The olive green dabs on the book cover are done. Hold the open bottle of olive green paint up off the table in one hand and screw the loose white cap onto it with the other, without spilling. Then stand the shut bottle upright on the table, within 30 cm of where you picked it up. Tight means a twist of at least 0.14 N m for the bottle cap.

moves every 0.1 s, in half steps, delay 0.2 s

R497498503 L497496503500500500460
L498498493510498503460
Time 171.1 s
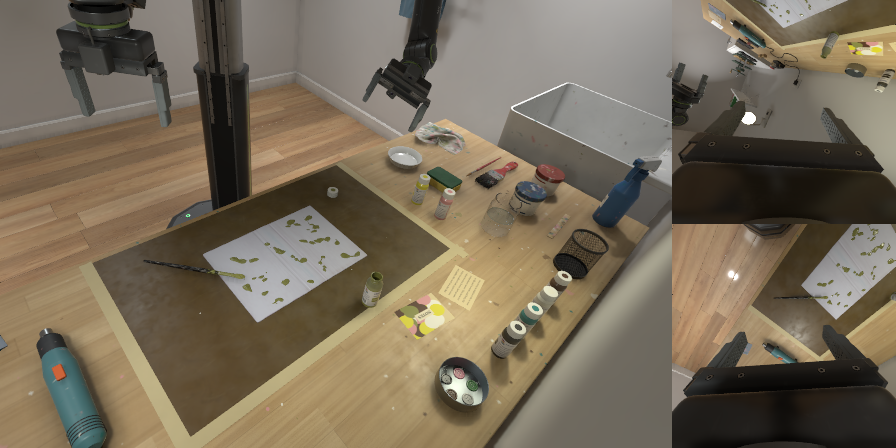C543 R427585392500600500600500492110e398557454 L541596444461532413589536473110e563526543

L496502478523494506460
L493502463531484517500
L495502451532470529460
L495502449530464535500
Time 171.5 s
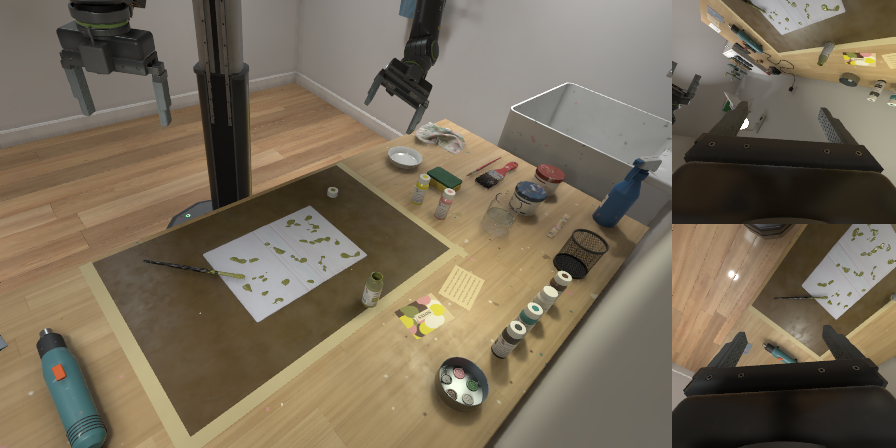C543 R427585392500600500600500492110e398557454 L541597441463540416589542481094e564524540

L495498464520470526500
L498494483508482515500
L497494495506488510500
L497494495504488509500
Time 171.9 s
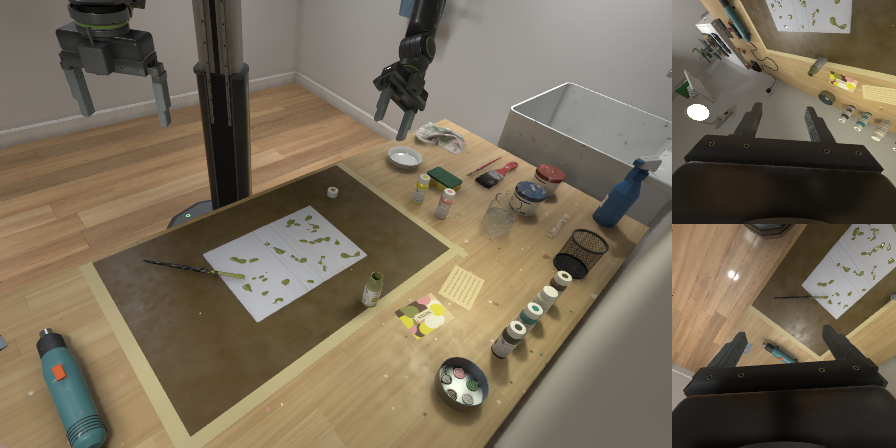C543 R427585392500600500600500492110e398557454 L540598430472548417578561509062e565529535

L497494495503488511500
L498494493501490511500
L498492493502490509500
L497494495504490509500
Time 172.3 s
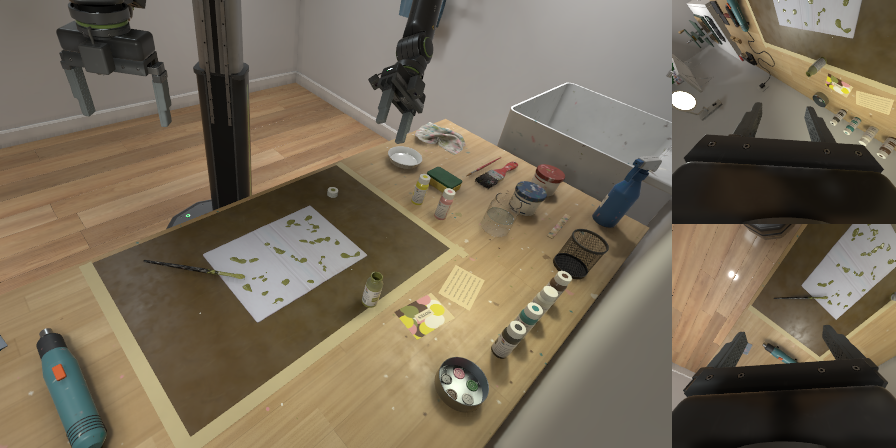C543 R427585392500600500600500492110e398557455 L540598428475549416572567518062e564532535

L495496497504490509500
L495496495504490509500
L497494495504490509500
L497494495503490511500
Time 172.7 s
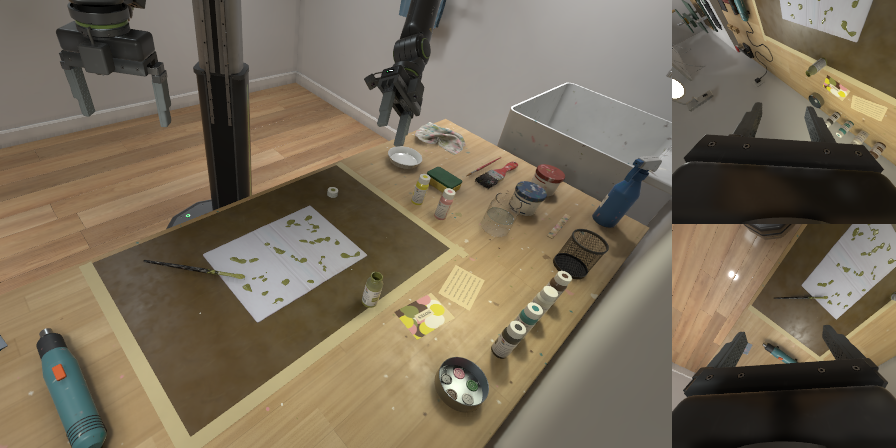C543 R427585392500600500600500492110e398557454 L540599425479549415565572525062e563536535

L497496481506476522500
L495496457513454545500
L493496442515438560500
L494500436516434564500
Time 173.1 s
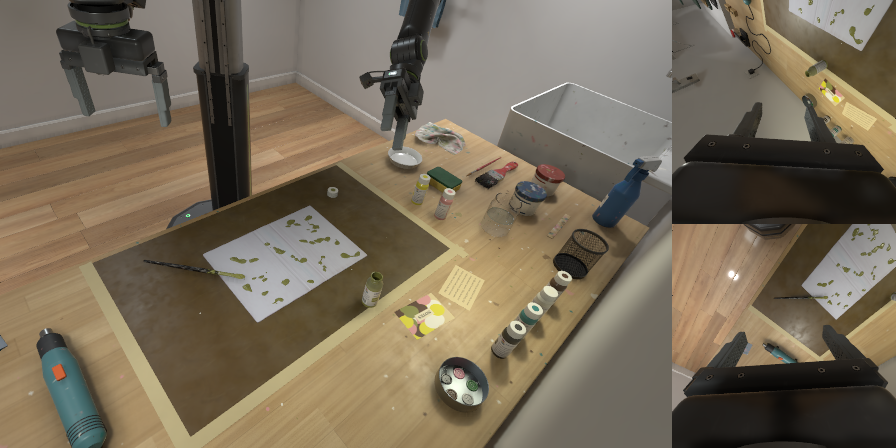C543 R427585392500600500600500492110e398557454 L540599420485550415548579538062e562541534

L496502437515432566500
L495502441513432566500
L495502443514432564500
L494504445514430562500
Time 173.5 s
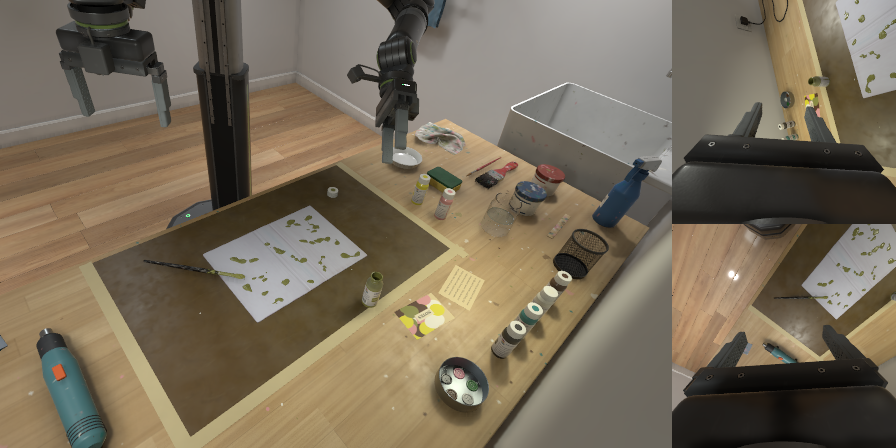C543 R427585392500600500600500492110e398557454 L540600405501557418481581556062e556559524

L494504445515430560500
L494504447517428559500
L493504450520426557500
L492504452523426554500
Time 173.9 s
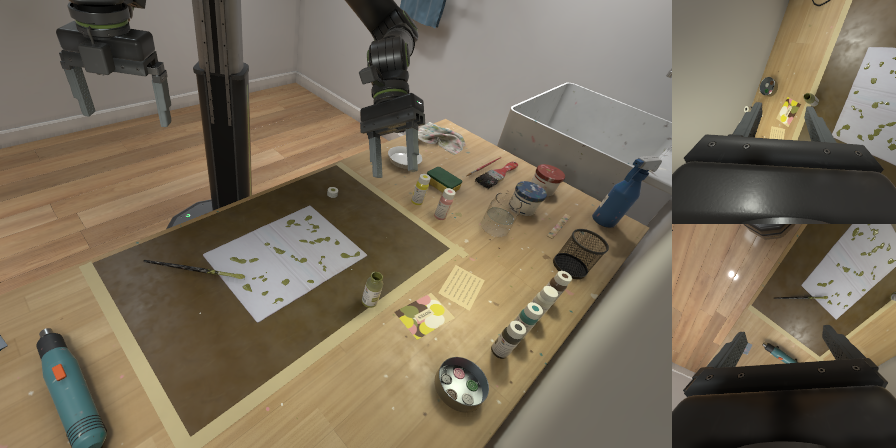C543 R427585392500600500600500492110e398557455 L539601392512569429422551537062e547572506

L493506457524426548500
L491504462528428543500
L491502471526438534500
L494500482520456524500
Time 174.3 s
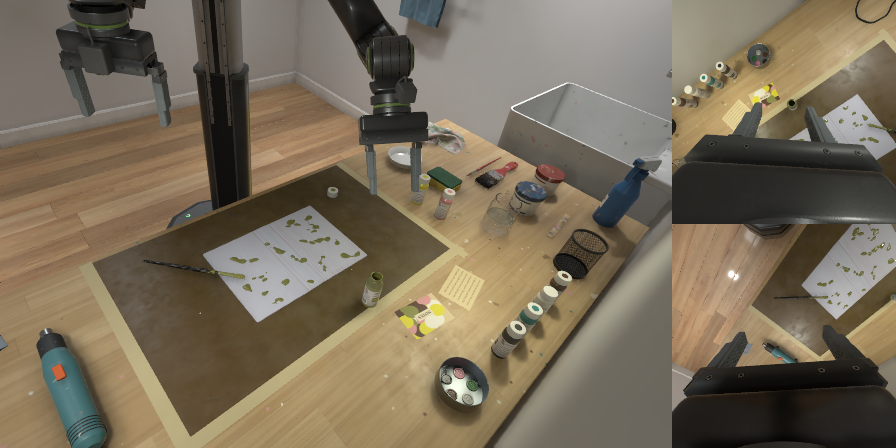C543 R427585392500600500600500492110e398557455 L537603381516586452401512490062e536575482

L495500495513476514500
L498496501505490503500
hold
hold
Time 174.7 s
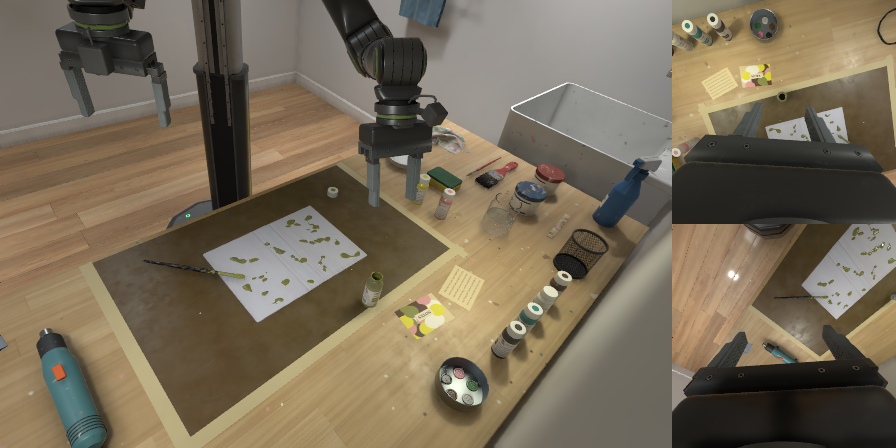C543 R427585392500600500600500492110e398557455 L536604377512594468407500463062e528570467

hold
hold
hold
L497496503
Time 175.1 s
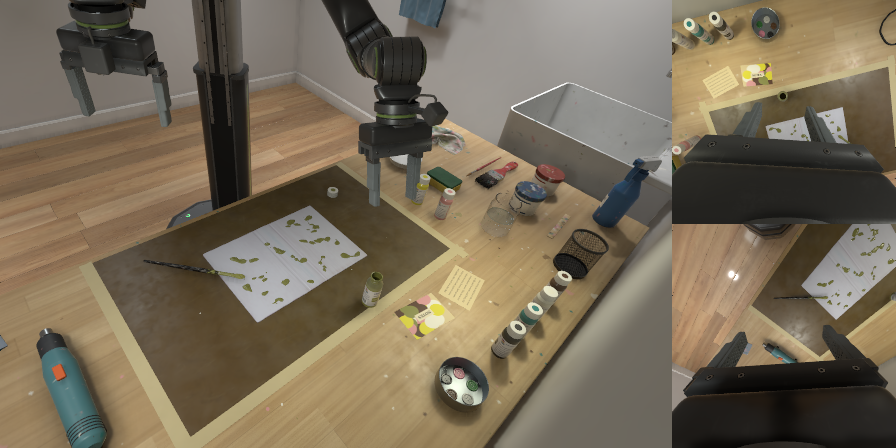C543 R427585392500600500600500492110e398557455 L536604377513594468407500462062e528570466

L497494505
hold
hold
hold
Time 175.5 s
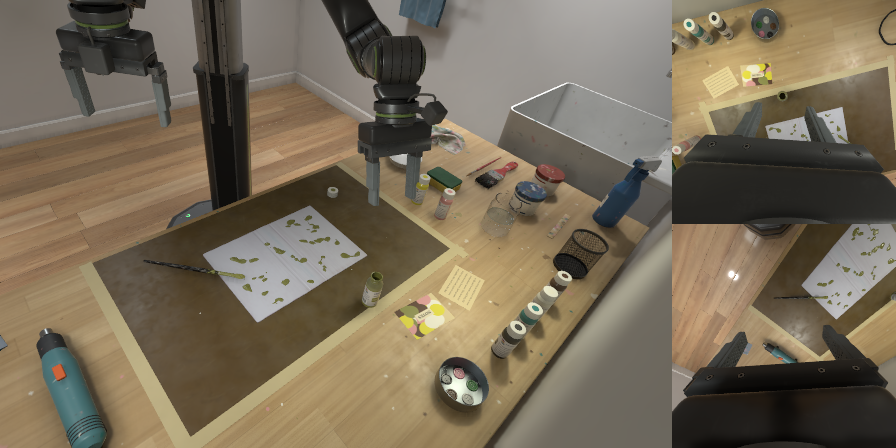C543 R427585392500600500600500492110e398557455 L536603377513594468407500463062e528570466

R497502503 L499502502
R497510503e499506496 L498510501e496510493
R499524504e499520496 L497522503e496524493
R499536504e499530496 L497534503e496536493
R497544503e499536496 L499544502e495540495
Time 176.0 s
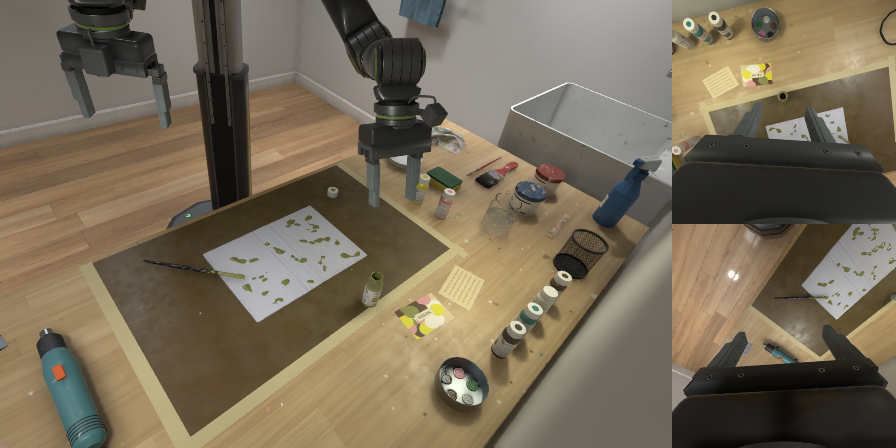C543 R427586392500600500600500492110e398558455 L536605377513594468407500462062e528571466

R497550503e499540498 L497550503e493542496
R497544503e499536498 L497544503e495540495
R497538503e497532495 L497536503e496538493
R497536503e498532493 L499534504e498536493
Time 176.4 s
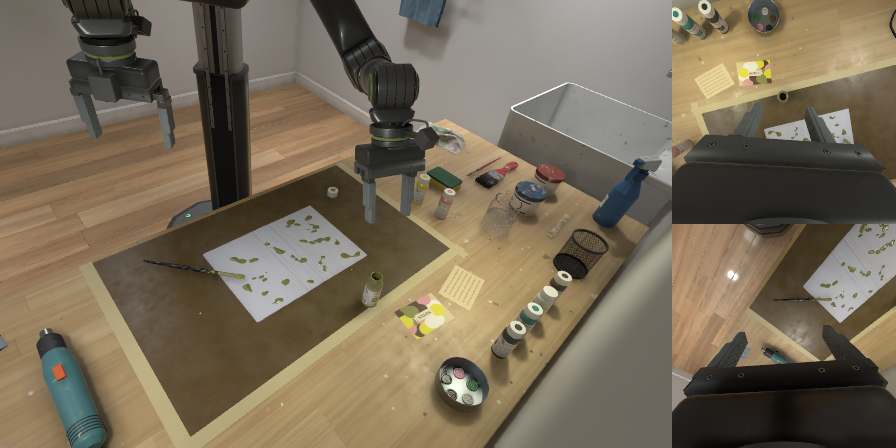C543 R427596392500600500600500492110e398567455 L536615377513594468407500462062e528580467

R497538503e497534495 L499536504e496538493
R499538504e499534496 L497538503e496538493
R499538504e499532496 L498538501e496538493
R497536503e498532493 L498536501e496536493
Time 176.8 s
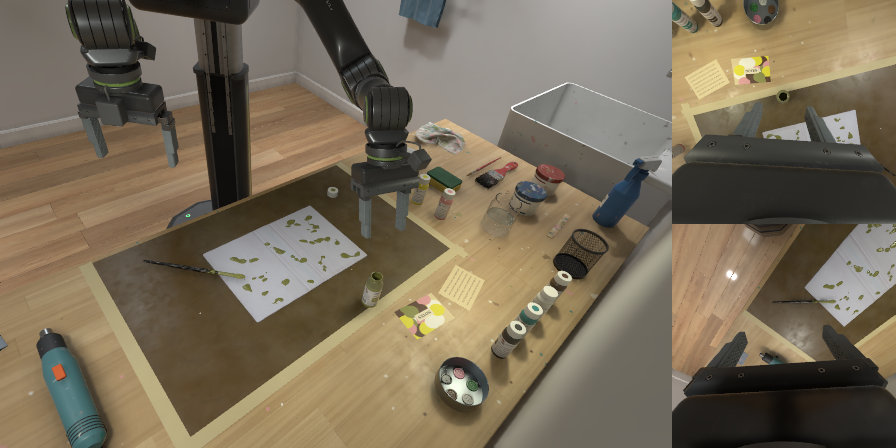C543 R427605392500600500600500492110e398576455 L536624378513594468407500463062e528589467

R497536503e497532495 L499534504e498536493
R497536503e497532495 L499534504e498536493
R499536504e499532496 L499536504e496538493
R499534504e498532493 L498534501e496536493
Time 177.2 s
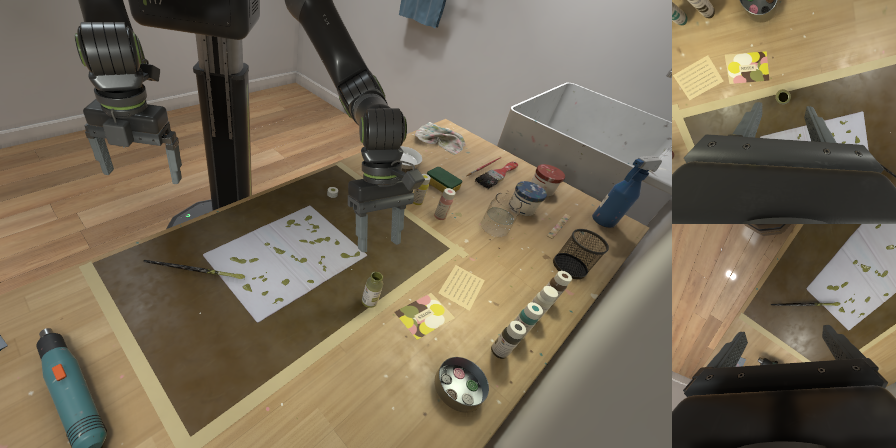C543 R427614392500600500600500492110e398585455 L536632377513594468407500463062e528598467

R497526503e498528491 L498526501e498534491
R498514501e498518491 L497512503e500522492
hold
hold
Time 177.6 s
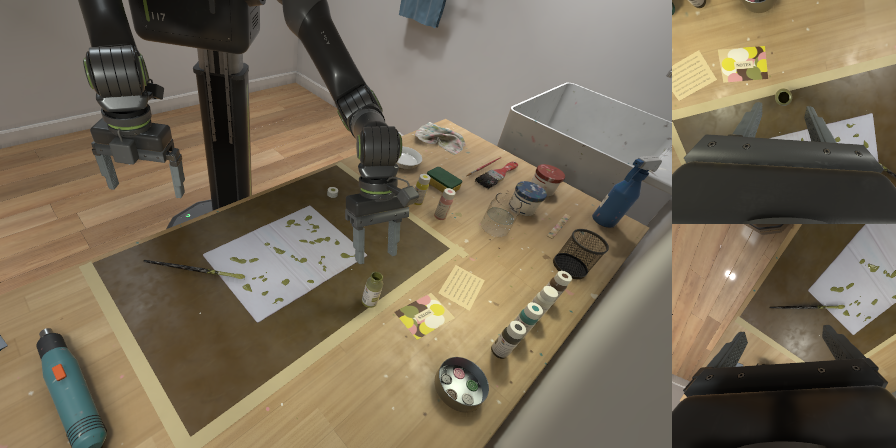C543 R427622392500600500600500492110e398593455 L536640377513594468407500463062e528606466

R497500505 L499498502
hold
hold
L501512498500500500490
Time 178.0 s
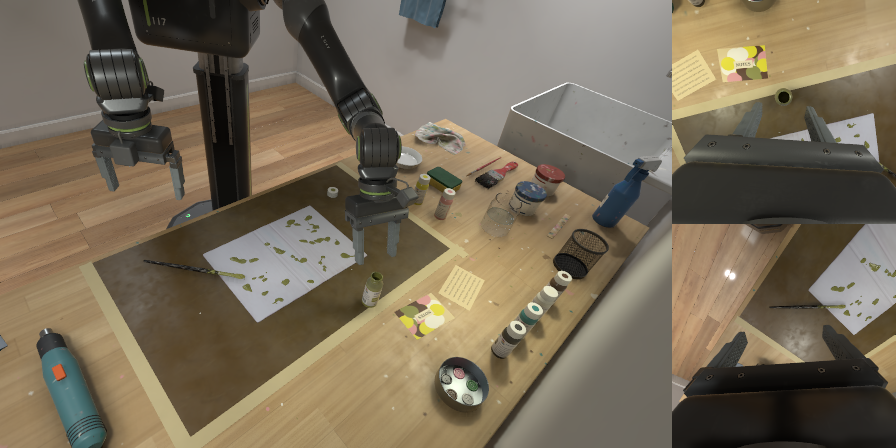C543 R427622392500600500600500492110e398594455 L536640378513594468407500463062e528608466

L502528492
L504546486
L507556483
L508554486
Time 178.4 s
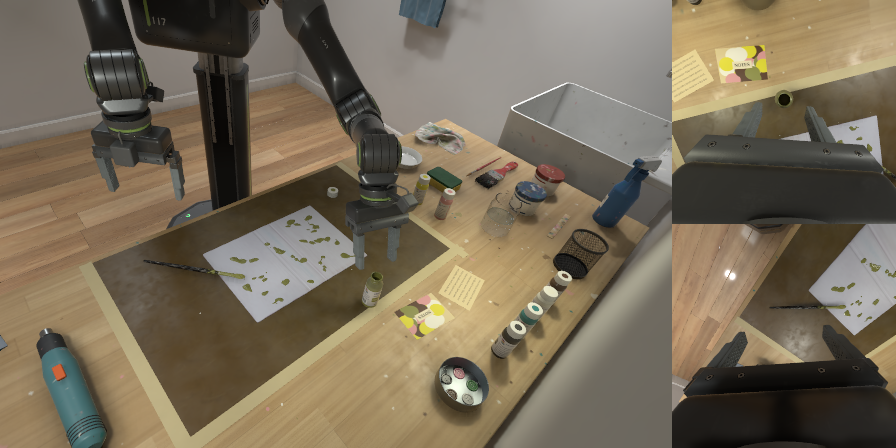C543 R427623392500600500600500492110e398595455 L537644376513594469407500462059e527608466

L505544489
L505532491
L502524494
L499512498
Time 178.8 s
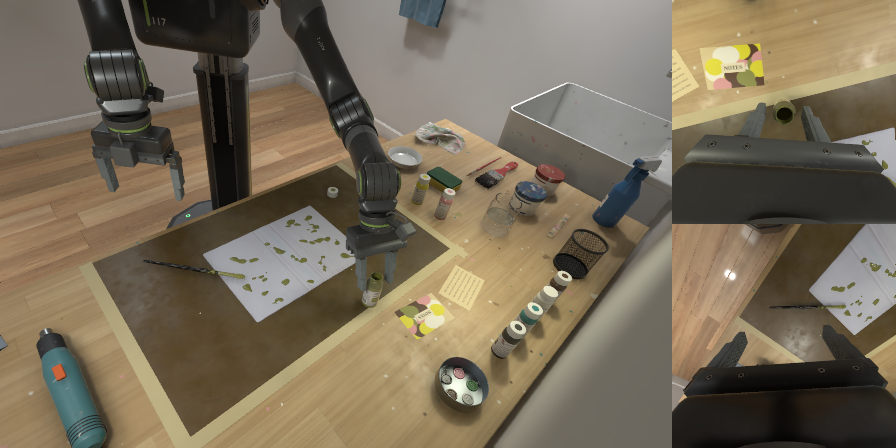C543 R427623392500600500600500492110e398595455 L539656372513594469407500463052e523609463

hold
hold
L499496504500500500477
hold
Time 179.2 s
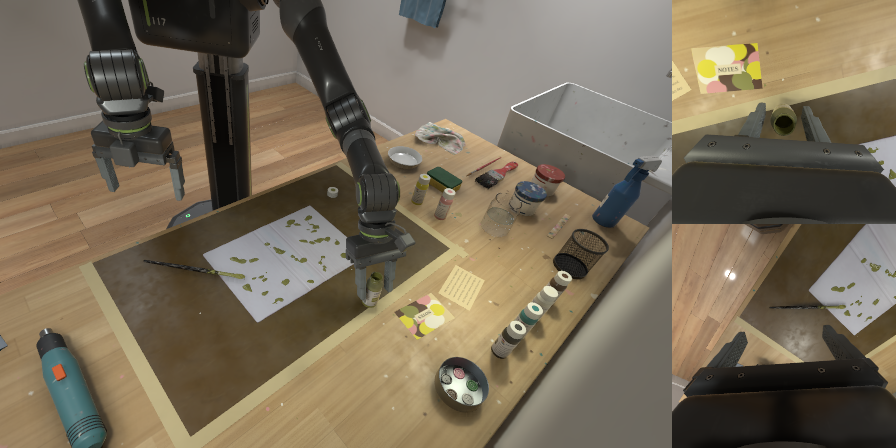C543 R427623392500600500600500492110e398595455 L539660371513594468407500463052e521609462

hold
hold
hold
hold
hold
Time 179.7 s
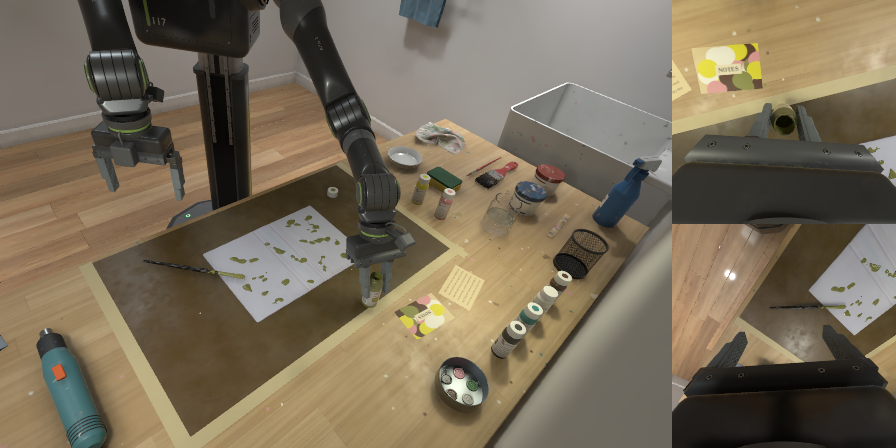C543 R427623392500600500600500492110e398595455 L539660371513594469407500463033e521609462

hold
R502502494494514492460 L499480504
R508506486488530484460 L499462502
R513510476484546475460 L498438501
R517514467482560466500 L493418502
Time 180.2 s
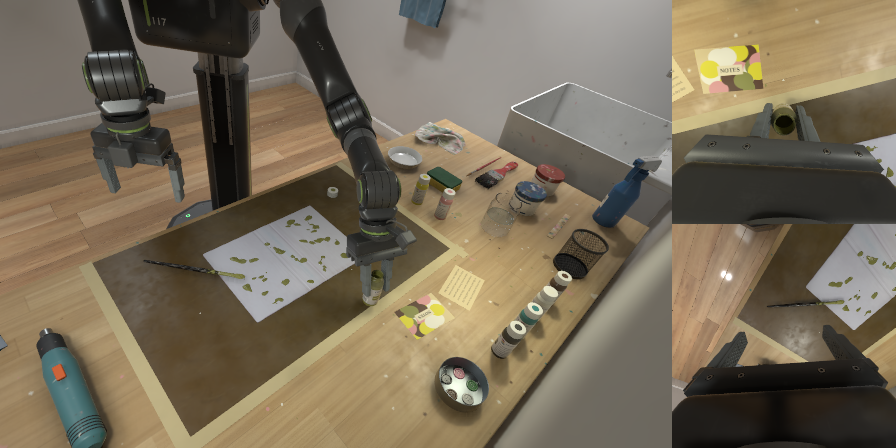C543 R427623391504600497599496485110e398595455 L539657371513594469407500462032e521609462

R519514462482568458500 L487406501500504500500
R521514460484570450460 L476402496502510501500
R522514458488570443474 L454408488504518501500
R520514458493568440500 L429422479504526501500
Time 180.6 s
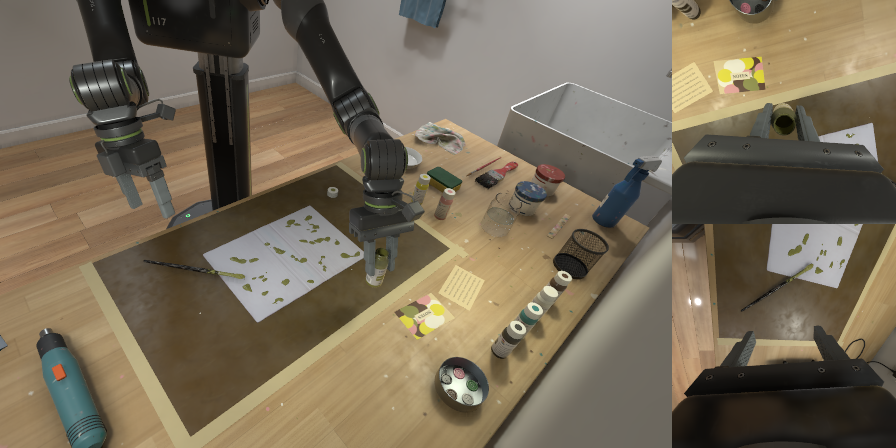C543 R432626383525594478577467445077e395602458 L537639371512594468406500465032e525605461

R520512458499564435500 L404444470504534499500
R520512458502560430500 L391462467504540499500
R519510460507556427500 L383480465504544501500
R519508460509550426500 L381490466504544501500
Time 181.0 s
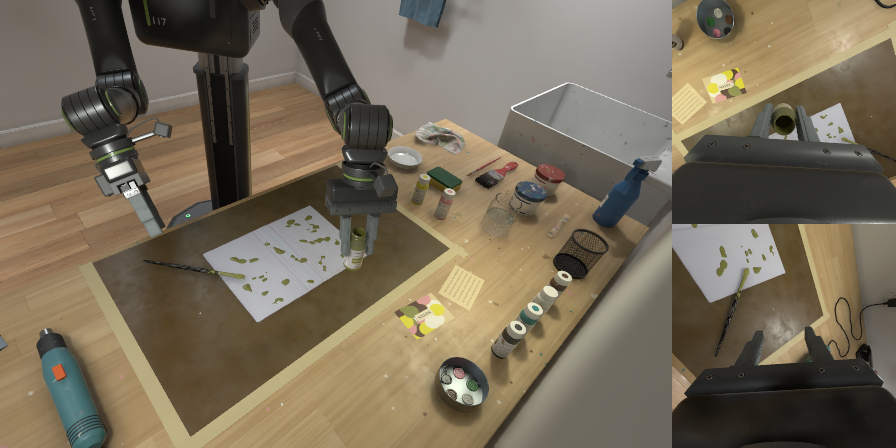C543 R437630373549576456518442420058e392611463 L520625365505595469401501486032e520599452

R521508462512544423500 L381494466501544502500
R518508463515538419500 L381498464499544502500
R515506467516530424500 L387502466498544501500
R512506470517524430500 L390506469498542501500
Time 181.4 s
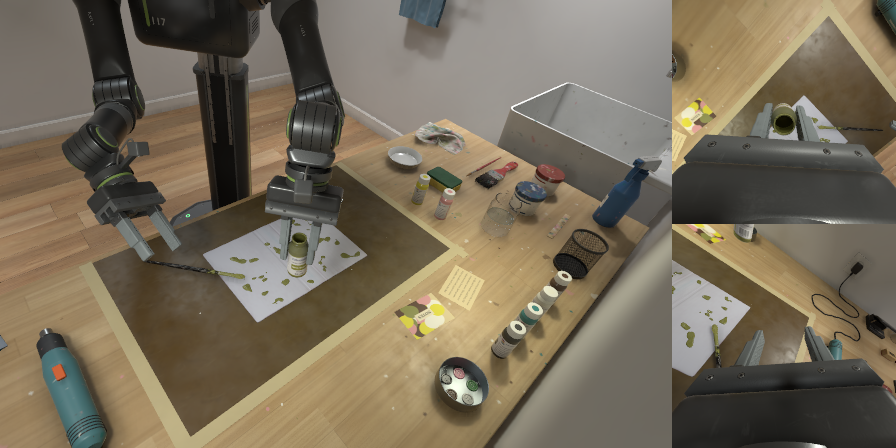C543 R441632363566547441458458420058e388616467 L495623357494596472402500520032e503596442

R509504475513516443500 L390508469497540503500
R506502485509510459500 L388510470495542503500
R502498494506506477500 L389510481493538502500
R498496501502502492500 L393508498493532502500
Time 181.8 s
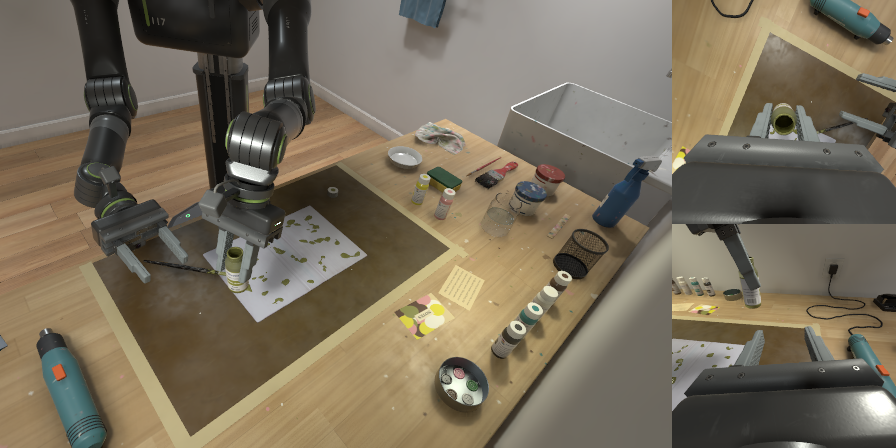C543 R444634356572521434433494426058e385614464 L470625348483595474414499551032e488590435

L407506523496520501500
L424506544498508501500
L441506550
L453502545500502500500
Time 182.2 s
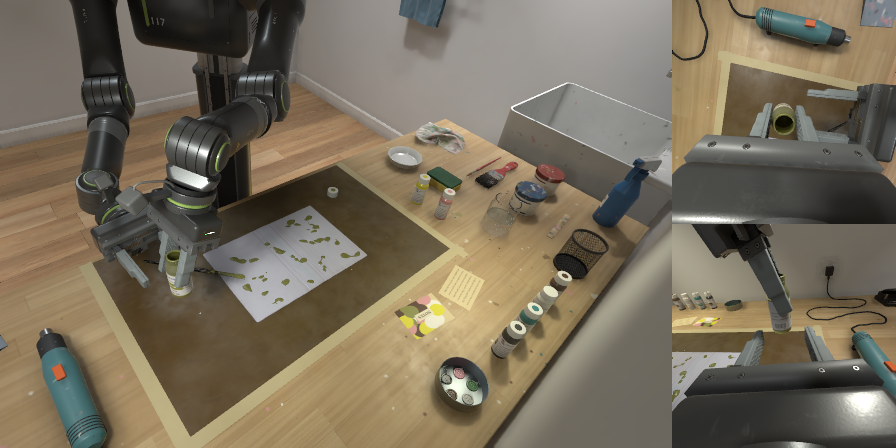C543 R444634355572517433432500427058e385613463 L448628349477594475426500567032e475588434

L463500536
R498496506500500500468 L472500528
L483498518
L494498509
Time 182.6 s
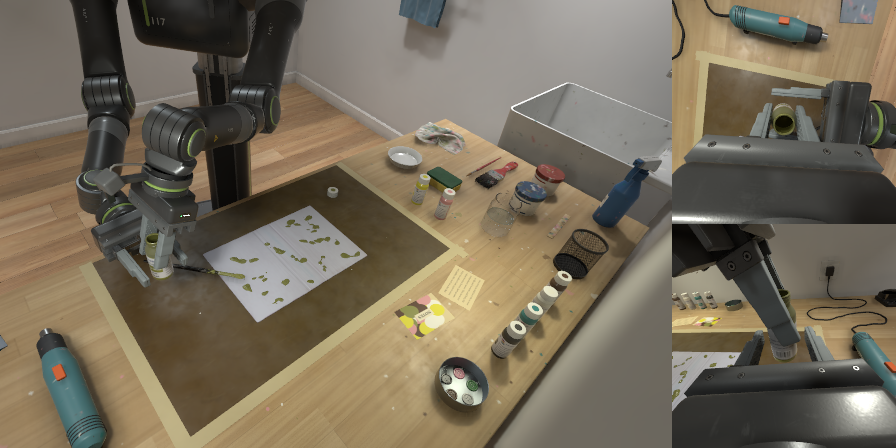C543 R444634355572517433432500427058e385613463 L438629358477594475427500568032e470598439

hold
hold
hold
hold
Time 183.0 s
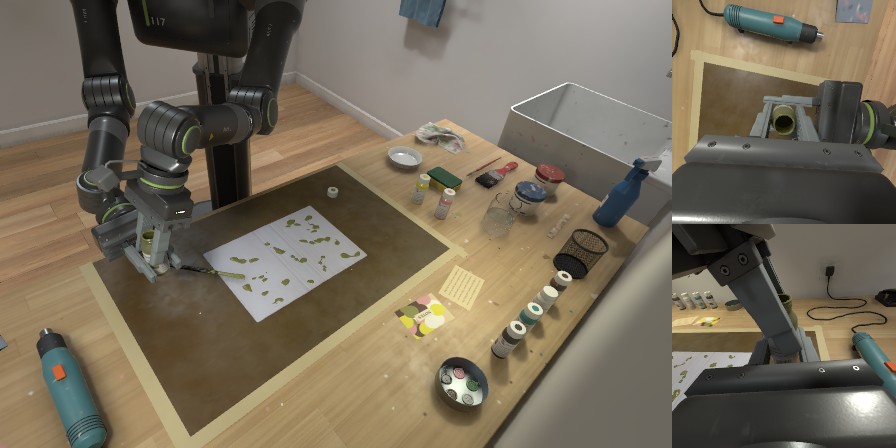C543 R444634356572517433432500427033e385613463 L437629359477594475427500568032e468600441

R498496506500500500492
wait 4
R496494507
R495494509
R497494510
hold
R498494508
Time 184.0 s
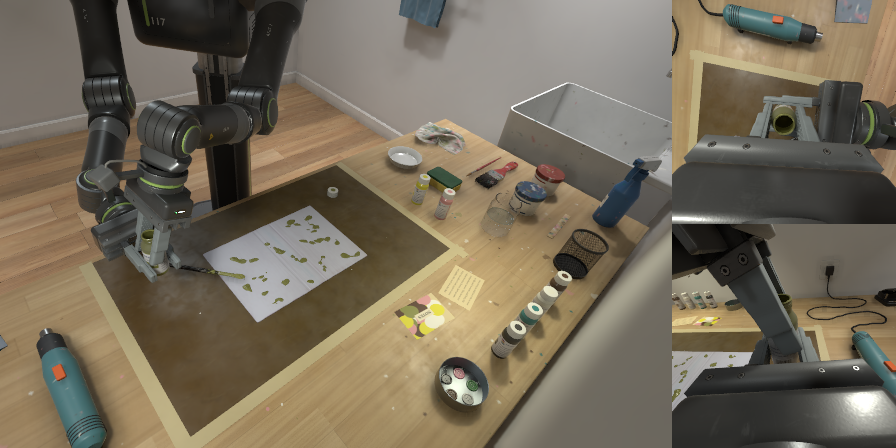C543 R444634356572518433432500427033e385613463 L437629359477594475427500568032e468600441

hold
L500500500500500500513
hold
hold
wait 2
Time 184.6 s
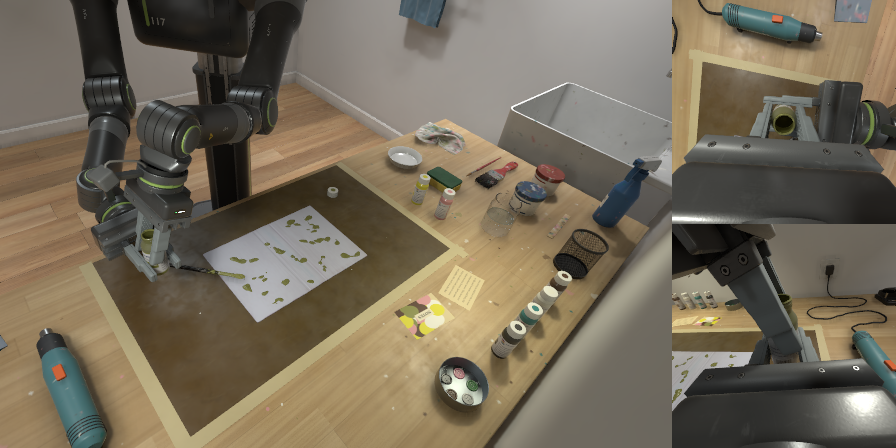C543 R444634356572518433432501427033e385613463 L437629359477594476427499568032e468599440

hold
L502494507498500499512
L510482517
L523466529500498500500
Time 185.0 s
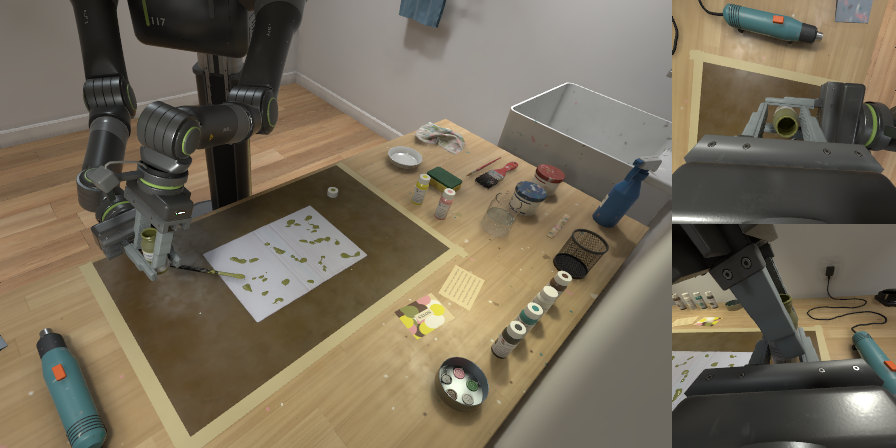C543 R444634356572517433432500427033e385614464 L437629359477594475427500568045e468599440

L540450544500494500500
L554450560498484501500
L571474575493462502500
L587502585491442504500
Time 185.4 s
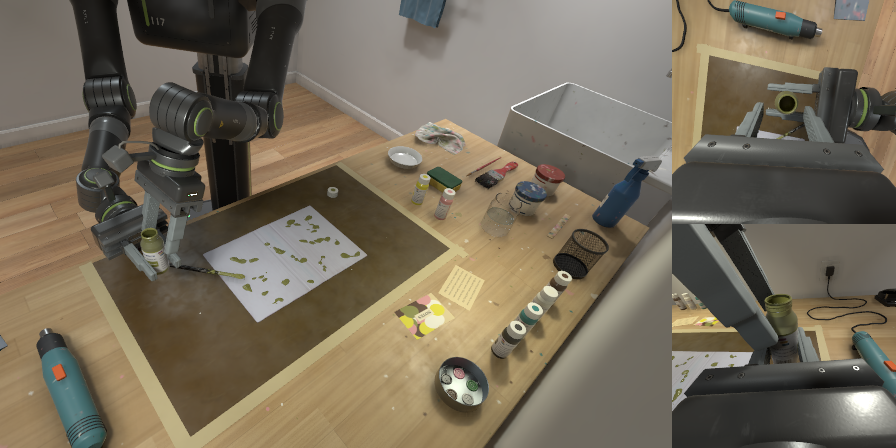C543 R444634356572517433432500427033e385614464 L442622365477594474425500566057e472603442

L592518591487432509500
L591522593485430510500
L589524594488432515500
L588524596491434518500
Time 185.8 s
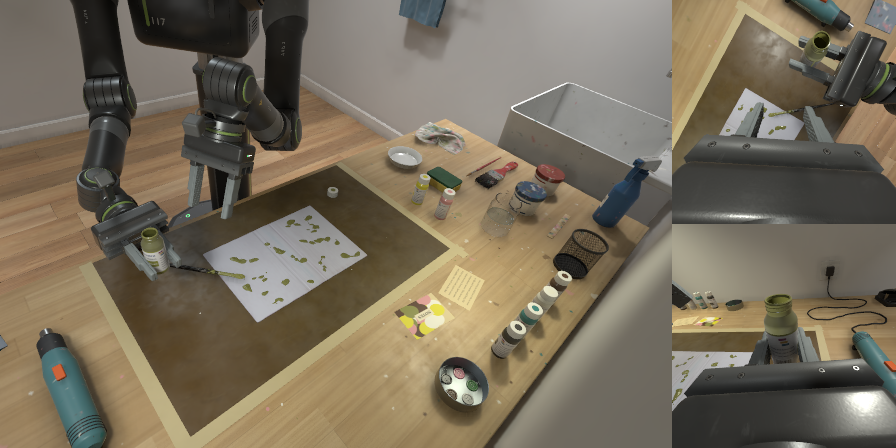C543 R444633356572517433432500427033e385614464 L460620382486590459406501533057e483619457

L583524599499438520500
L580524604506440522500
L577524608512442524500
L574524611517444523500
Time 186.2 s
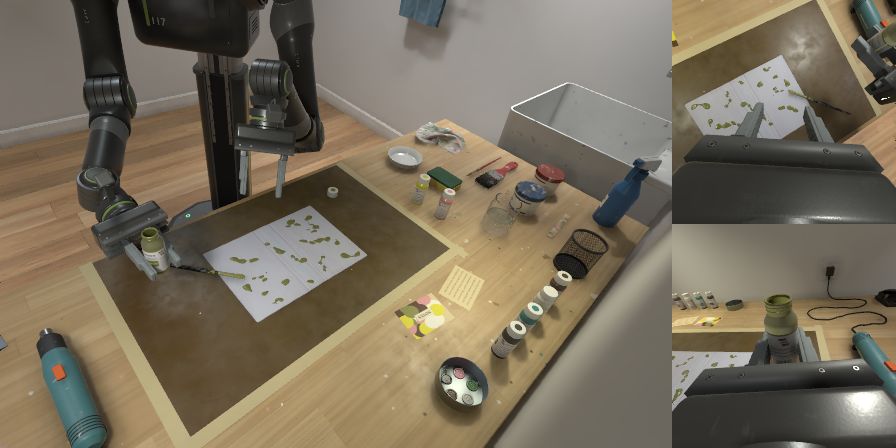C543 R444633356572517433432500427033e385614463 L479626403498586450402488484057e499631478

L571524612523444523500
L571524614529444522500
L568524618534446519500
L565522619535446518500
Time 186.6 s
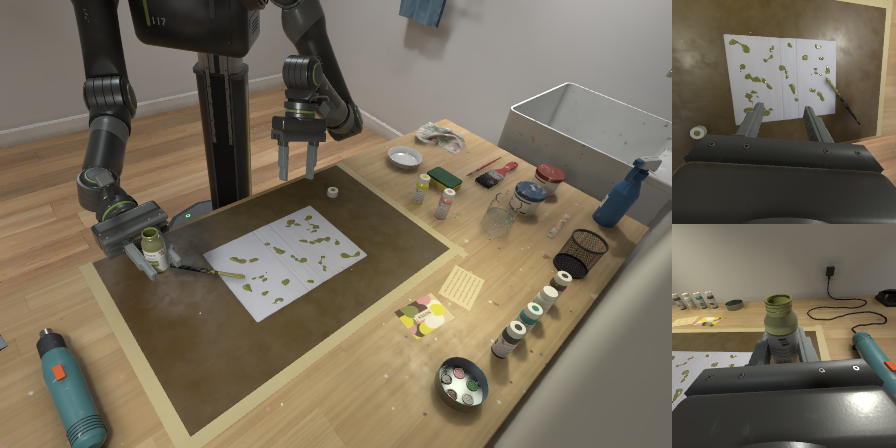C543 R444633356572518433432500427033e385614463 L496631427502592460421477443057e526626496

L564524617534444513500
L560534609533448509500
L546556585528460505500
L531570556518472503500
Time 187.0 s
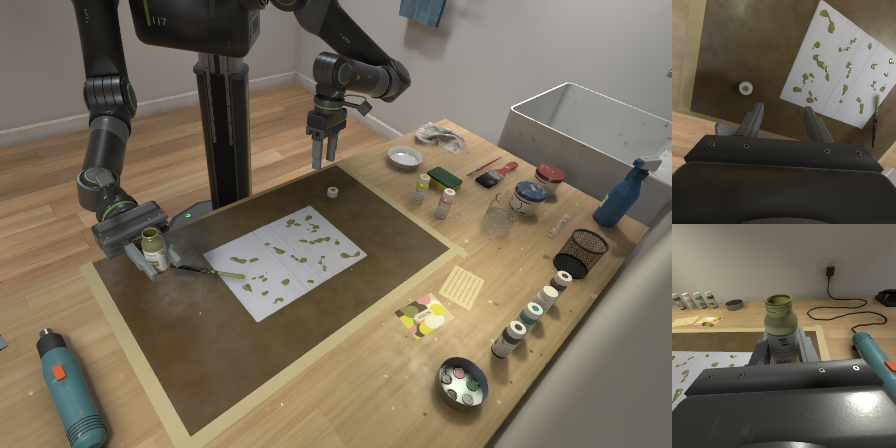C543 R444633356572518433432500427033e384614463 L511637452501599485454487412057e554600516

L515564529510486503500
L503546511504496501500
L499524504
hold
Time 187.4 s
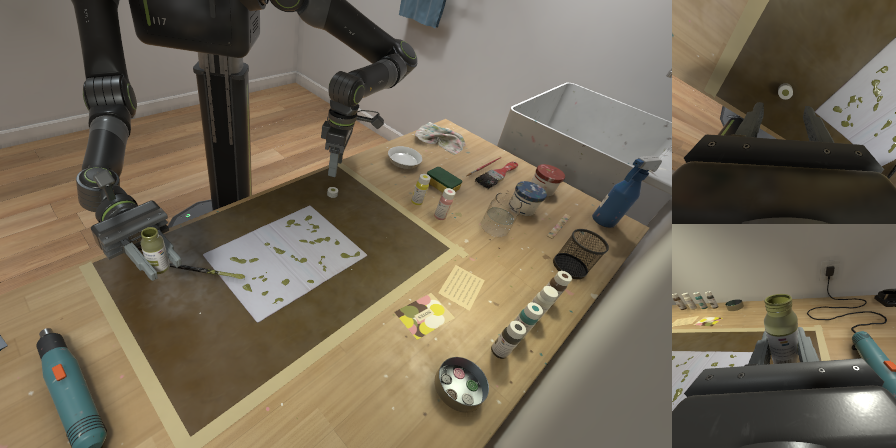C543 R444633356572518433432500427033e384613463 L518651465500600500475500403057e555597528

hold
hold
hold
L501520496498500499488
L502542492
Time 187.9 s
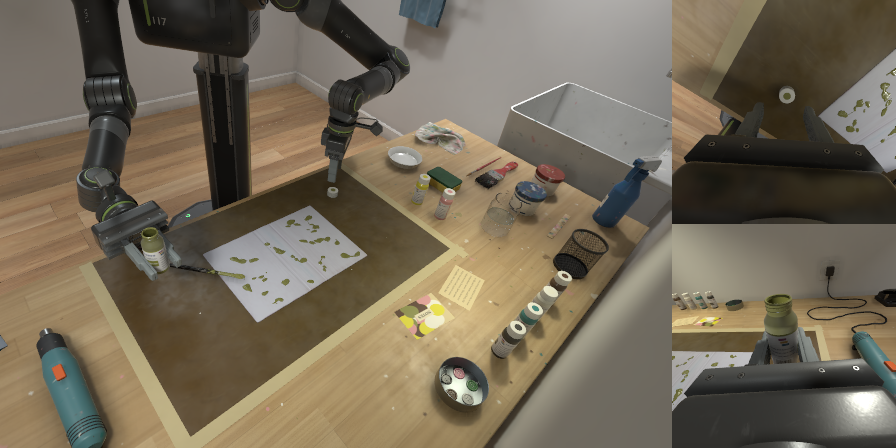C543 R444633356572518433432500427033e384613463 L518654465500600500475500403057e553601530

L499552496500500500500
L498554499
L498544501
L499530502
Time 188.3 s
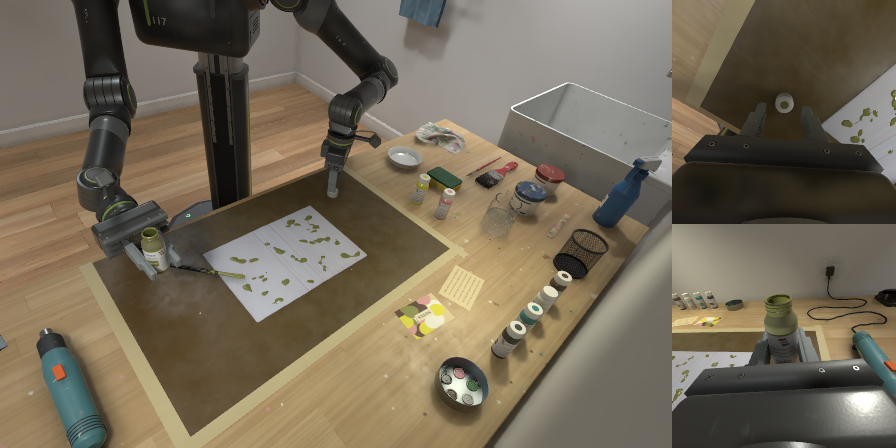C543 R444633356572518433432500427033e384613463 L519663464500600500475500403045e547609532

L499514502
hold
L499498502
L499498502500500500476
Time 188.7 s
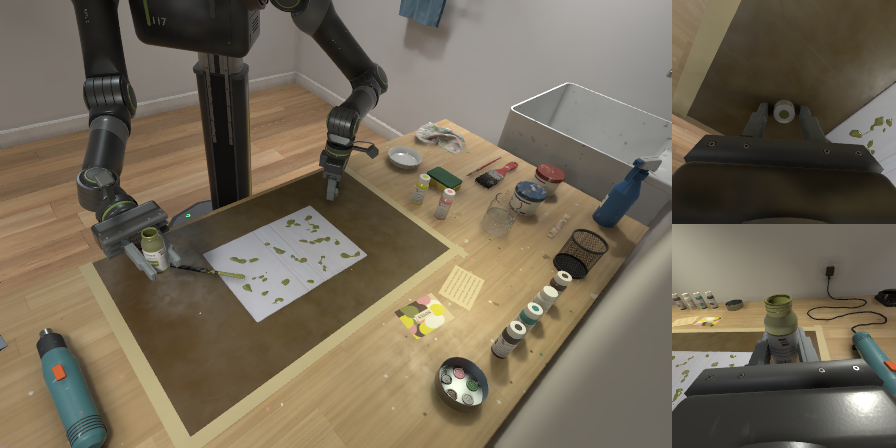C543 R444633356572518433432500427033e384613463 L519669464500600500475500403045e541616534

hold
hold
hold
hold
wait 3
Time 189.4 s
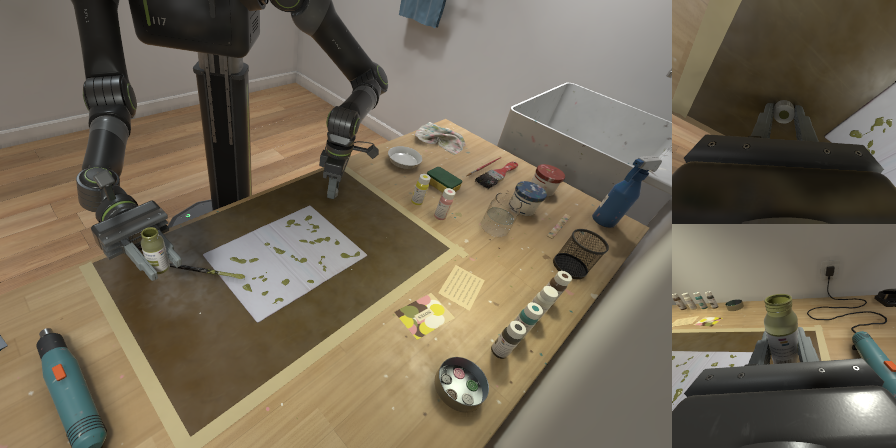C543 R444633356572518433432500427033e384613463 L519669464500600500475500403029e541615534

L499498502500500500493
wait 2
L498478501
L495452495498498499500
L485428477494494498500
L475414456490490499500
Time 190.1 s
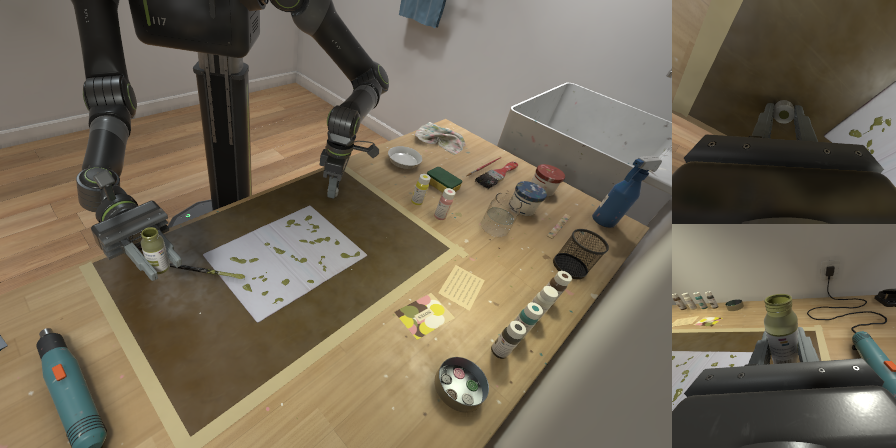C543 R444633356572518433432500427033e384613463 L519668464500600500475500403028e542614533

L463418430483484502500
L454432409479480503500
L445446394476478504500
L441454387474476503500
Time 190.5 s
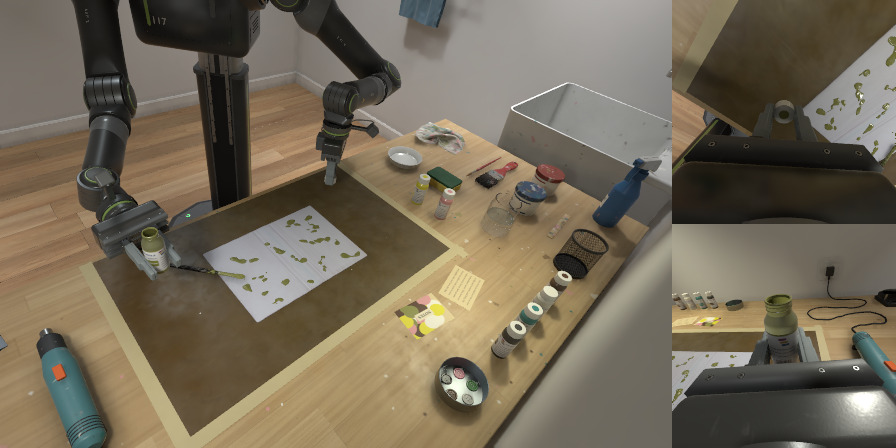C543 R444633356572518433432500427033e384613463 L514651454500600492483492402028e547610522

L440458384474474505500
L442458385473474507500
L441458389473476507500
L440458391475476508500
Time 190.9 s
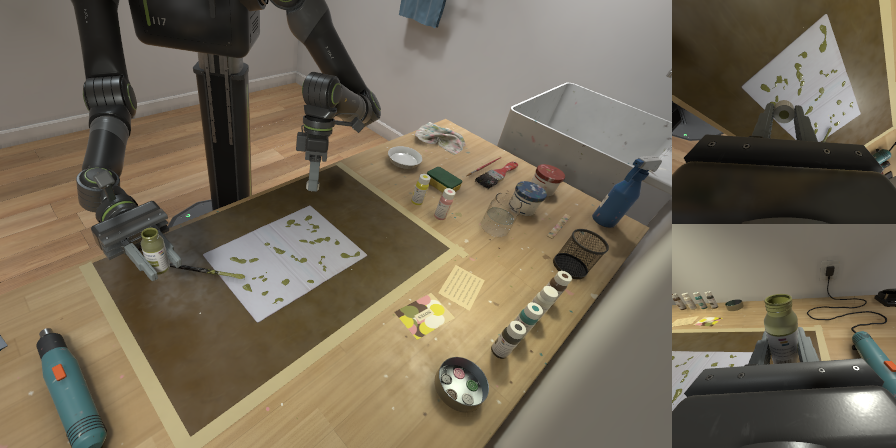C543 R444634356572518433432500427033e384614463 L502640429500597474502474403028e531623500

L439456395478474511500
L436454398482474512500
L433454403488474513500
L429452411492474514500
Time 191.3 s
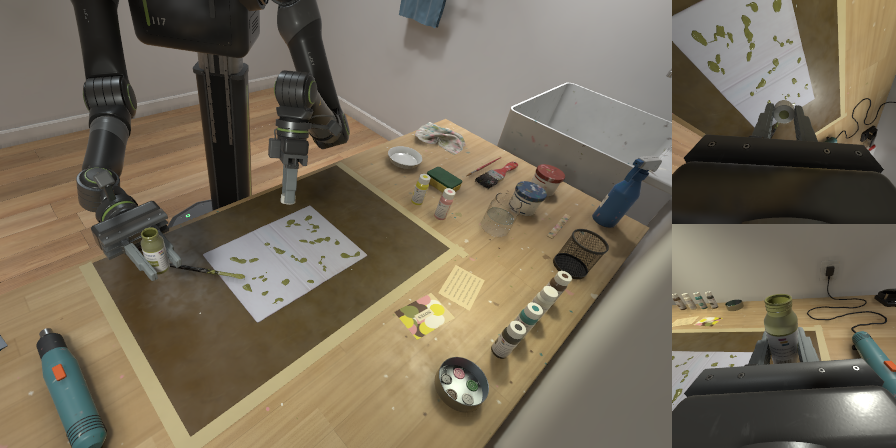C543 R444634356572518433432500427033e385614463 L489631404499590457522459412028e510628480

L427450416498472514500
L425450424504470516500
L421448433512468516500
L418446443521466516500
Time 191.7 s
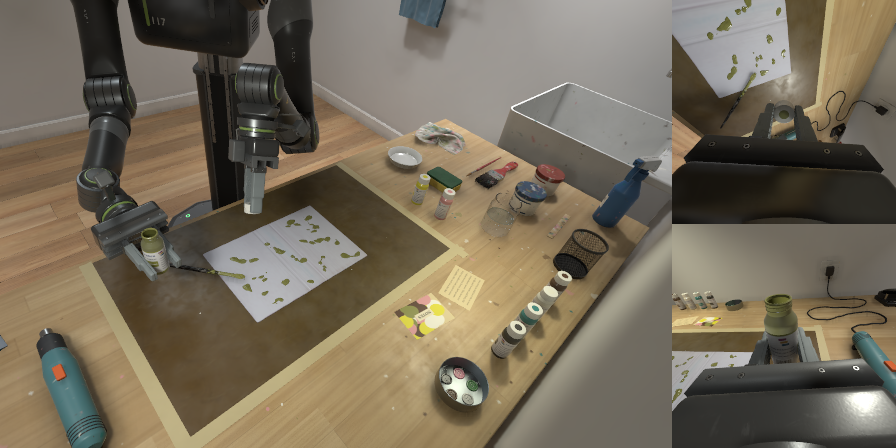C543 R444634356572518433432500427033e385614463 L474621383499588453544458421028e490622461

L413444452527464515500
L414444458529464514500
L418448466530466512500
L425454470528468510500
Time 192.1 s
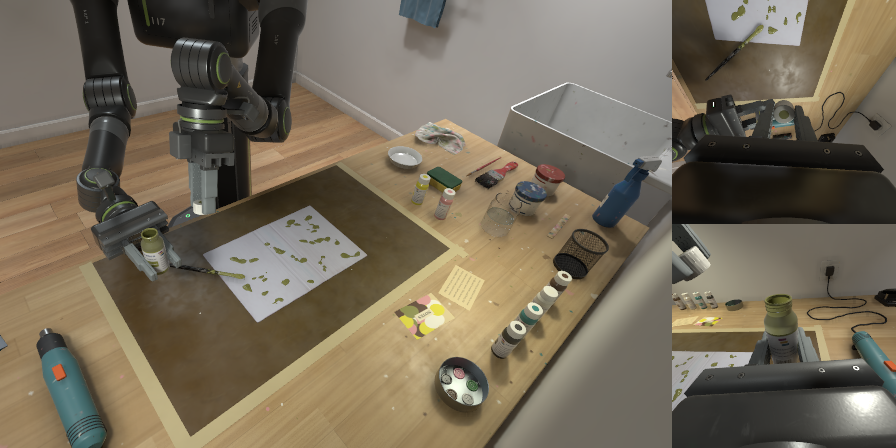C543 R444634356572518433432500427033e385614464 L455610369499594467568477431028e474603442

L446476479528476503500
L469506492530486498500
L489518503523494498500
hold
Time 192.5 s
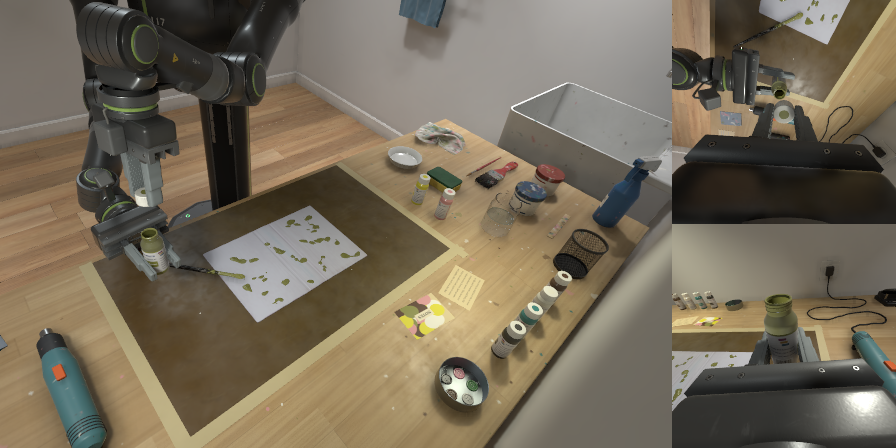C543 R444634356572518433432500427033e385614464 L439601362499599490584495445028e462577431

L503502505502500501500
hold
hold
L500500506
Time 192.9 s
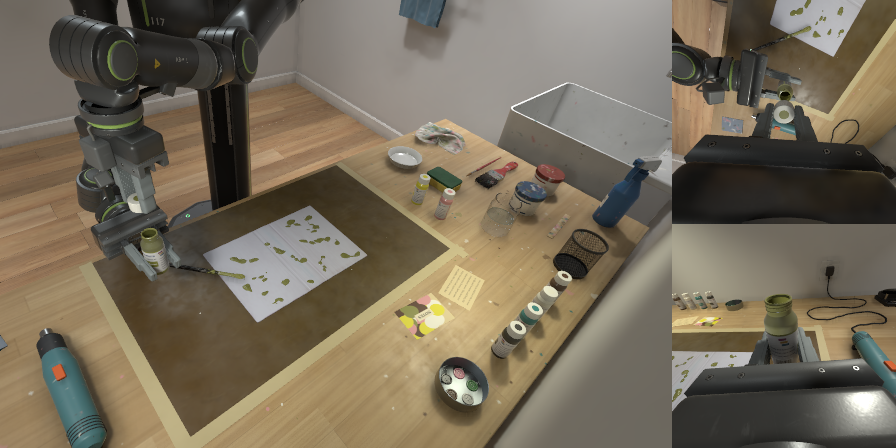C543 R444634356572518433432500427033e385614464 L438603362500600500585500448028e460568429

hold
hold
hold
hold
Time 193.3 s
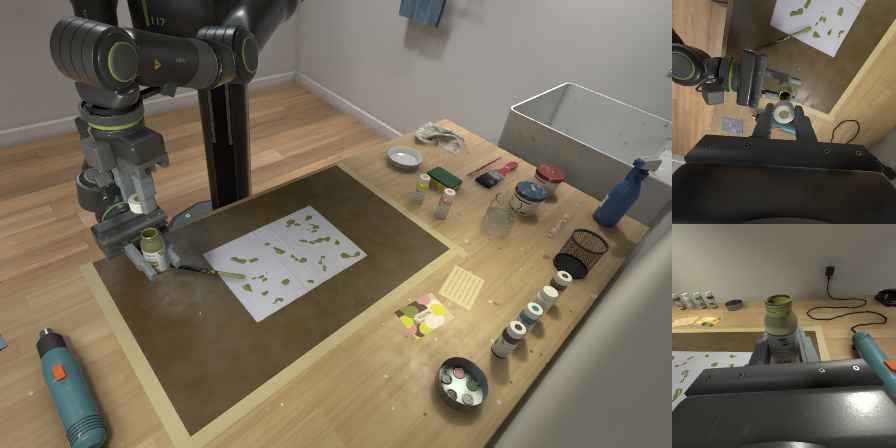C543 R444634356572517433432500427033e385614464 L438603362500600501585500447028e460568430

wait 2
L501516504
L501536502
L501546502
L501544504
L500534506
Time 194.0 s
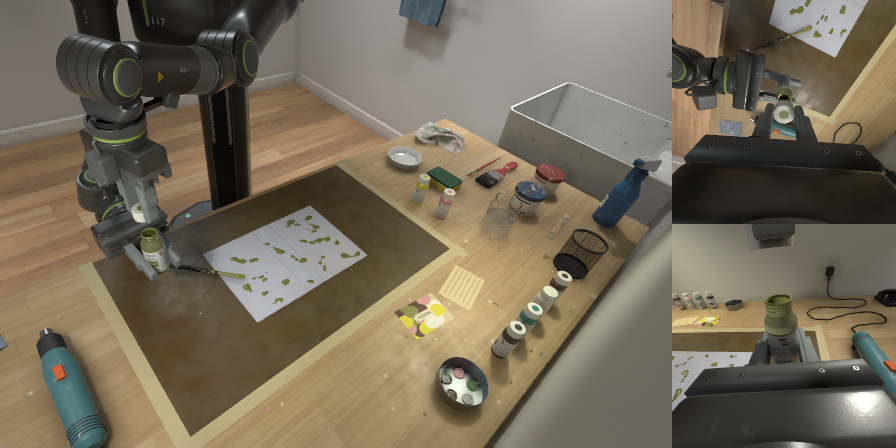C543 R444634356572518433432500427033e385614464 L438609362500600501585500447028e460570430

L500520506
L500512506
L500512506
L500514506
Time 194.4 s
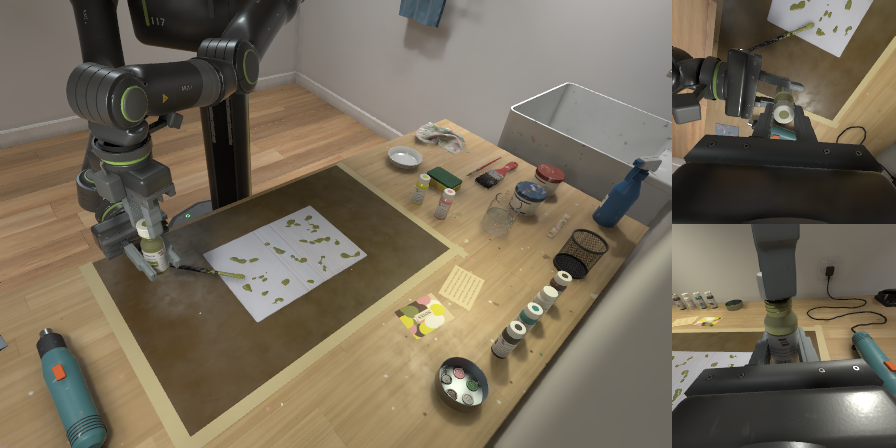C543 R444634356572518433432500427033e385614464 L438616361500600501585500447028e460574431

L500514506
hold
L500500506
hold
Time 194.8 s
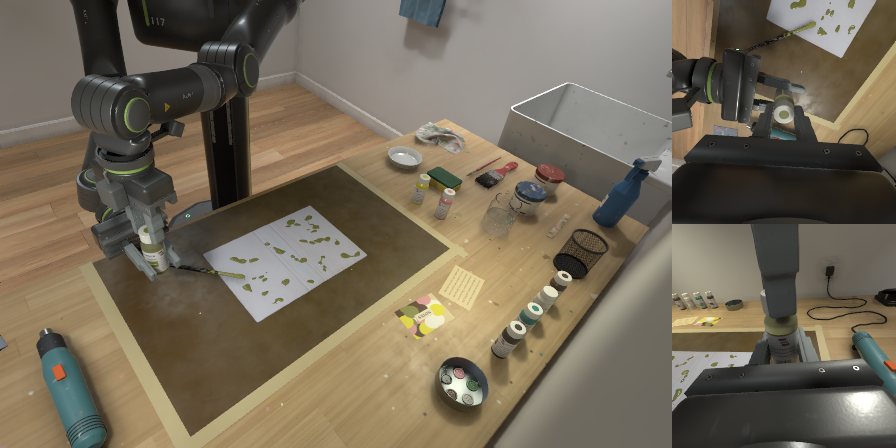C543 R444634356572518433432501427033e385614464 L438619361500600500585500447028e460575431

hold
L500500506500546500500
L500500506500592500500
L501500504500608500500
L501500504500610500500
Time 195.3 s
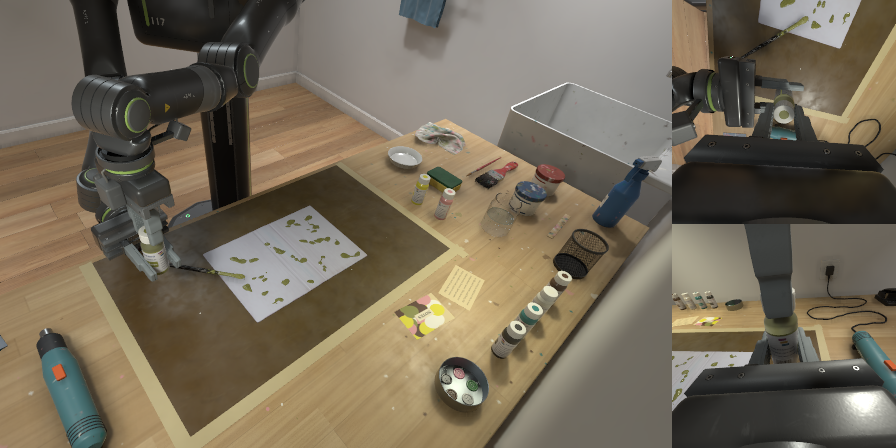C543 R444634356572518433432500427033e385614464 L438619361500600500570500429028e460576431

L501498504500610500500
L500500506500608500500
L500500506500608500500
L500500506500610500500
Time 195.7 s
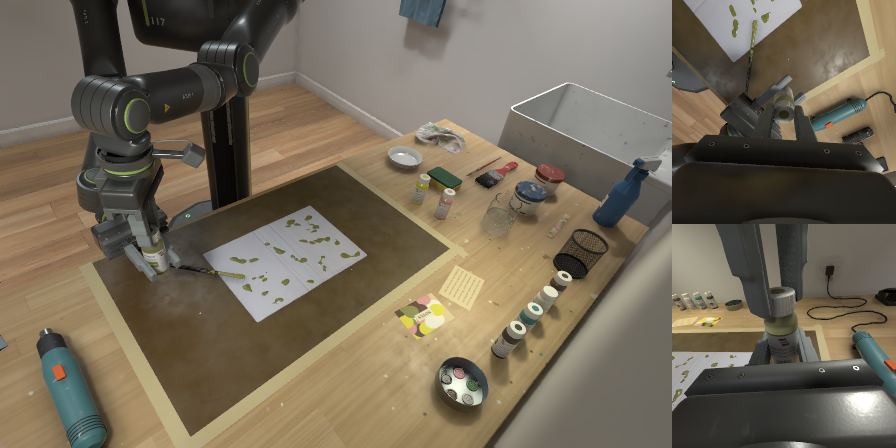C543 R444634356572518433432501427033e385614464 L438619361500600500494500400028e460575431

L501500504500610500500
L501500504500610500500
L501500504498610499500
L501500504498608499500
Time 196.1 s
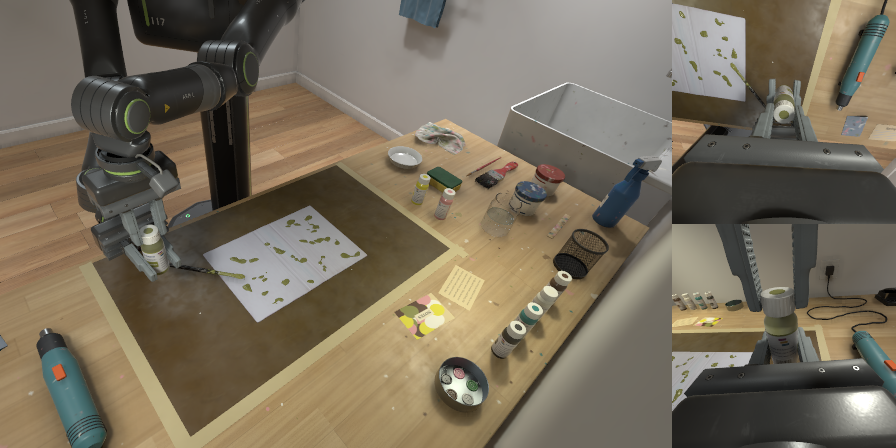C543 R444634356572518433432501427033e385614464 L438619361500600501422500437028e460575431

L501500504500608500500
L499500504500610500500
L499500504498610499500
L500500506498608499500
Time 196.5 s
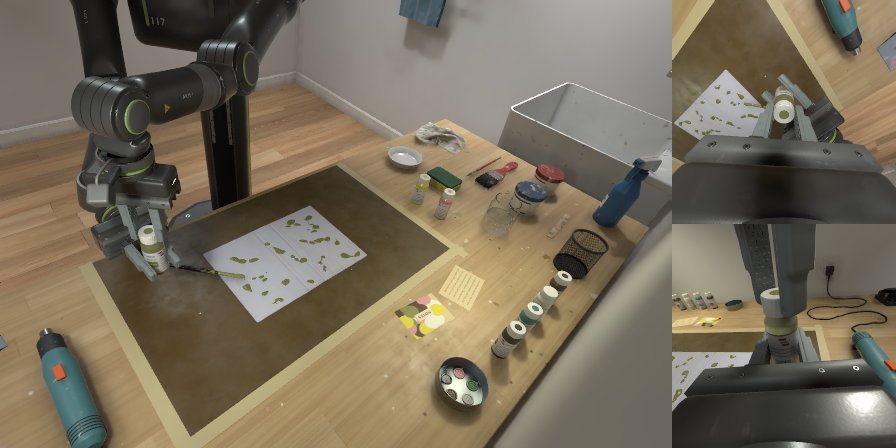C543 R444634356572518433432501427033e385614463 L438619361500600501401500515028e460574431

L500500506498610499500
L500500506498610499500
L498500506500610500500
L499500504500610500500
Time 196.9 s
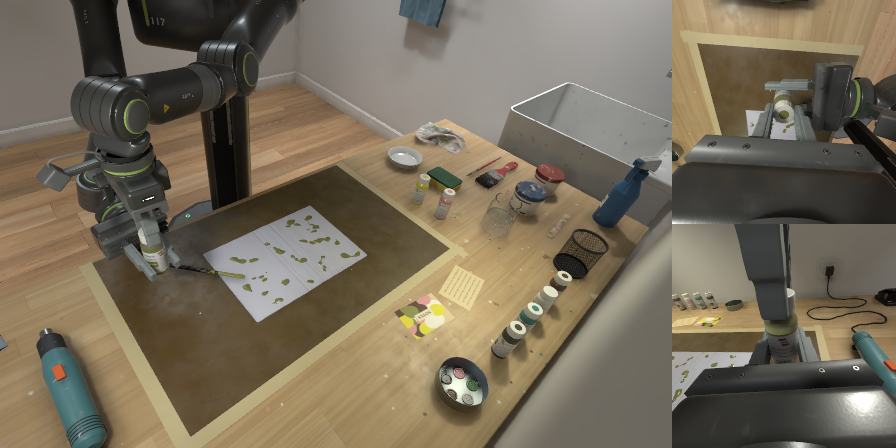C543 R444634356572517433432501427033e385614464 L438619361500600501445500583028e460575431

L499500504498608501500
L500500506498608501500
L500500506500610500500
L498500506500610500500
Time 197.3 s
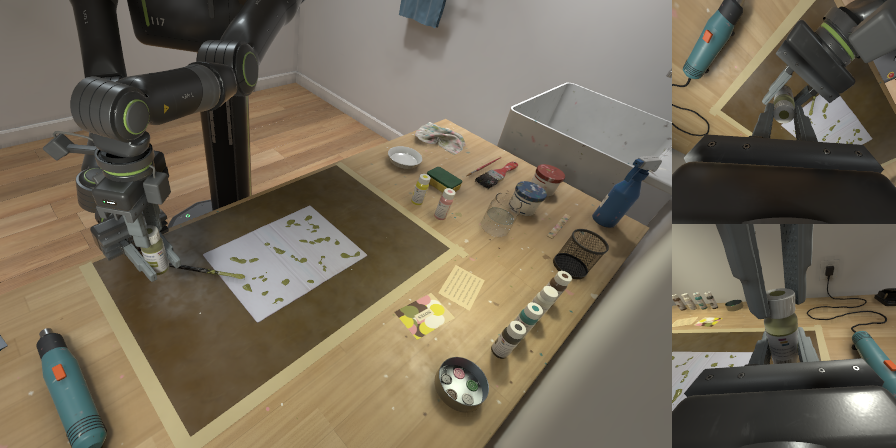C543 R444634356572518433432500427033e385614464 L438620361500600501524499597028e460575431

L498500506499610502500
L500500506499610502500
L500500506499608502500
L500500506500600500513
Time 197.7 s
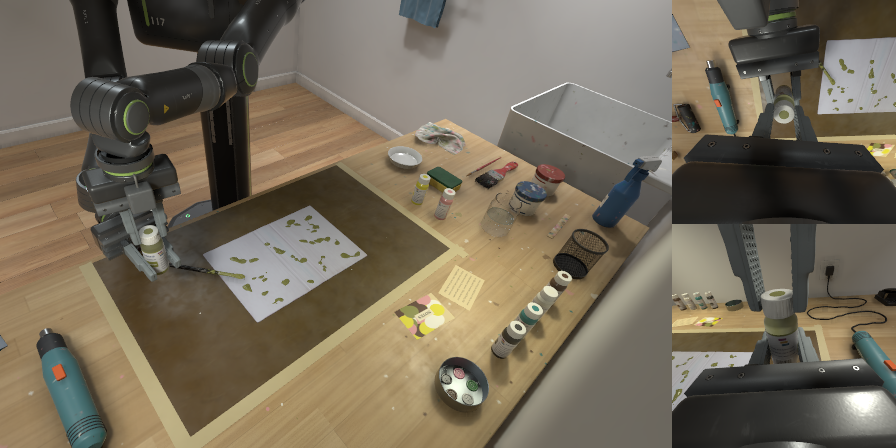C543 R444634356572518433432501427033e385614464 L438620361500600501589499547028e459575431

L500500506500562500500
L500498506500522500500
L500498506
L500496506498492499500
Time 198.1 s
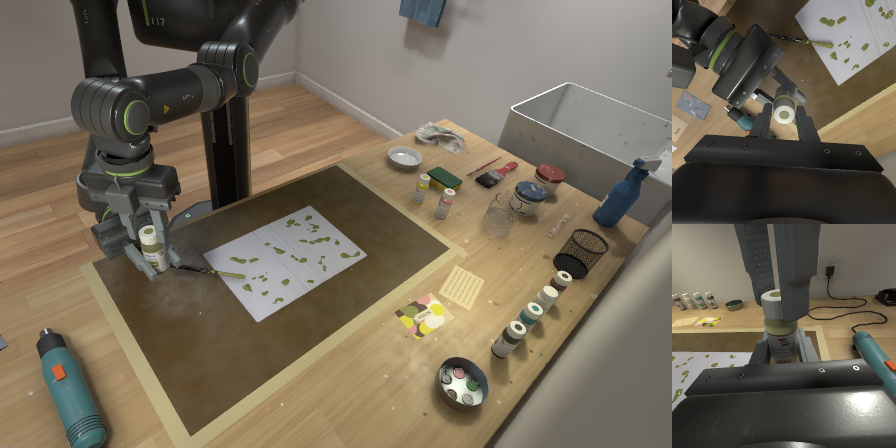C543 R444633356572517433432500427033e385614464 L438620361500600501599500490041e459575431

L500498506498458499500
L498498506500422500500
L498496506500406500500
L500496506500404500500
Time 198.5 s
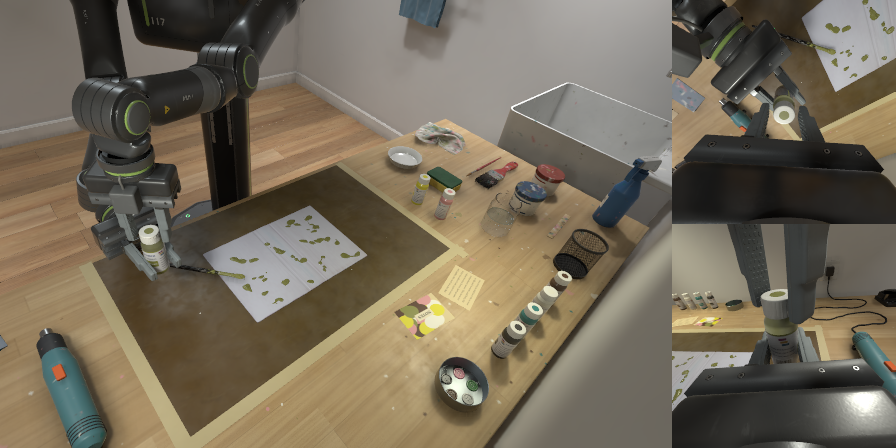C543 R444633356572517433432500427033e385614464 L438620361500600500599499511041e460576431

L500498506500404500500
L500496506498404499500
L500496506498404499500
L500498506500404500500
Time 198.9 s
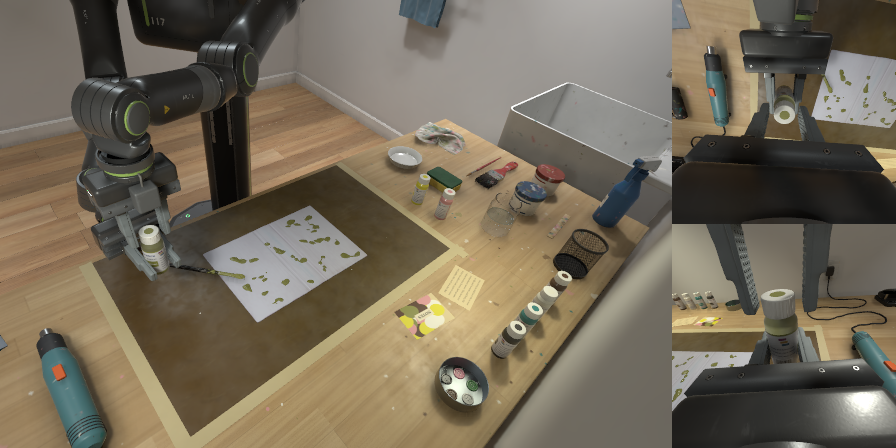C543 R444634356572517433432500427033e385614464 L438620361500600501566500575041e460575431

L501498504500404500500
L500498506500402500500
L500496506500402500500
L500496506500410500481
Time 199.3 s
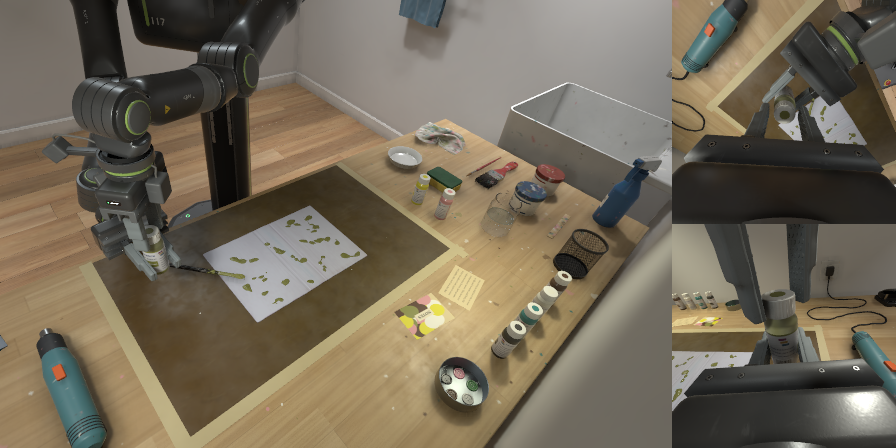C543 R444634356572517433432500427033e385614464 L438620361500600500498500600041e460576431

L500496506500446500500
L500498506500482500500
hold
hold
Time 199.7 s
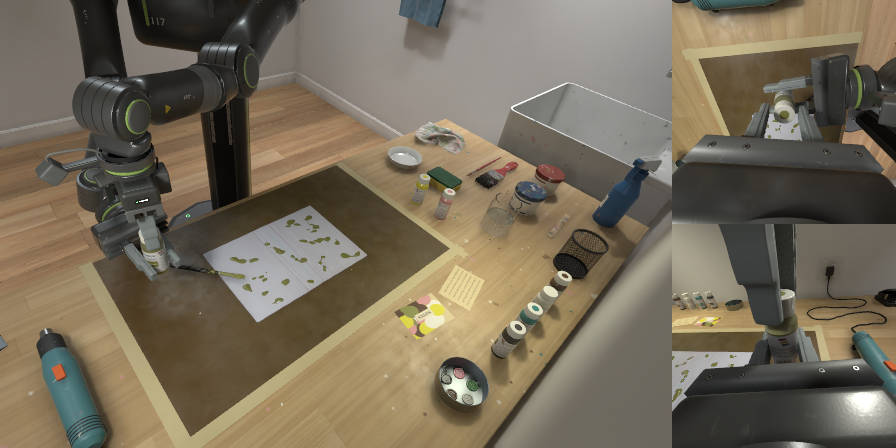C543 R444634356572517433432500427033e385614464 L438620361500600500448500586036e460576431

hold
L500498506500500500492
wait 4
L502498509
L501498511
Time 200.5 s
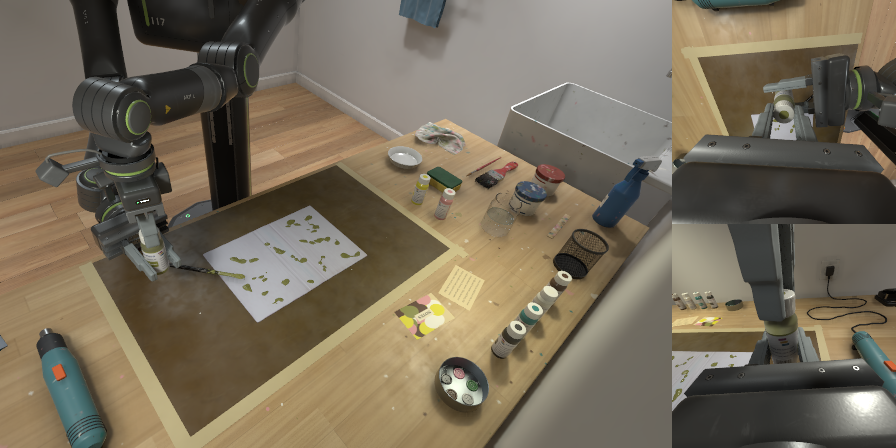C543 R444634356572518433432500427033e385614464 L438620361500600501448499585028e460575431

hold
L500498508501500498500
hold
hold
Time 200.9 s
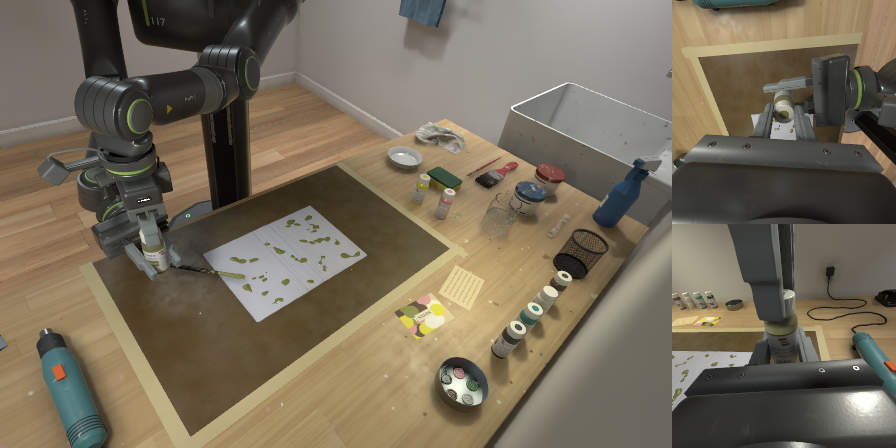C543 R444634356572517433432500427033e385614464 L439620362500600500448500585028e460577432

L500498506500530500500
L502498507500570500500
L502498509500592500500
L502498509501596498500
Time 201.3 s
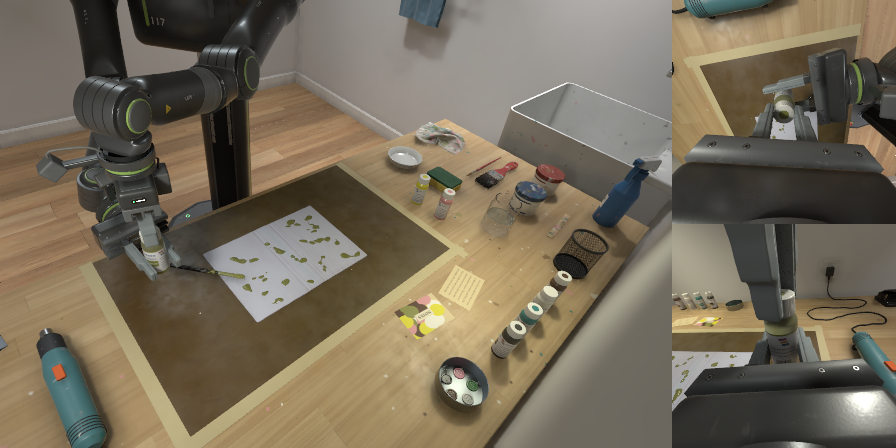C543 R444634356572517433432500427033e385614464 L438620362500600500463500593028e460577432

L500500506501596498500
L500500506502596499500
L500498506500598500500
L502498507500598500500
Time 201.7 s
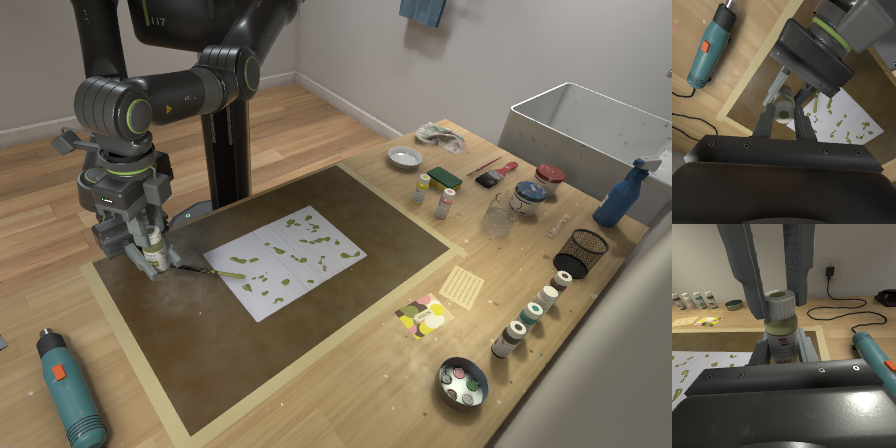C543 R444634356572517433432500427033e385614464 L438620362500600500534500594028e460577432

L502498509501596498500
L502498509501596498500
L500500508500596500500
L500500506500596500500
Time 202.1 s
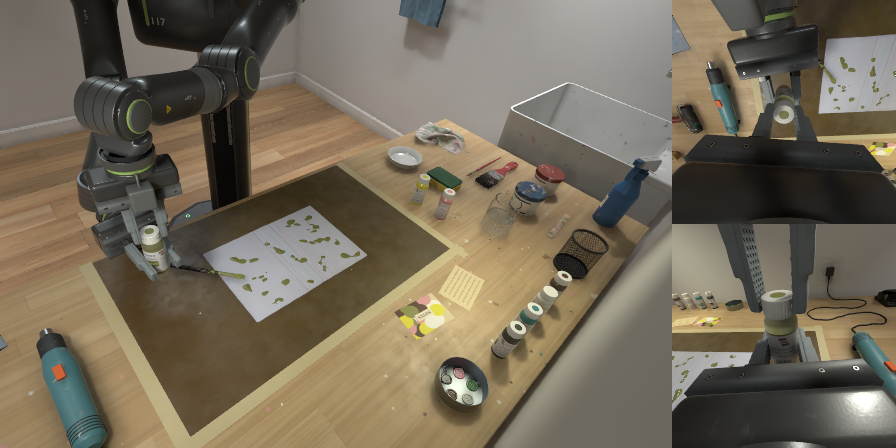C543 R444633356572517433432500427033e385614464 L438620362500600500589500546028e460577432

L502498507501568498500
L502498507501530498500
hold
hold
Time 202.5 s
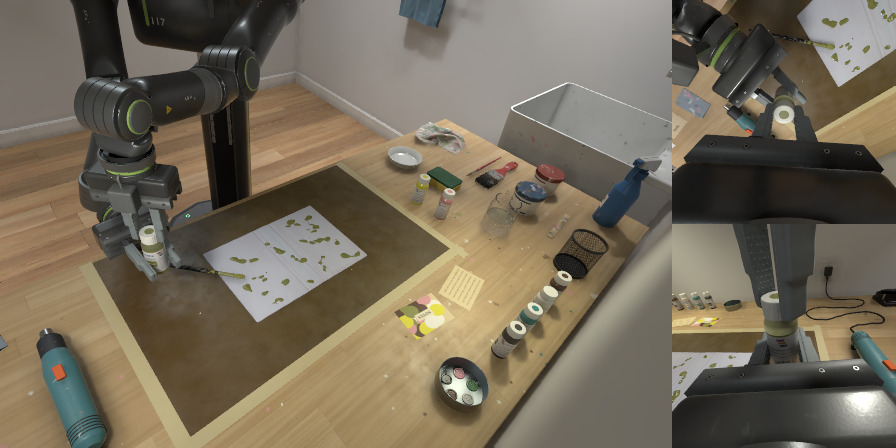C543 R444634356571517432431500428033e385614464 L438620362500600500600500492028e460577432

R498496506500496500523
hold
hold
hold
hold
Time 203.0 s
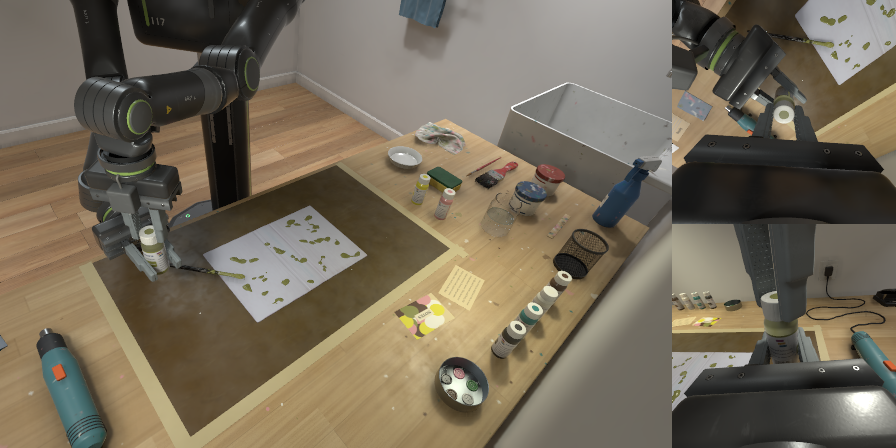C543 R444634356571518432431500427033e385614464 L438620362500600500600500490028e460577432

R498496508
R498496508500500500514
R490494514500500500500 L509492498498494501500
R479490525 L523486485496488501500
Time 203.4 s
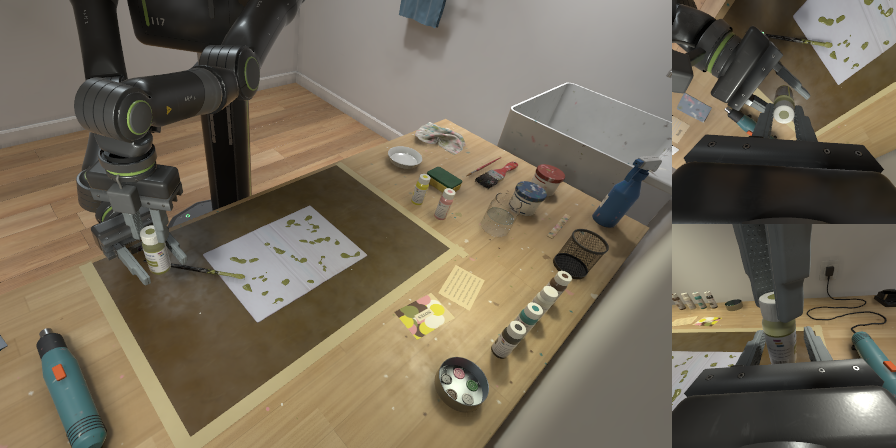C543 R444634356572518433432500427056e385614464 L439620362500600500599500489028e460577432

R462488540 L544482476493482502500
R452486549 L563476475489474503500
R455486546 L587478490487472501500
R466488534 L605482511487472501500
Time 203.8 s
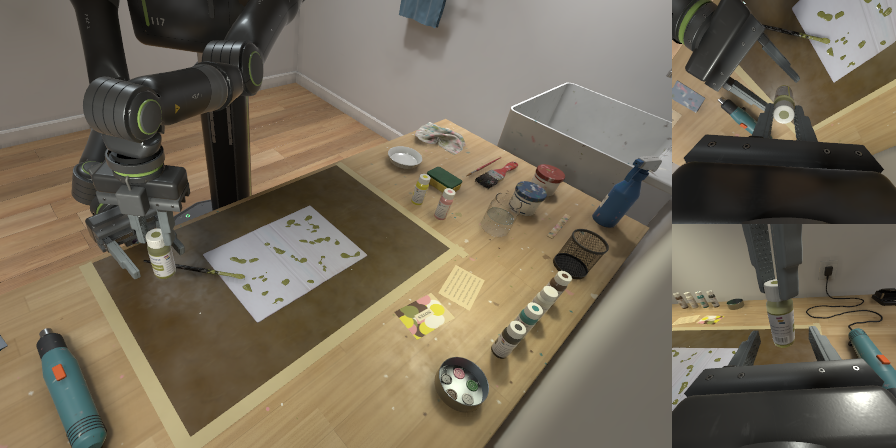C543 R439632361572518433432500427070e383620470 L444618358499600497600501498028e463574430

R482492522 L616488525487472501500
R493496511 L621488526489472501500
L621490526491472502500
L621494528495472503500
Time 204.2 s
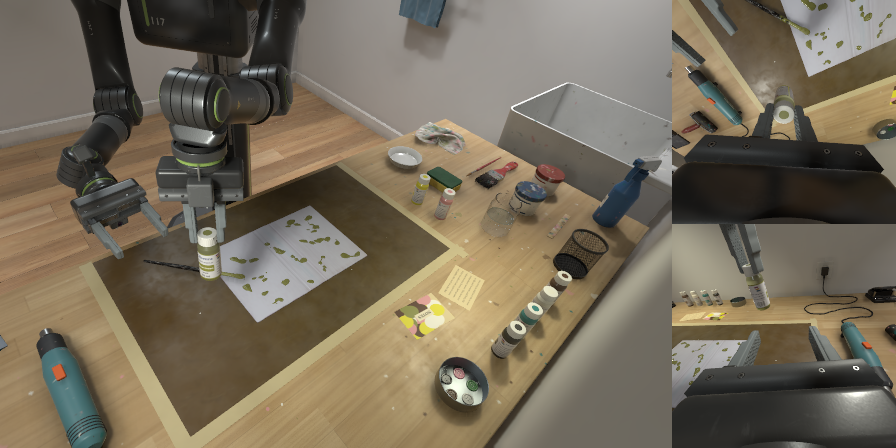C543 R432631368572518433432500427070e381626478 L466614358500599487598503519028e479586433

L620498530499470502500
L620502530503470503500
L618508530507472504500
L616512529511472505500
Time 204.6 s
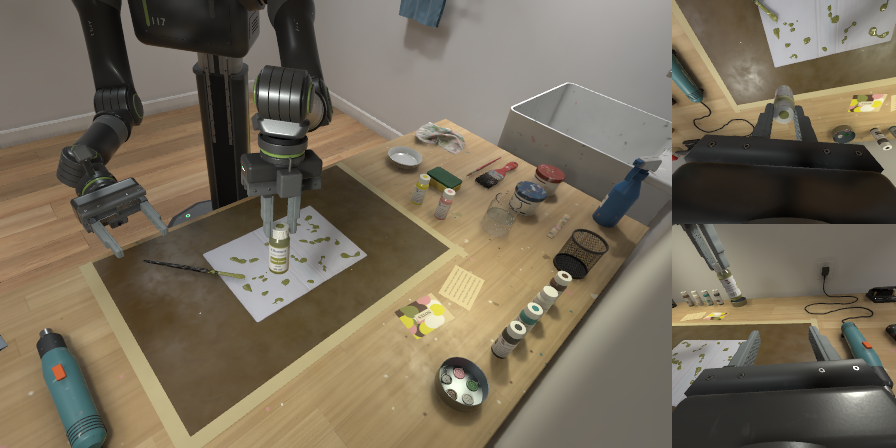C543 R432630368572518433432500427070e381626478 L493613364501599483591506540028e499592438

L614518531514472504500
L606526530514474502500
L592540527512478501500
L575556522510482501500
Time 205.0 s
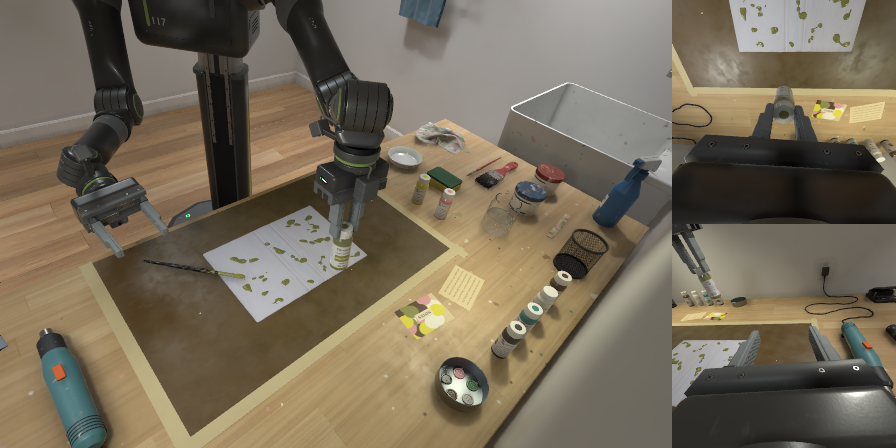C543 R432630368572518433432500427070e381626478 L520617370500600491580505560028e515588443

L549568517506488500500
L524576511502494499500
L507580506
L499578504
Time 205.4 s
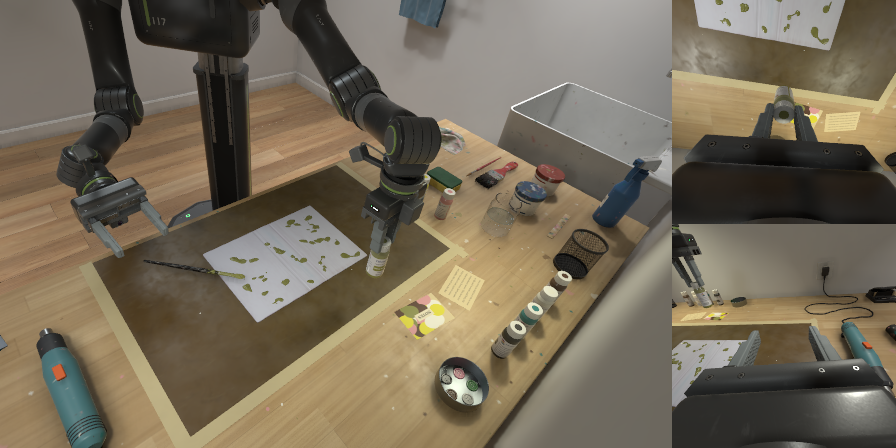C543 R432630368572518433432500427070e381626478 L537629374499600500571501570028e521586445

L497564503
L497544503
L497526505
L497516505
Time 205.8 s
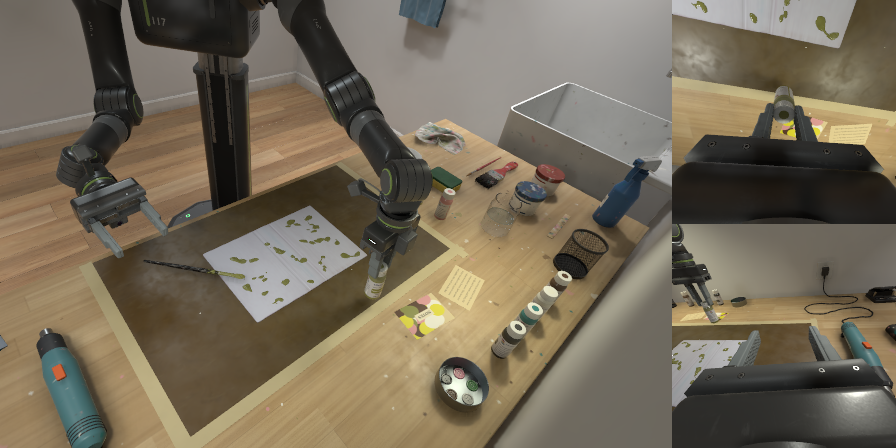C543 R432630368572518433432500427070e381626478 L538646374500600500570500571028e518590445

L497510505
hold
hold
hold
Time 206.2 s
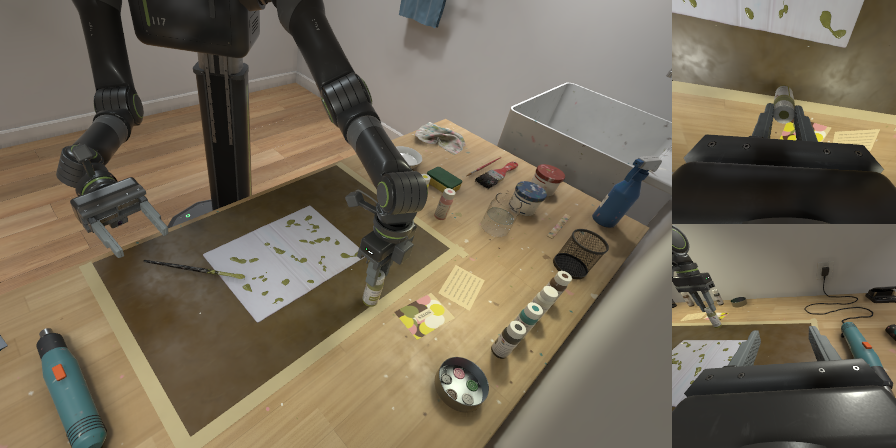C543 R432630368572518433432500427070e381626478 L538651374500600500570500571028e517590445

hold
hold
R498498501
R498500499
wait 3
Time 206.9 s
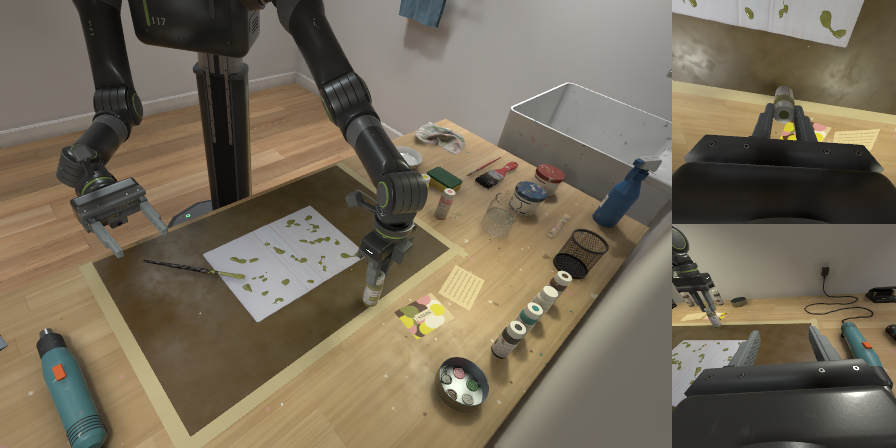C543 R431631368572518433432500427070e380626477 L538651374500600500570500571028e517590445

L497502505500500500517
hold
hold
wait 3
L497486505500500500524
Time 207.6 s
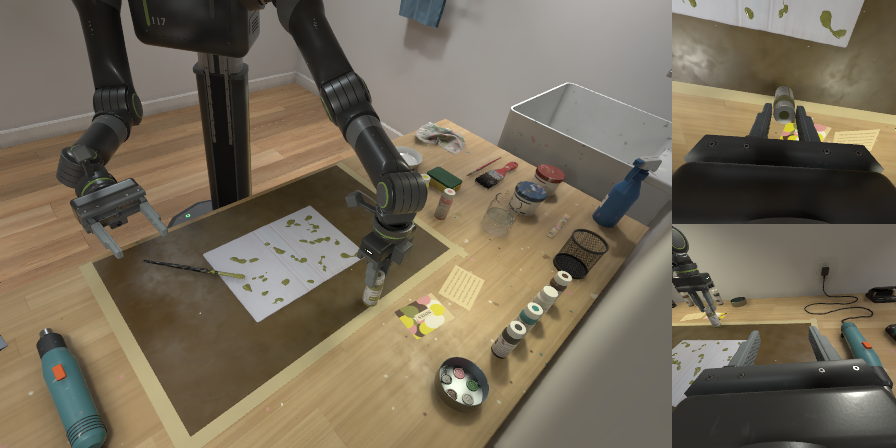C543 R431631368572518433432500427070e380626477 L538652374500600500570500571041e517590445

L497470505
L497452505496498499500
L497434510492498498500
L496426515485500494500
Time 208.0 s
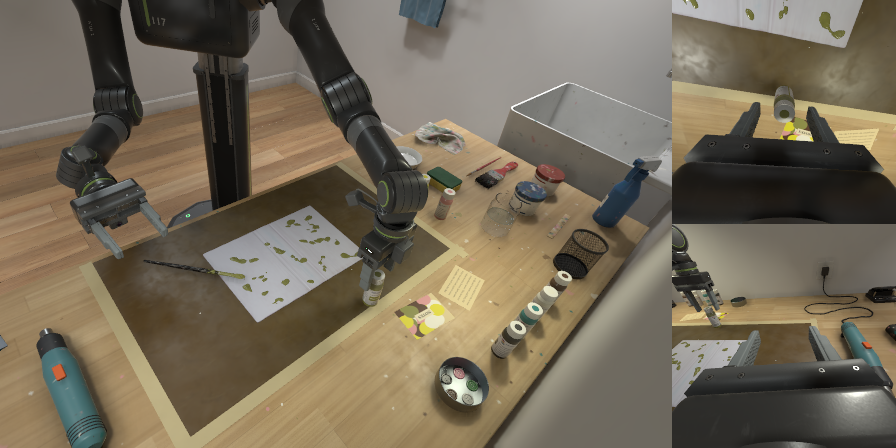C543 R431631368572518433432500427070e380626477 L538649374500600500571500571069e517590445

L492430521478500490500
L489440526474500489500
L490452522477500492500
L492466514483500493500
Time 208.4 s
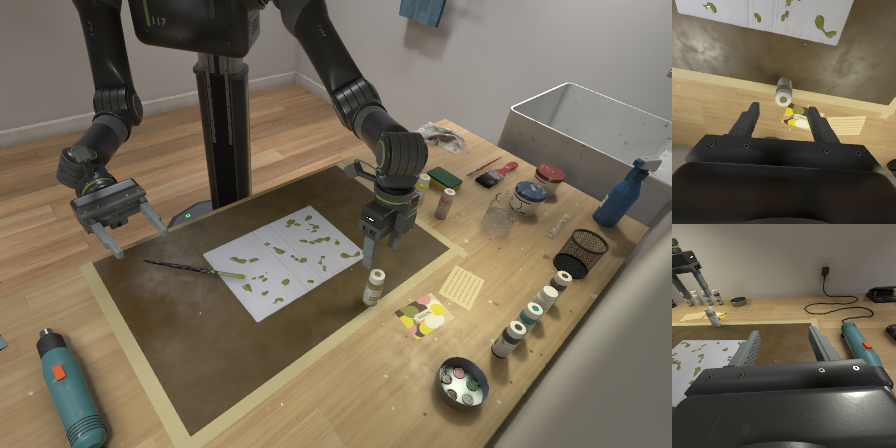C543 R432631368572518433432500427070e380626477 L538635376505599489570504571069e525597454

L496484507
L497496503
hold
hold
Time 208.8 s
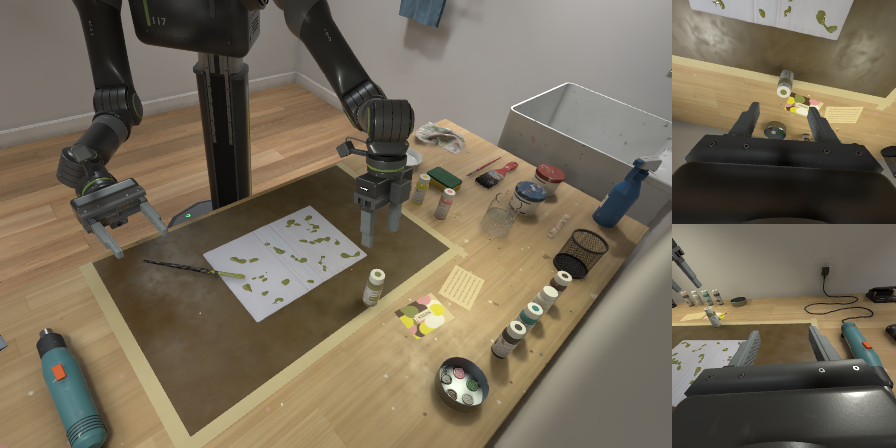C543 R432631368572518433432500427070e380626477 L536628380510597476571510570069e530600461

hold
hold
L498496501
hold
hold
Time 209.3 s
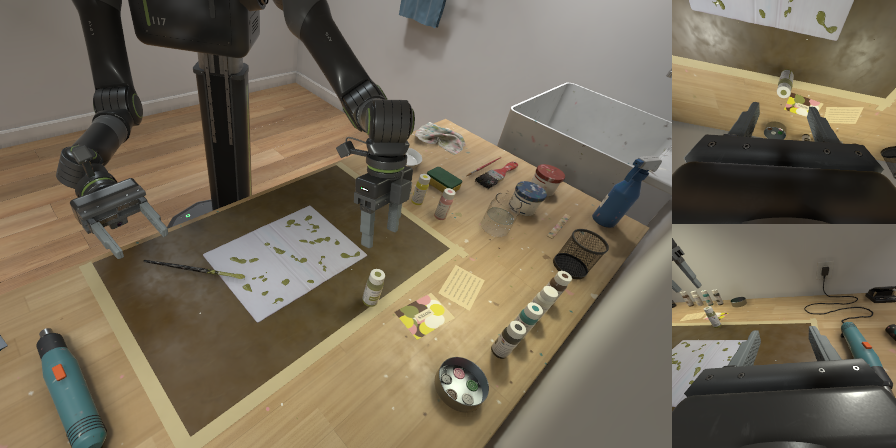C543 R432631368572518433432500427070e380626477 L536628380510597477571510570069e530600461

L498496501
hold
hold
hold
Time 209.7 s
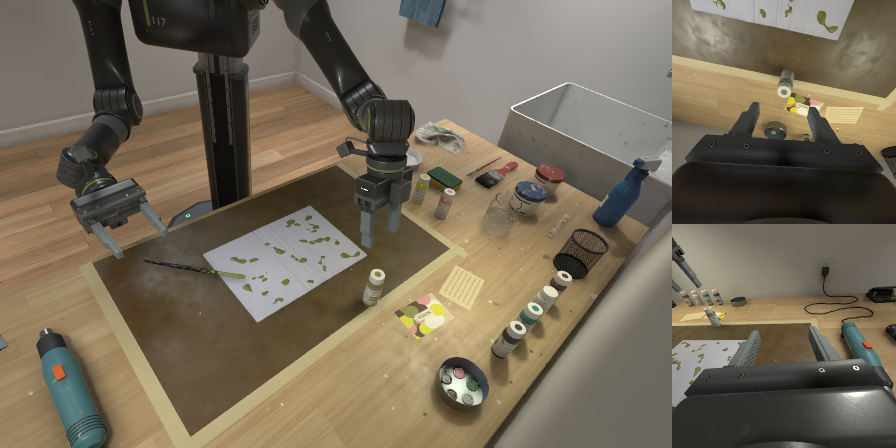C543 R432631368572518433432500427070e380626477 L536628379510597477571510570069e530600461

hold
hold
hold
hold
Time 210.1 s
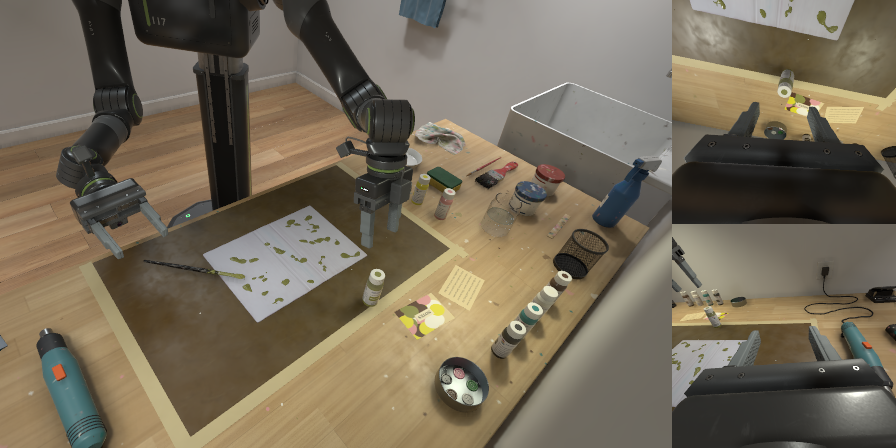C543 R432631368572518433432500427070e380626477 L536628379510597477571510570069e530600461

done
